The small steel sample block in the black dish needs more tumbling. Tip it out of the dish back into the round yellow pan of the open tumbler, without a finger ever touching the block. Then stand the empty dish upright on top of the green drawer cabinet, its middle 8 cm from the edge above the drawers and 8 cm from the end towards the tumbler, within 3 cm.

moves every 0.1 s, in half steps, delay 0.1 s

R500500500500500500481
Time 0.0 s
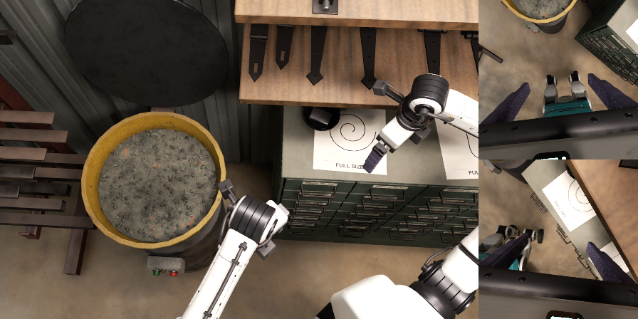C568 R580750350500600500576500565128e644708321 L498738291500600500576500566128e465690226

R501514492504498502500
R505536478509496504461
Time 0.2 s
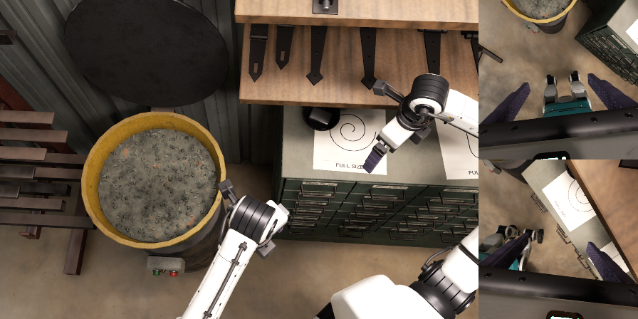C568 R580751350500600500575500566128e644708321 L498738291500600500576500566128e465690226

R509556471515492507500
R509570469521488507460
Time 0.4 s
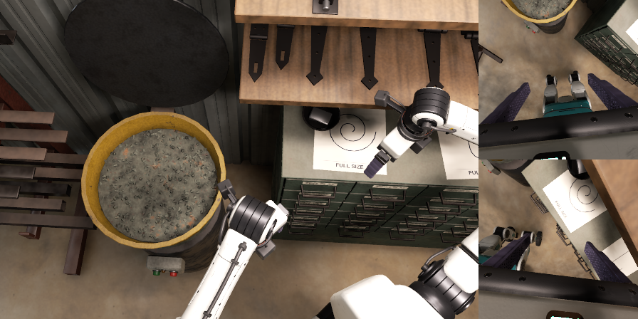C568 R580756347498600505574498567109e648712321 L498738291500600500576500566128e465690226

R498572484525486509472
R481564509527486512471
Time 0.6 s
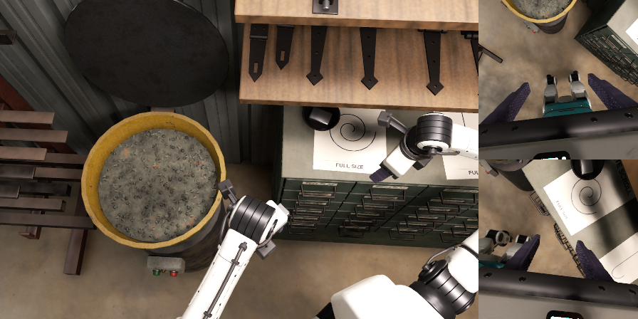C568 R581764344494599514571494571070e653723322 L499738291500600500576500566128e465690226

R469556530529486513500
R463550543530484511481
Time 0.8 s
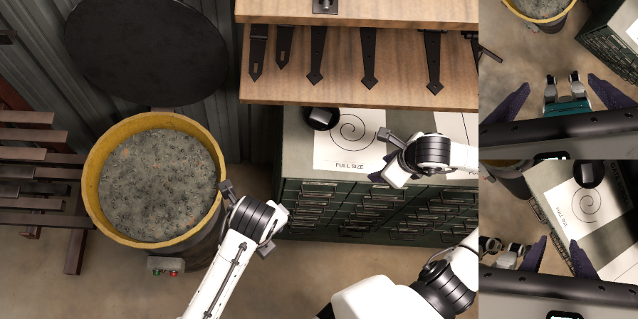C568 R578771346488596525567490573050e655735324 L498738291500600500576500566128e465690226

R458544549530484511500
R457538553532484512493
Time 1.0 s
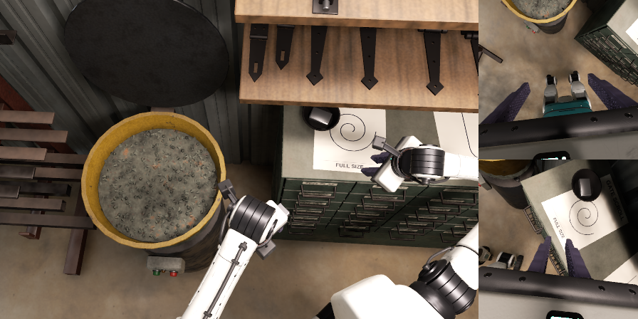C568 R574776352482592535563484576031e654744325 L499738291500600500576500566128e465690226

R454536558532484512500
R453536562532484512500e497570488
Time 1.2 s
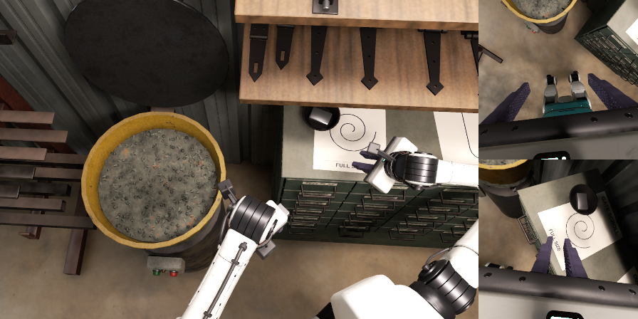C568 R569780358475586544559477577024e654752325 L498738291500600500576500566128e465690226

R453534562532484512500e502566481
R453534562531484514500e500566476
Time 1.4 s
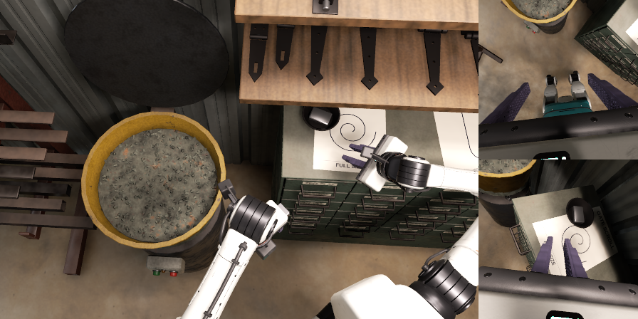C568 R564785364469579552556471578024e653760324 L498738291500600500576500565128e465690226

R456532559530486511500e506546476
R463528554528488510500e512514479
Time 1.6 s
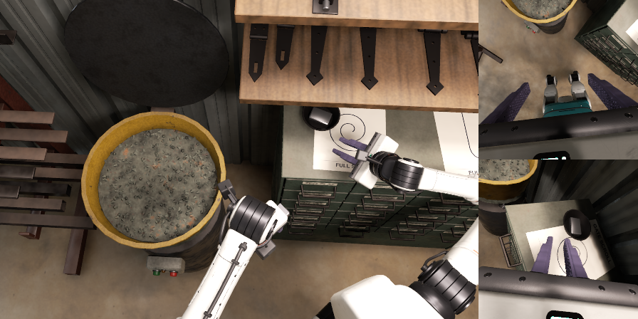C568 R558788371461571559553465577024e653767322 L498738291500600500576500566128e465690226

R467524544522488510500e515490487
R473520536518490508500e511482494
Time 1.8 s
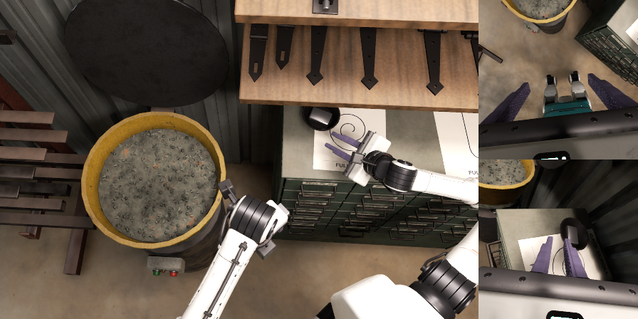C568 R555790375458565563551460576024e654768320 L499738291500600500576500565128e465690226

R482512525513494506500e508488497
R493506510
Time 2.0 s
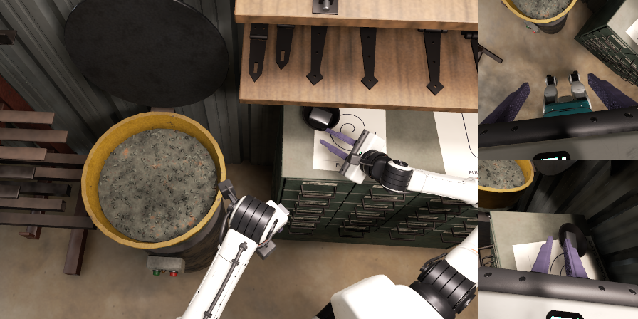C568 R551793380452558566549455575024e656766319 L498738291500600500576500565128e465690226

hold
hold
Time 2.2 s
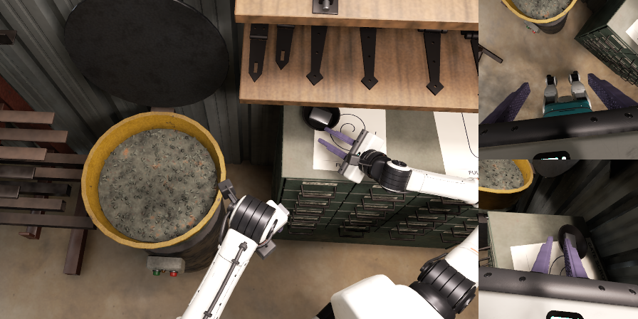C568 R551793381452557566549455575024e656766319 L498738291500600500576500565128e465690226

R498500504
R488506512
R479512523500502500500e482470531
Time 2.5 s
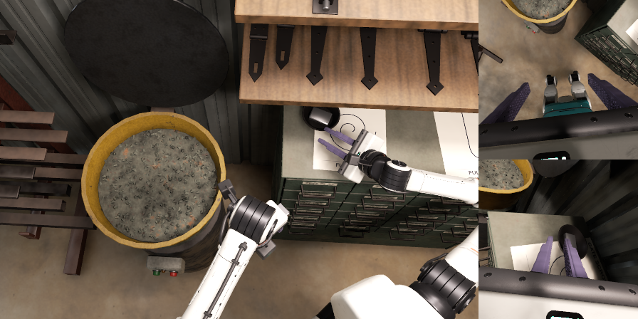C568 R551793381452557566549455575024e656765320 L498738291500600500576500565128e465690226

R475516531e473506527
R475518531500502500500e469544517
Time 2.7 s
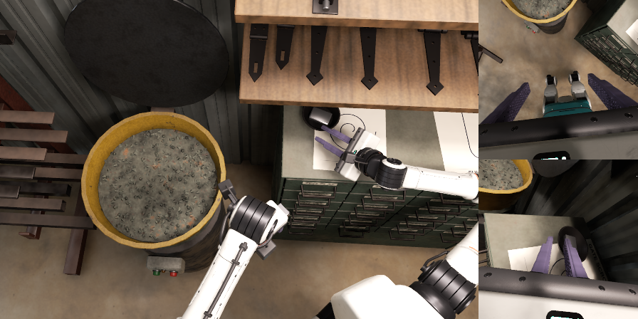C568 R548795383452557567549455574024e654762323 L498738291500600500576500566128e465690226

R477520527e470540513
R481518522e475526511
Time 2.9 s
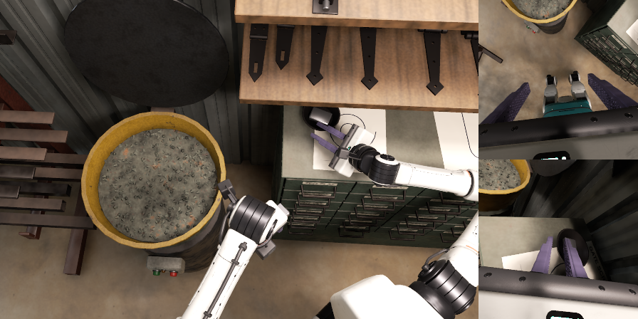C568 R546797387453557567550455574024e650766325 L498738291500600500576500565128e465690226

R486516518e483516508
R489514515e487512505
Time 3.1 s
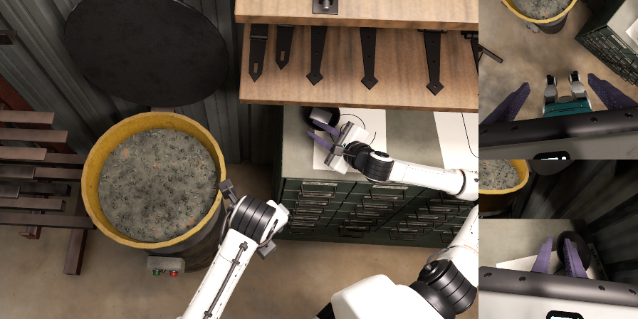C568 R543799389453558567550455574024e648769326 L498738291500600500576500566128e465690226

R493506510e492506503
R497502503e499500502
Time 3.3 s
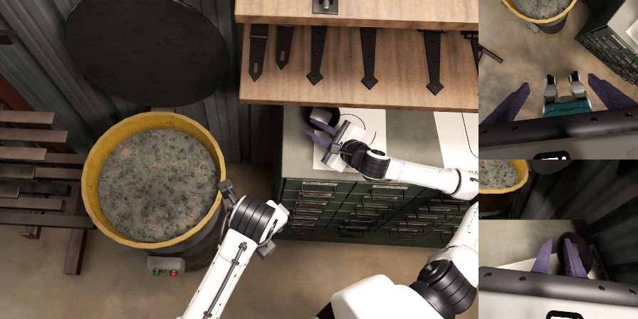C568 R542801391453558567550455574024e646771327 L498738291500600500576500565128e465690226

hold
R502500501500500500476
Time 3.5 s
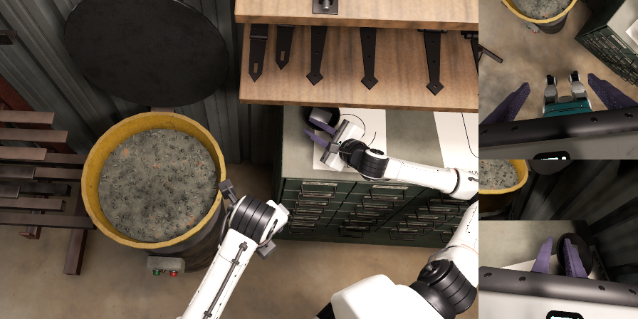C568 R542801392453557567550455574024e646771327 L498738291500600500576500566128e465690226

hold
hold
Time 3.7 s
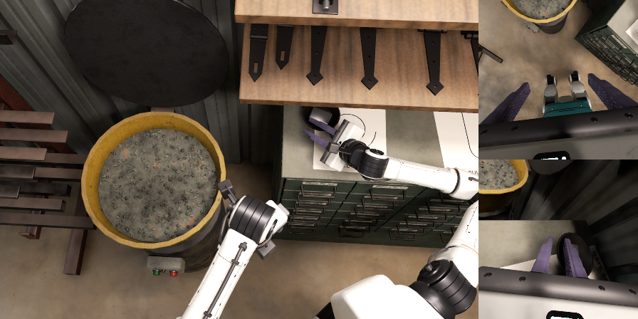C568 R542801392453557567550455574024e646771327 L498738291500600500576500566128e465690226

hold
hold
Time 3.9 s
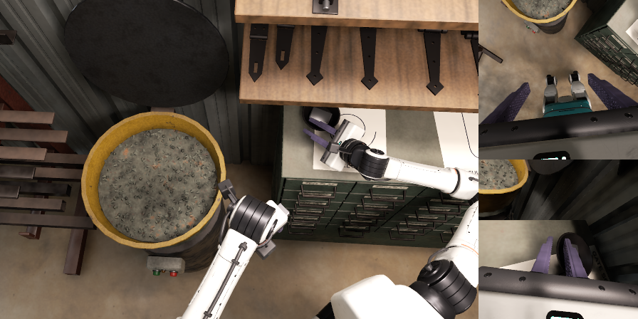C568 R542801392453557567550455574016e646771327 L498738291500600500576500566128e465690226

hold
hold
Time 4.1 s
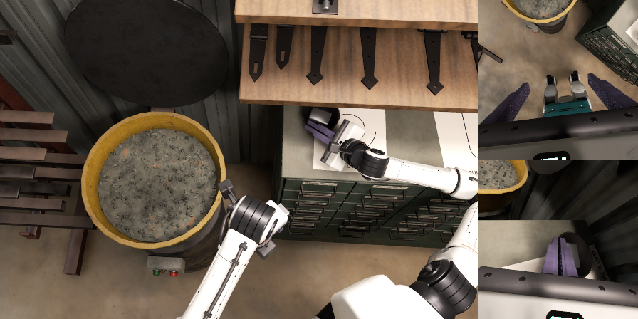C568 R542801392453557567550455574004e646771327 L499738291500600500576500566128e465690226

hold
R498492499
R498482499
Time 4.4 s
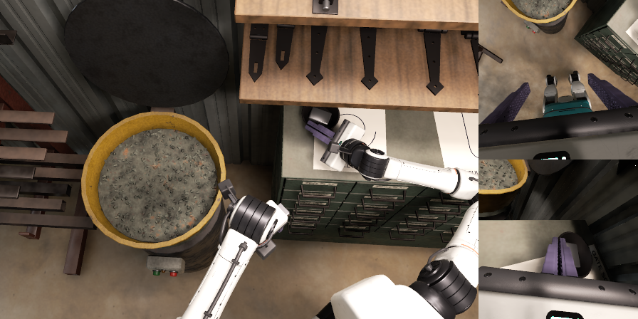C568 R542801392453557567550455574004e646771327 L499738291500600500576500565128e465690226

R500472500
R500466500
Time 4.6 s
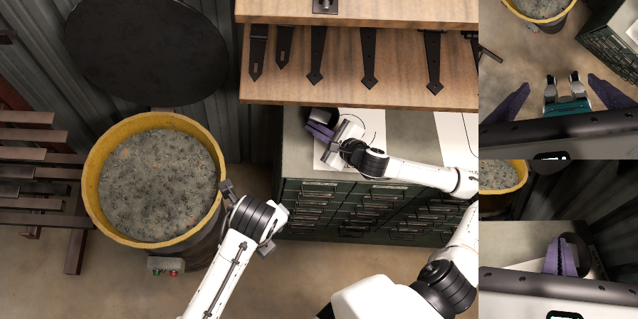C568 R542800391453558566550456574004e646770328 L498738291500600500576500565128e465690226

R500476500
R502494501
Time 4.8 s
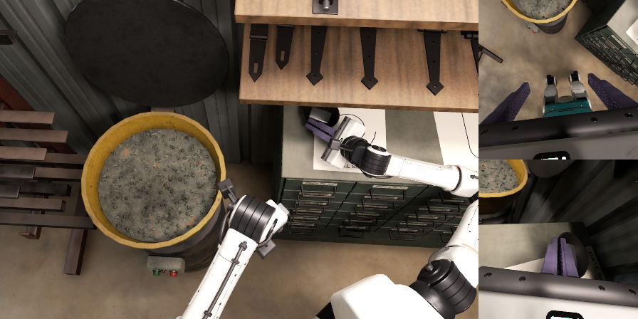C568 R542796391453558567550456574006e646769328 L498738291500600500576500566128e465690226

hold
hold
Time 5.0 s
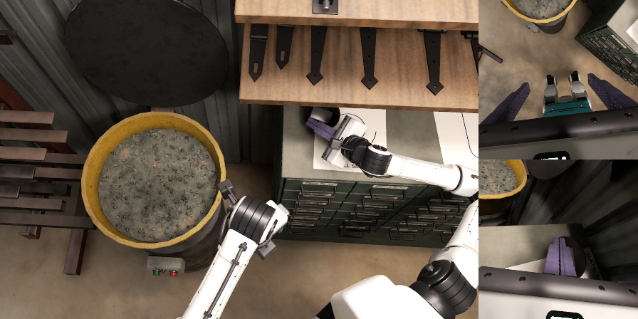C568 R542795392453557567550455574001e646769328 L498738291500600500576500565128e465690226

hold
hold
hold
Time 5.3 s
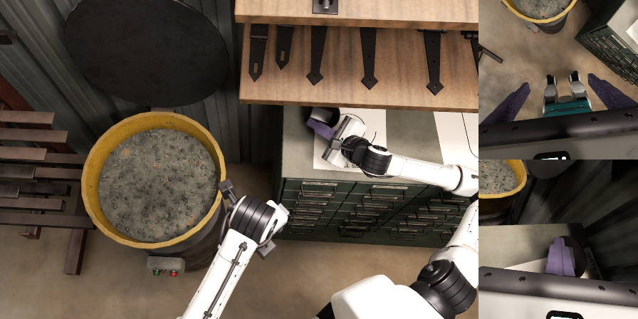C568 R542795392453557567550455574000e646769328 L498738291500600500576500565128e465690226

R500500500500500500524
hold
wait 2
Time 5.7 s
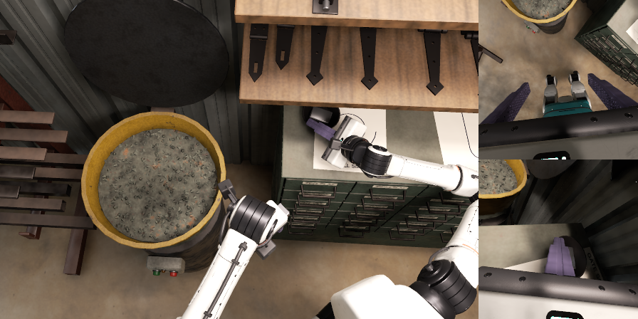C568 R542795392453557567550455574004e646769328 L498738291500600500576500565128e465690226

hold
hold
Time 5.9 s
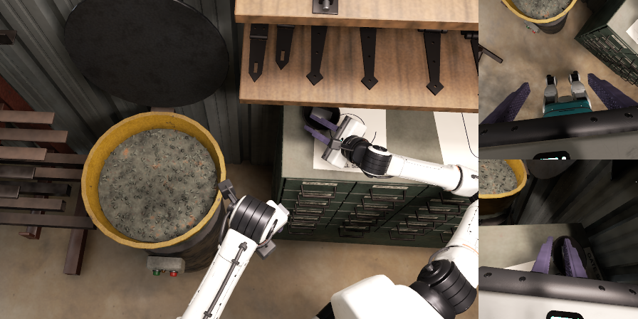C568 R542795392453557567550455574024e646769328 L498738291500600500576500566128e465690226

R497504497
R494510493
R494516493
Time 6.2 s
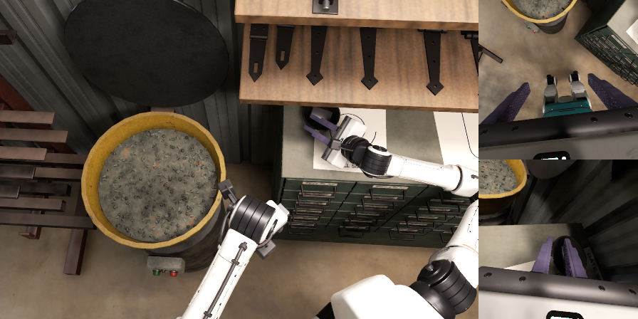C568 R542795391453557567550455574024e646769328 L498738291500600500576500566128e465690226

R499522502
R503520508
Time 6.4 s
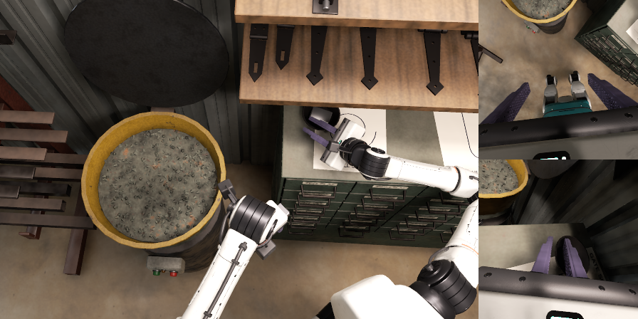C568 R541797391453557567550455574024e645770328 L498738291500600500576500566128e465690226

R505518509
R504512506
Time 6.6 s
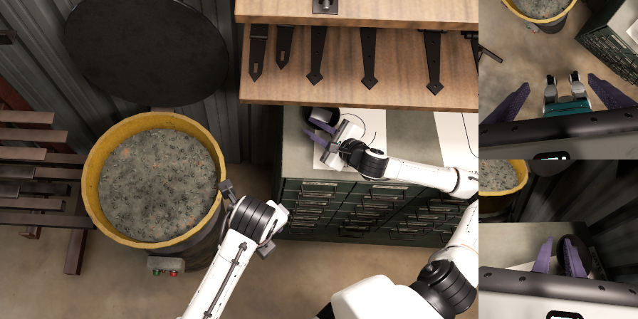C568 R541799391453557567550455574024e645771328 L498738291500600500576500566128e465690226

hold
hold
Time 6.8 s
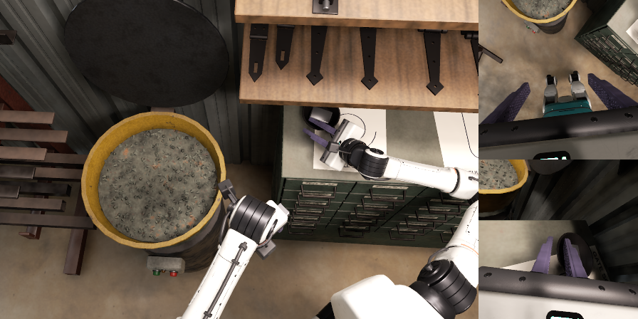C568 R542801392453557567550455574024e646771327 L498738291500600500576500566128e465690226

R500500500500500500476
hold
hold
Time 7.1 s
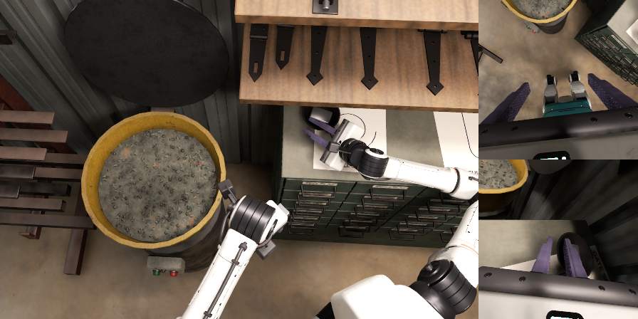C568 R542801392453557567550455574024e646771327 L498738291500600500576500566128e465690226

hold
hold
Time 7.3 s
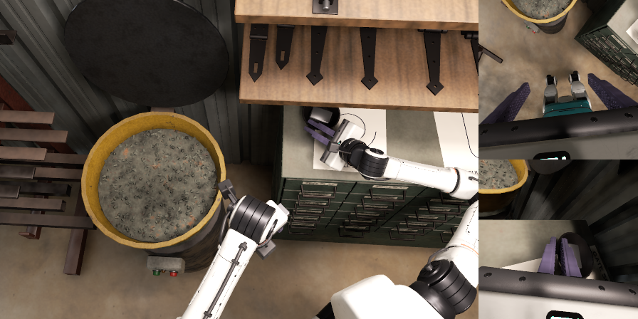C568 R542801392453557567550455574011e646771327 L498738291500600500576500566128e465690226

hold
hold
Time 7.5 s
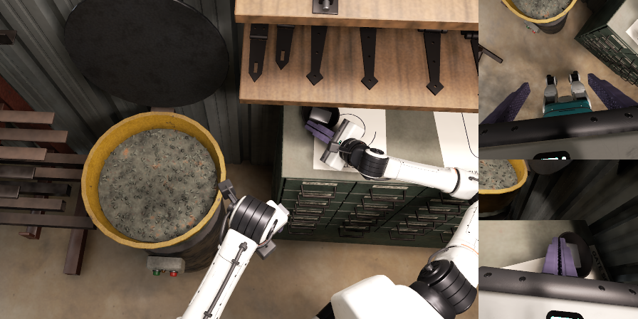C568 R542801392453557567550455574003e646771327 L499738291500600500576500566128e465690226

hold
R500492500
R500482500
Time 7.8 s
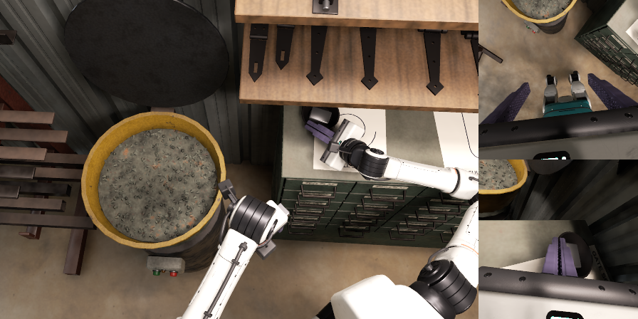C568 R542801392453557567550455574003e646771327 L499738291500600500576500565128e465690226

R500472500
R499466502
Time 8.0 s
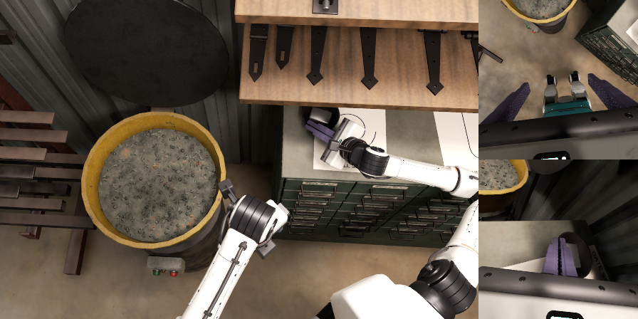C568 R542799392453558566550456575003e646770328 L498738291500600500576500566128e465690226

R500476500
R500488500505500498500
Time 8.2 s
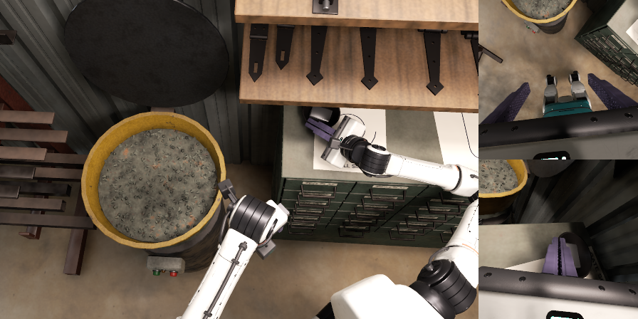C568 R542796392453558566550456574003e646769328 L498738291500600500576500566128e465690226

hold
hold
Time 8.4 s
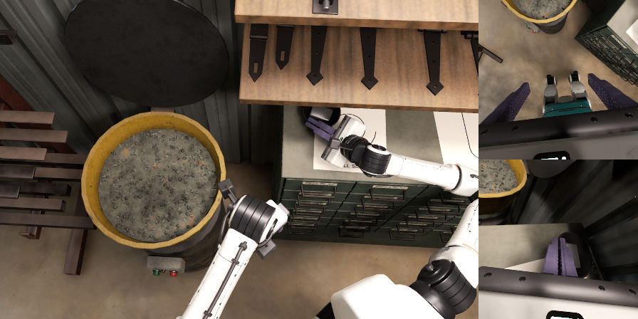C568 R542796392453558567550455574003e645769329 L498738291500600500576500566128e465690226

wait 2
R502496501
hold
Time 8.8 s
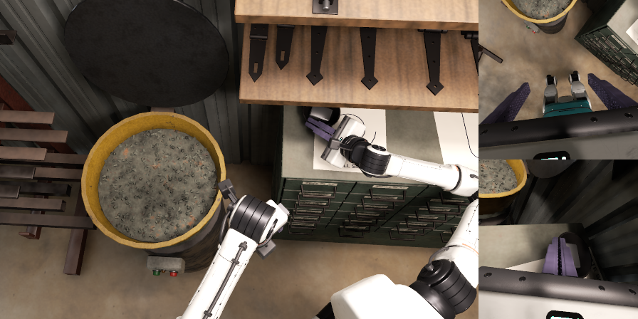C568 R542796392453558567550455574003e645769329 L498738291500600500576500565128e465690226

hold
R500496500
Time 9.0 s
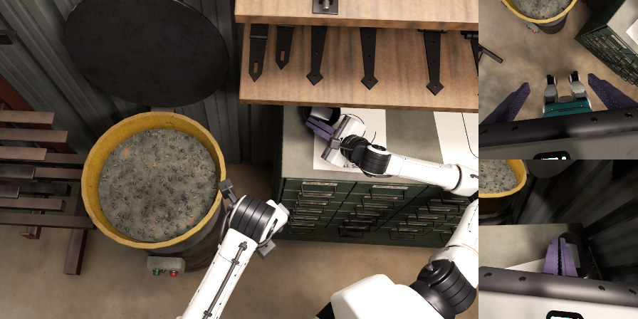C568 R542796392453557567550455574003e645769329 L498738291500600500576500565128e465690226

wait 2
R476496489
R448494479e451534522
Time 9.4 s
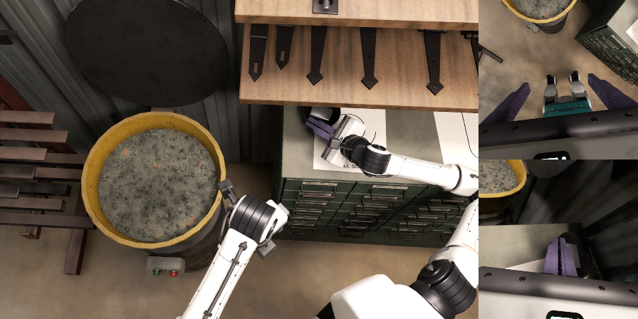C568 R542796392453558567550455574003e645769329 L498738291500600500576500565128e465690226

R428494470e435526532
R417492465e426516537
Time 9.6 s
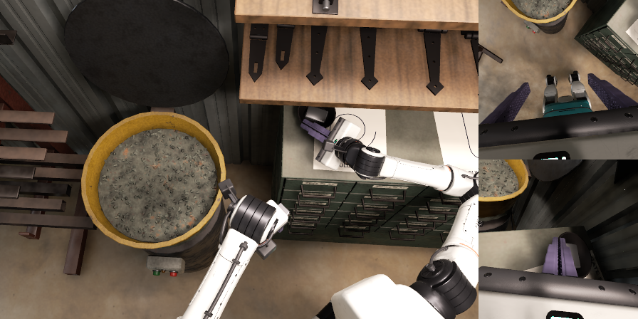C568 R536795390453558567550455574003e640773331 L499738291500600500576500565128e465690226

R408492461e415510539
R403490461502498501500e407500537
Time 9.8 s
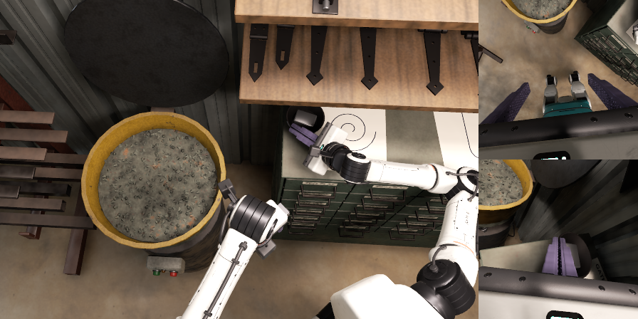C568 R527795386454558567550454574003e631775335 L498738291500600500576500565128e465690226

R402492459e406490535
R404494459499498502500e406480530
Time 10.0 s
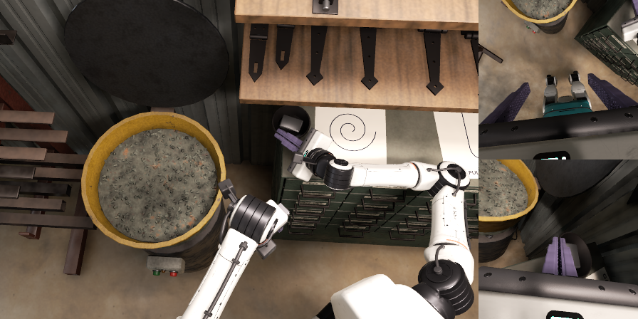C568 R516794382453557567550454574003e620775339 L498738291500600500576500565128e465690226

R403498461497498503500e404474523
R402502460494498504500e406476515
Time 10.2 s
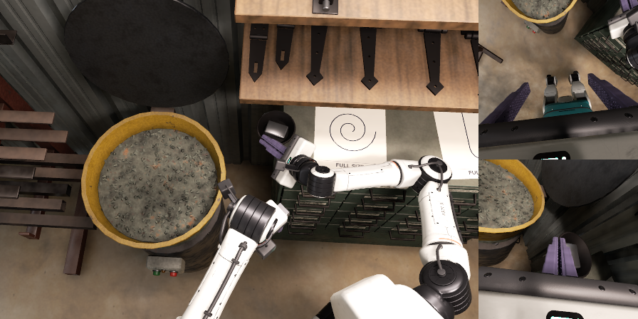C568 R505794378453558567550455574003e609774343 L498738291500600500576500566128e465690226

R402508460491498505500e408484505
R403514461489500506500
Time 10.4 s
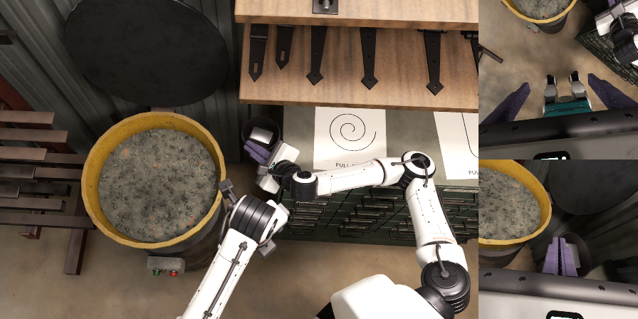C568 R497795375452559566550457575003e599771344 L498738291500600500576500565128e465690226

R403520461485500509500
R404524459483498510500
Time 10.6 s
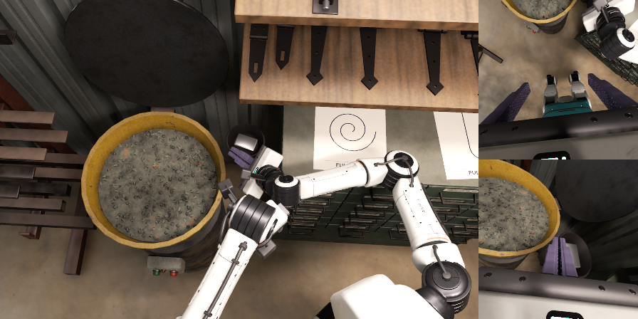C568 R486796370451560563551461577003e588770344 L498738291500600500576500565128e465690226

R405530462478498510500
R405532462477500512500
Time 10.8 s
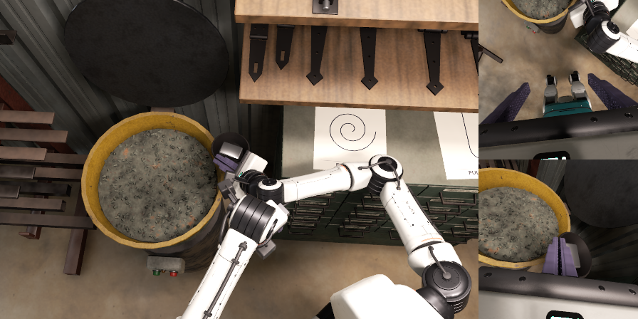C568 R473800365449564557552470580003e579772342 L498738291500600500576500566128e465690226

R405534462477500512500e431520463
R405536462475500513500
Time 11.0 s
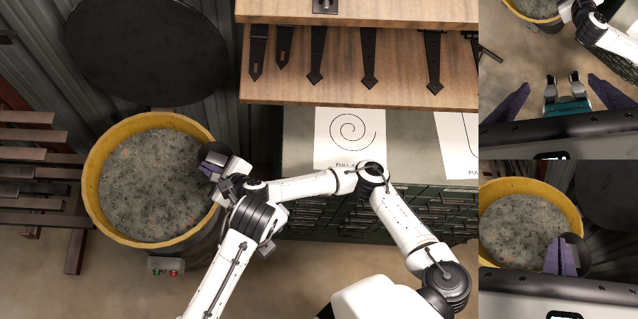C568 R464803362447566553553478582003e571773338 L498738291500600500576500566128e465690226

R405536462473500512500
R405534462475500513500
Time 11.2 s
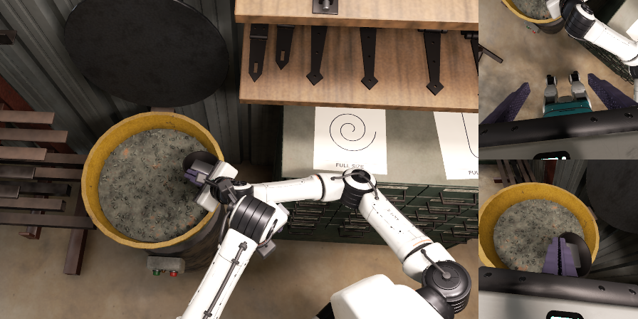C568 R451808357443569544554491584003e563775334 L498738291500600500576500566128e465690226

R409532464476500514500
R414530466477500512500
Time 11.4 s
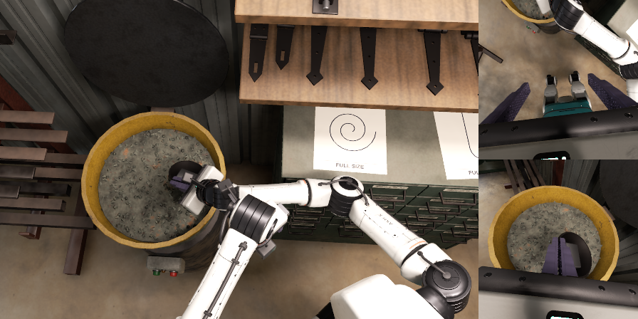C568 R440812353440571537554502584003e555775328 L498738291500600500576500565128e465690226

R424526468480500511500
R438520472483500508500
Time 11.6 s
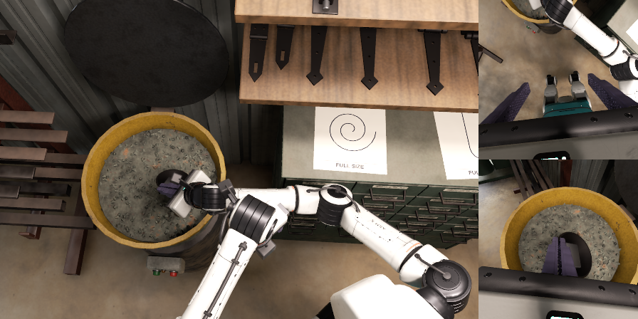C568 R430816349437571530554512583003e548774323 L498738291500600500576500566128e465690226

R466510487491500505500
R491500496
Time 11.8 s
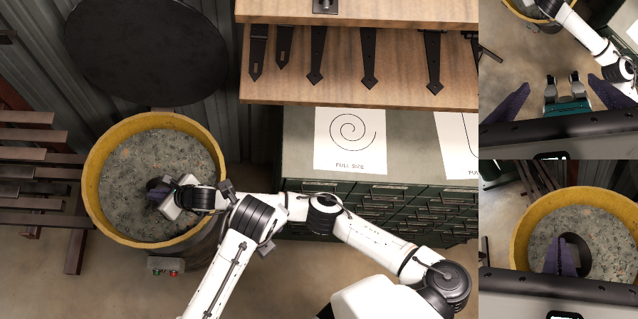C568 R425818347435571527553518583003e542771317 L498738291500600500576500566128e465690226

hold
hold
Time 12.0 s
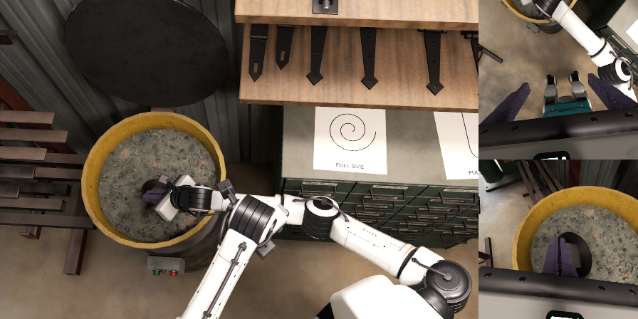C568 R422819346434571525553521582003e540771316 L498738291500600500576500566128e465690226

hold
R500498500
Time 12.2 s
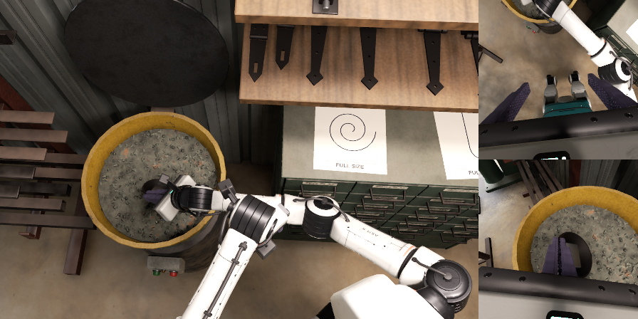C568 R422819346434571525553521582003e541771316 L498738291500600500576500565128e465690226

R501498503494502504500
R502498505487506510500
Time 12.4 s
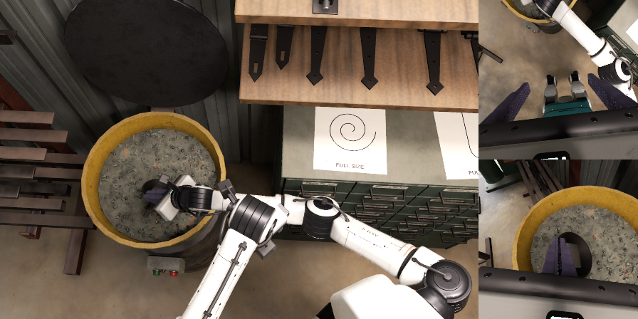C568 R422819346434571524553522582003e541771316 L498738291500600500576500565128e465690226

R508500508480510515500
R507498510477512518500
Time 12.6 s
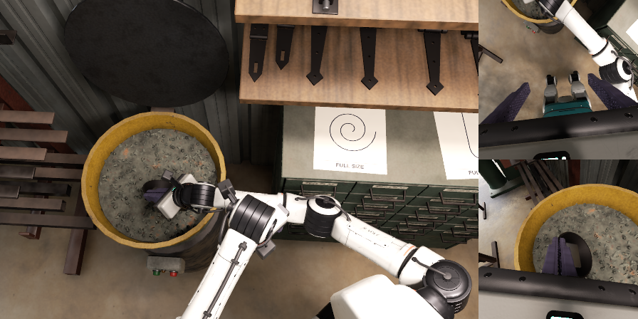C568 R422820346432570523554527580003e542772317 L498738291500600500576500566128e465690226

R508498512474512519500
R506496511473512521500
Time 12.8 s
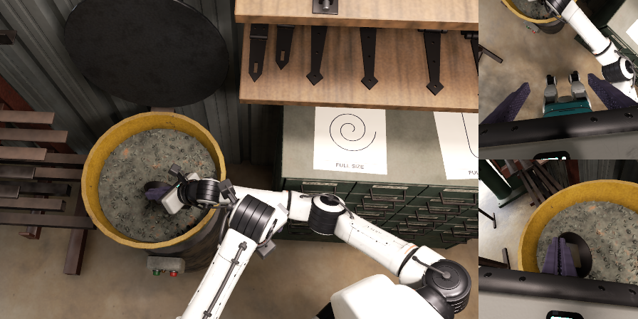C568 R423820348427566518556541572003e545775319 L498738291500600500576500566128e465690226

R508500512474514519500
R508498512474514519500
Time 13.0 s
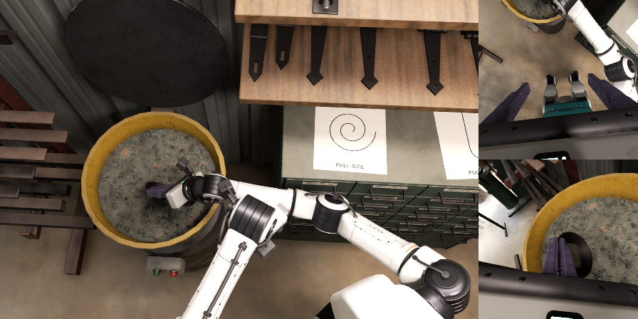C568 R423820349424563516555550567003e548778320 L498738291500600500576500566128e465690226

R506496511473512521500
R508498512473512521500
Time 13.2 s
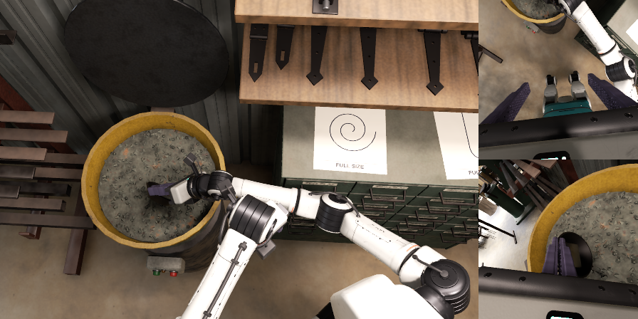C568 R424820350419557513554563555003e551781321 L498738291500600500576500566128e465690226

R508498512476512520500
R506496511476512520500
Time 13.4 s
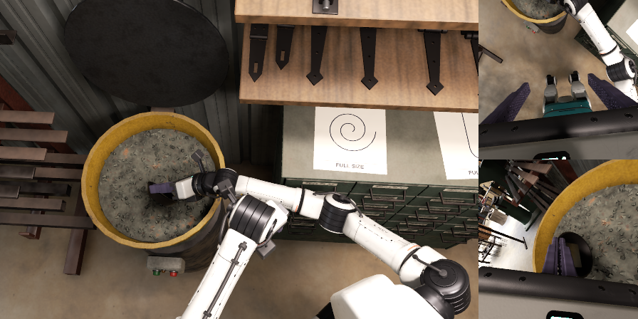C568 R425820352415552511551573546003e553784321 L498738291500600500576500566128e465690226

R506496511475512517500
R508498512477512516500
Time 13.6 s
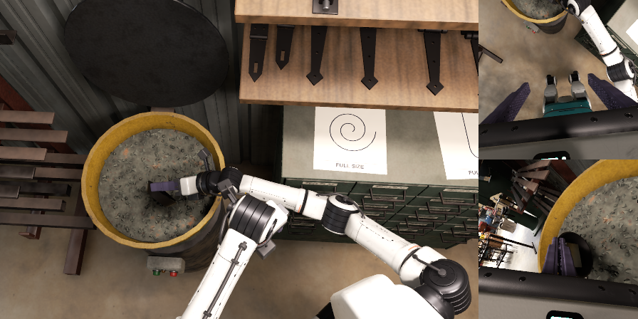C568 R426820353413548511548579539003e555787321 L498738291500600500576500566128e465690226

R508498512479510517500
R507500510480508515500
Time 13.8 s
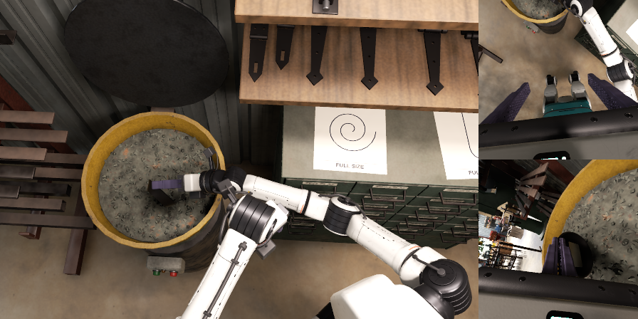C568 R427820354410542510543586527003e557789320 L498738291500600500576500566128e465690226

R507498510484508512500
R506502507484508511500
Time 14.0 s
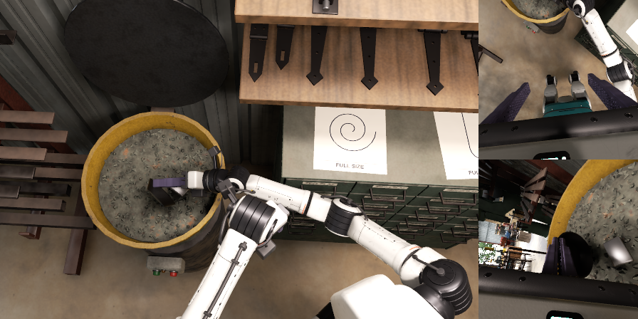C568 R427819356408538510539590519003e558790320 L498738291500600500576500566128e465690226

R504500506487506510500
R504502506490506509500
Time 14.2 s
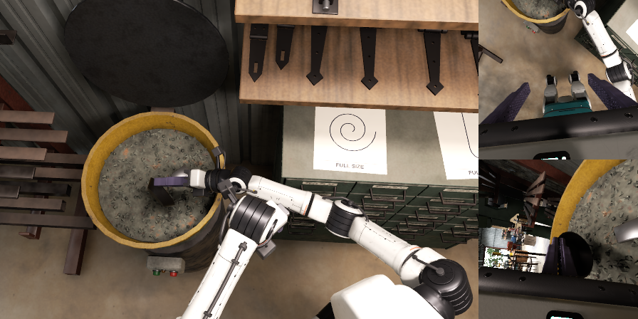C568 R428820356407534511536593513003e559792319 L498738291500600500576500566128e465690226

R503500503492504508500
hold
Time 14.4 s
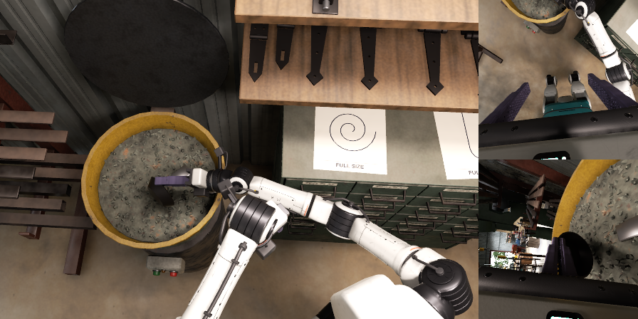C568 R428820357406532512533594509003e560793319 L498738291500600500576500566128e465690226

R500500500
R500500500498500499500
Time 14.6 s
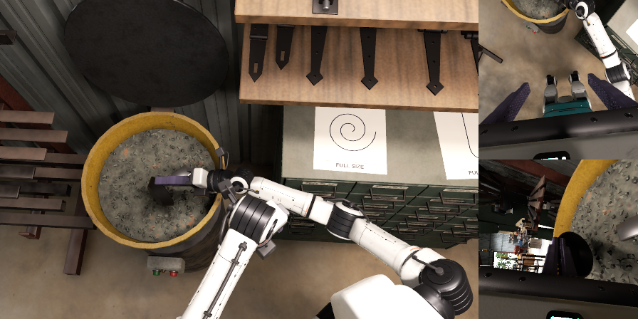C568 R428820357406531512532594508003e560793318 L498738291500600500576500566128e465690226

hold
hold
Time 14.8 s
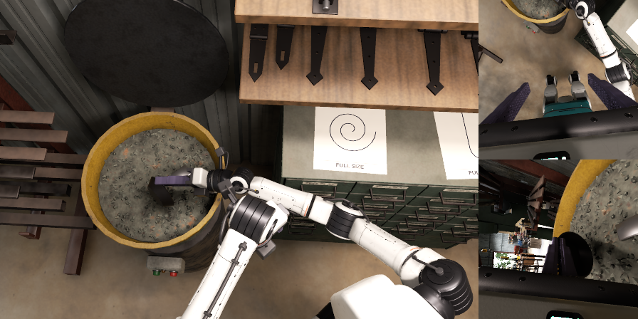C568 R428820357406532511533594507003e560793318 L498738291500600500576500566128e465690226

R515488500507498494500
R534478502514498489500
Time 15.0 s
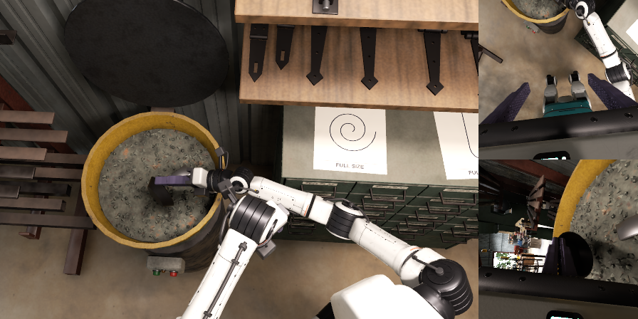C568 R428820357406532511533594508003e560793318 L498738291500600500576500565128e465690226

R547470503518498484500
R554466502522496479500
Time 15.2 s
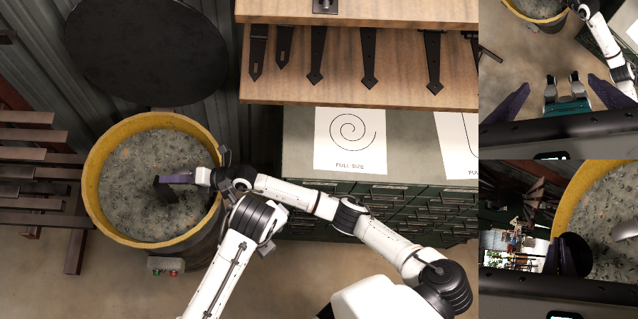C568 R433817358408537513539591514003e564794321 L498738291500600500576500566128e465690226

R559460505525496478500
R563460506526496476500
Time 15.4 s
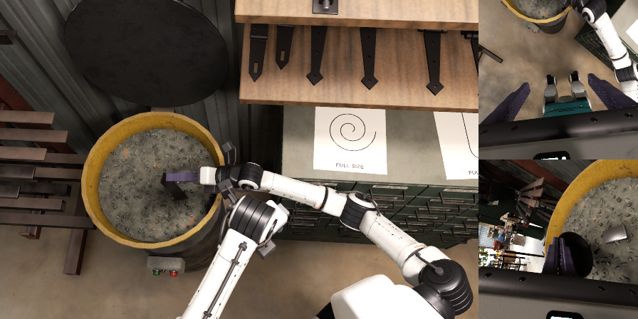C568 R439813358411544516546586523003e569794324 L498738291500600500576500565128e465690226

R566462505526494476500
R564462504526494476500
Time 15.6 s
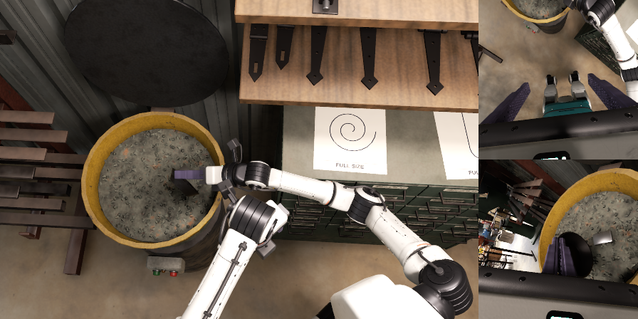C568 R447808359415550520553578532003e574792328 L498738291500600500576500565128e465690226

R563466506526496476500
R565468507527496475500e526476525
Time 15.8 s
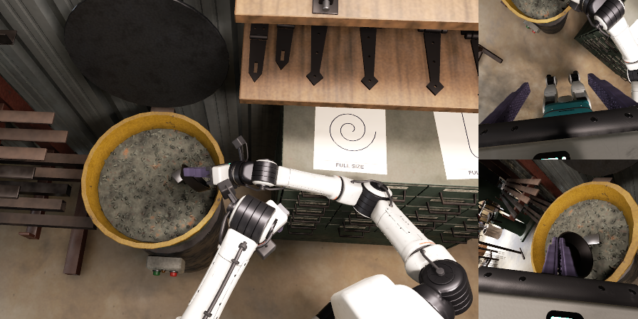C568 R454804359420555524559569541003e578789332 L498738291500600500576500566128e465690226

R565468507527494475500
R565470507527494475500
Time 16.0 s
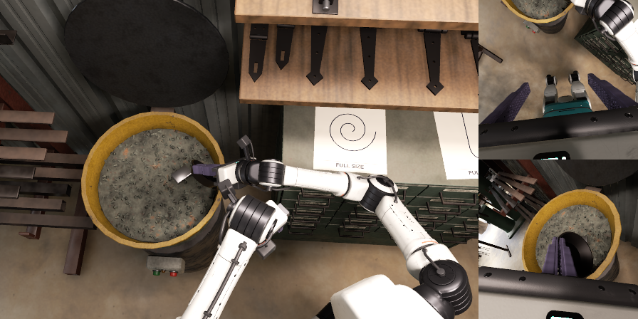C568 R461801360425560528565559548003e581787335 L498738291500600500576500566128e465690226

R565472507527496475500
R565472507527496475500
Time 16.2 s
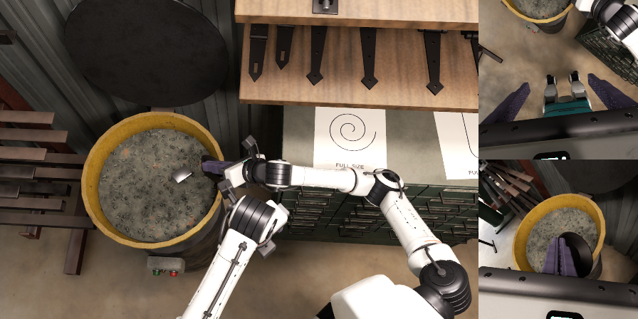C568 R468798361430563534569547555003e585783337 L498738291500600500576500566128e465690226

R565470507527496475500
R565472507525494474500
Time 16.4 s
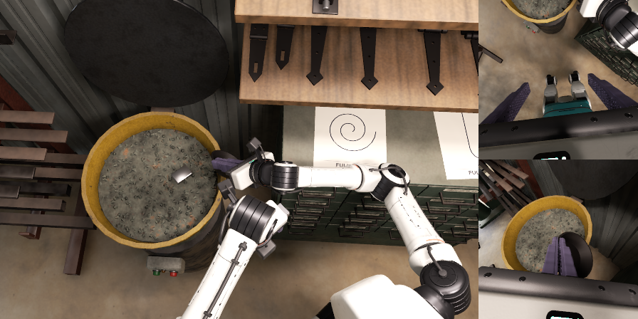C568 R476794362436566540572534560003e587780340 L498738291500600500576500566128e465690226

R564472509525496474500
R567472508527496475500
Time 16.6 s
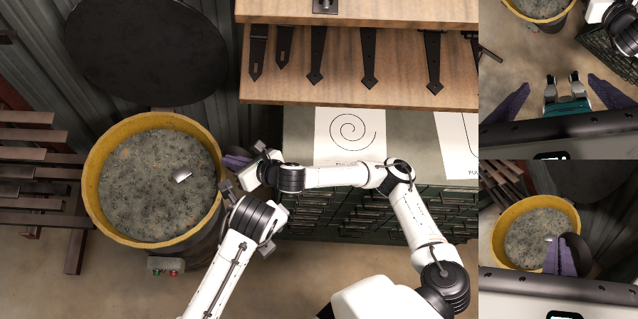C568 R483791363442567545574521564003e590776342 L498738291500600500576500566128e465690226

R568474509527496473500e524478511
R570478509527496473500
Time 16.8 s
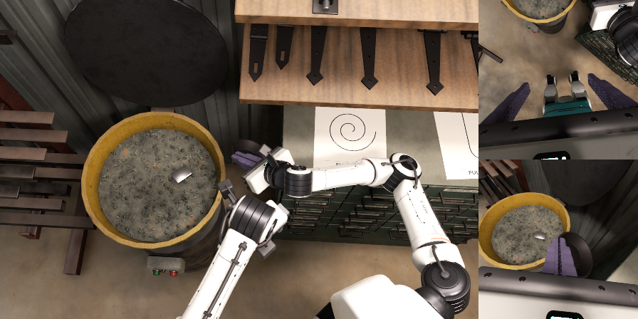C568 R490788364447567552575508566003e593773344 L498738291500600500576500565128e465690226

R571482508525496474500
R574488507524496476500
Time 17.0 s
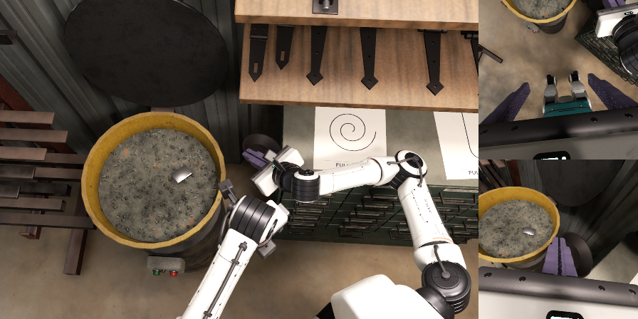C568 R498786365453566558574493567003e595770344 L498738291500600500576500565128e465690226

R576500506523498477500
R576510506522498481500
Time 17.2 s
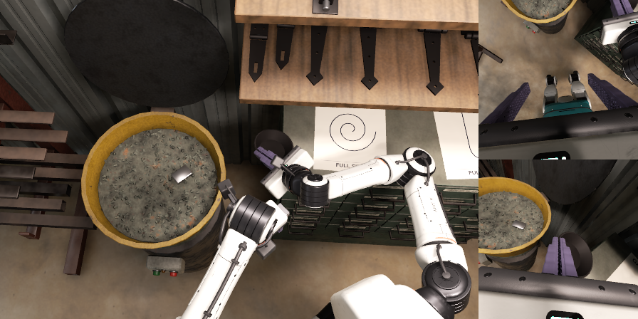C568 R506785365458565564572481567003e600768345 L498738291500600500576500566128e465690226

R573522504516498483500
R568528504513500486500
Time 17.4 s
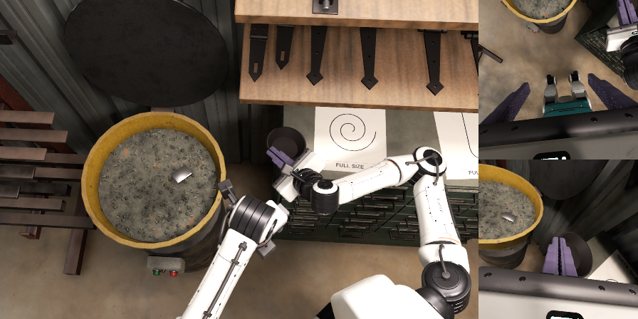C568 R515786366461562568570471566003e606767345 L498738291500600500576500566128e465690226

R559528505511502490500
R552526501510500491500
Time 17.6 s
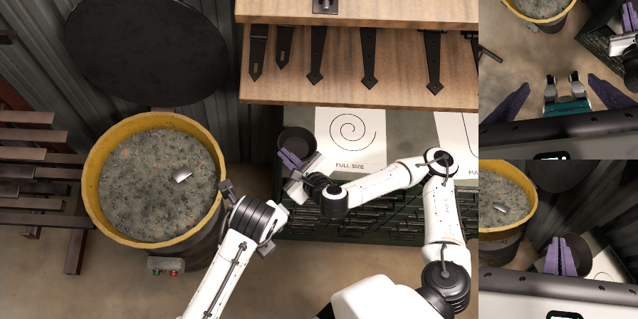C568 R522790366464560571568465564003e613767344 L498738291500600500576500566128e465690226

R544526500510500493500
R534528502507500494500
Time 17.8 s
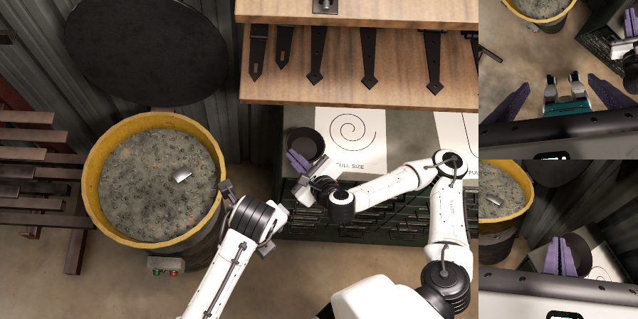C568 R528793366466558573567461563003e619767343 L498738291500600500576500566128e465690226

R521528503504502495500
R509528500
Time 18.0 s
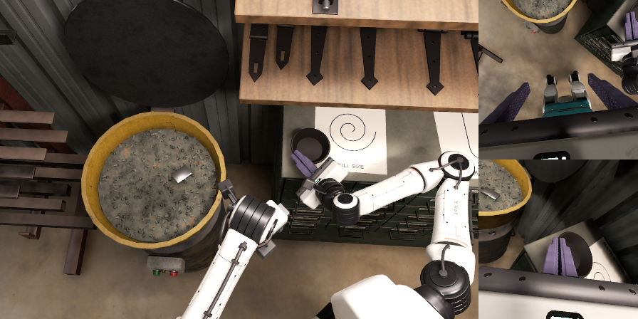C568 R531796367467557575567458562003e623767342 L499738291500600500576500566128e465690226

R503522499501500498500
R501518498
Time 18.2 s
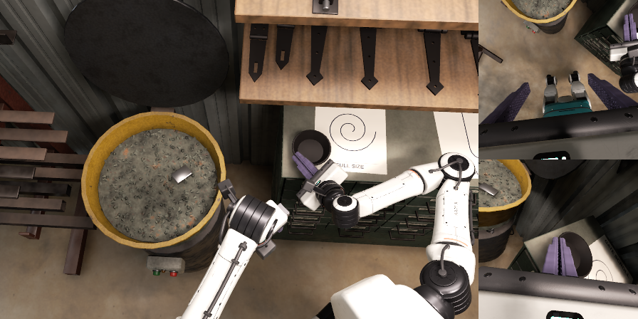C568 R531799367468557575567458561003e624768341 L498738291500600500576500566128e465690226

hold
R500502500
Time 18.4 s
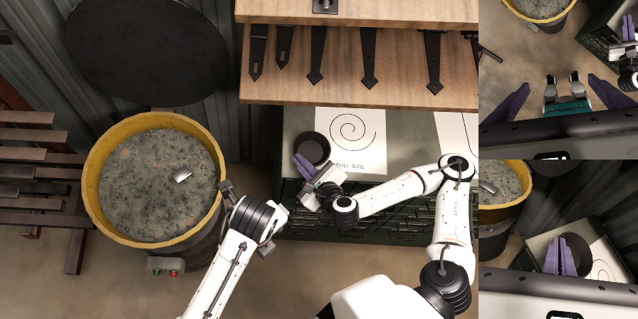C568 R532801367468557575567457561003e624768341 L499738291500600500576500566128e465690226

R500500500500500500500
hold
R500500500500500500521
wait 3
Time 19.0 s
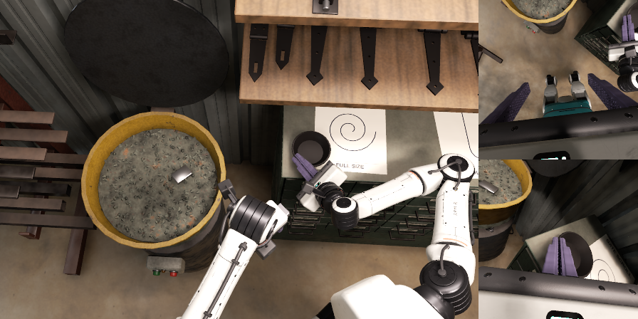C568 R532801367468557575567457561003e624768341 L498738291500600500576500566128e465690226

hold
hold
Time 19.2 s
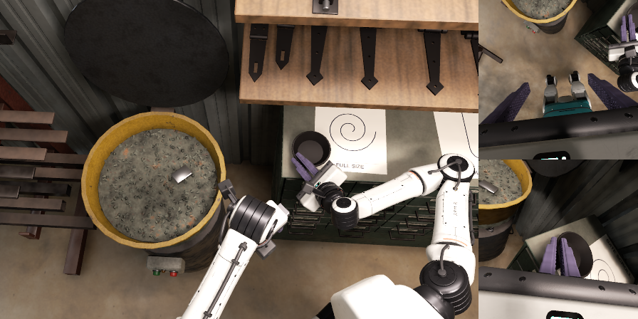C568 R532801367468557575567457561009e624768341 L498738291500600500576500566128e465690226

R500498500
R496486494
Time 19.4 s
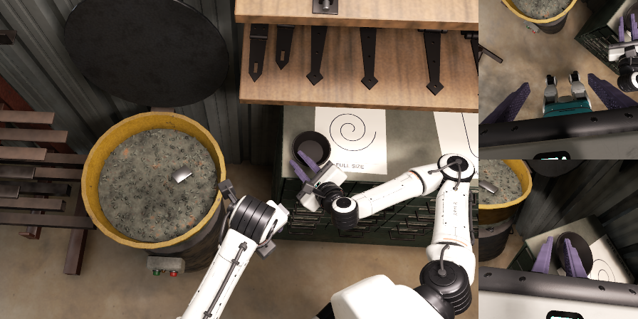C568 R532801367468557575567457561024e624768341 L498738291500600500576500566128e465690226

R493470486
R483456484
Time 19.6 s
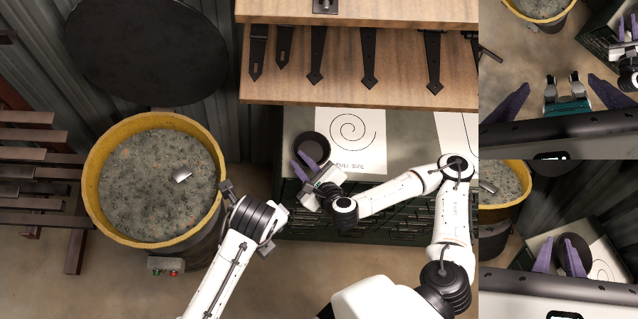C568 R531800366468557575567457561024e623768341 L499738291500600500576500566128e465690226

R474450489500500500521
R467450496
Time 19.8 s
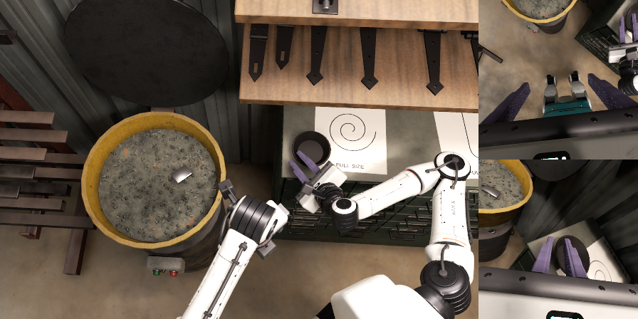C568 R530795364468557575567457561024e620768342 L499738291500600500576500566128e465690226

R462452501e448474518
R464456502e459464519
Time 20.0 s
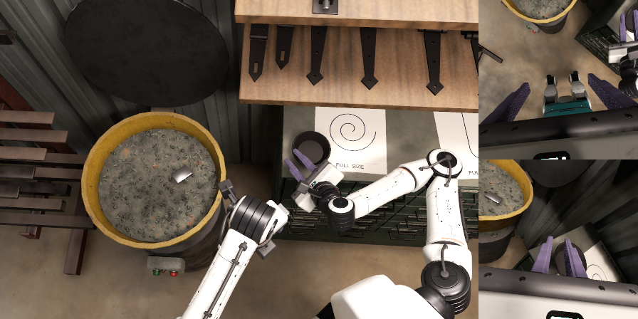C568 R526789364468557575567457561034e614767344 L498738291500600500576500565128e465690226

R471464500e467464514
R487480501e482476507
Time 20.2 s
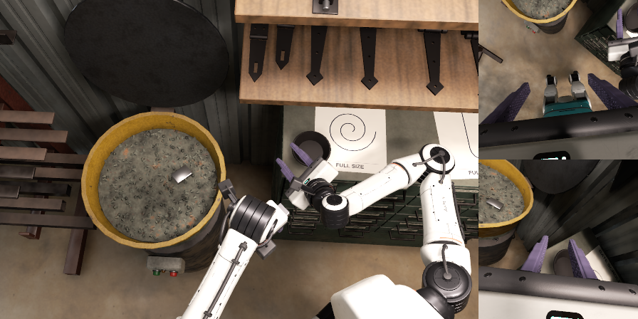C568 R522784364468557575567457561045e609763346 L498738291500600500576500565128e465690226

R496494500
hold
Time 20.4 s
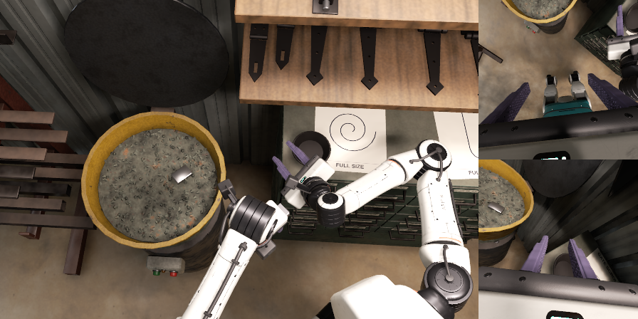C568 R520781364468557576567457561045e607760347 L498738291500600500576500566128e465690226

hold
hold
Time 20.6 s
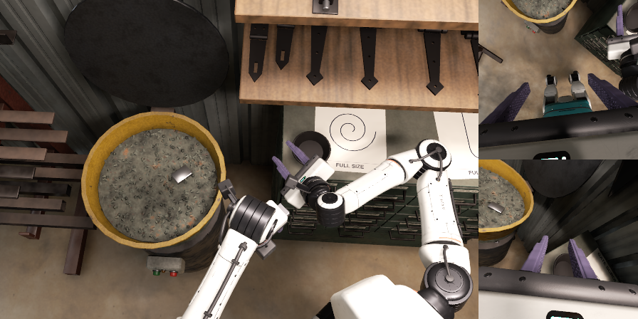C568 R520781364468557575567457561045e607760347 L498738291500600500576500566128e465690226

hold
hold
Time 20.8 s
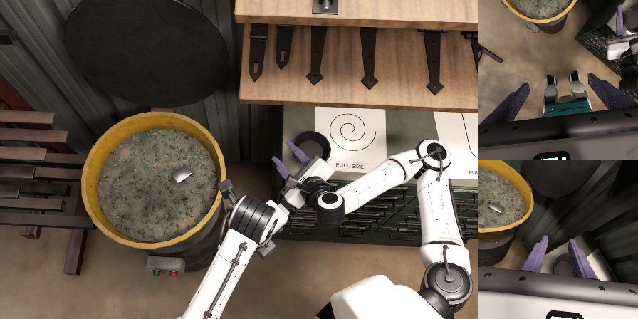C568 R520781364468557575567457561045e607760347 L498738291500600500576500566128e465690226

hold
hold
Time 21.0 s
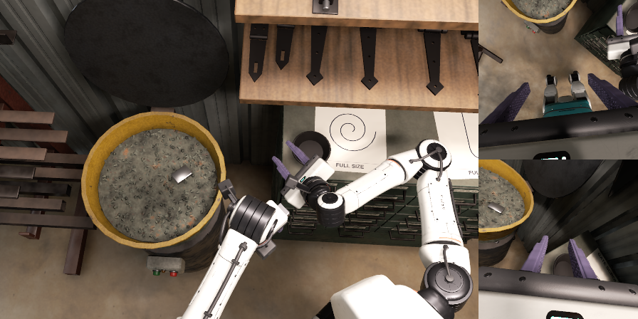C568 R520781364468557575567457561045e607760347 L498738291500600500576500565128e465690226

hold
hold
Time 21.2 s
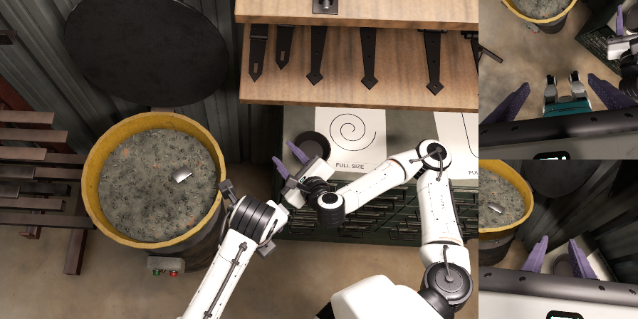C568 R520781364468557575567457561045e607760347 L498738291500600500576500565128e465690226

done
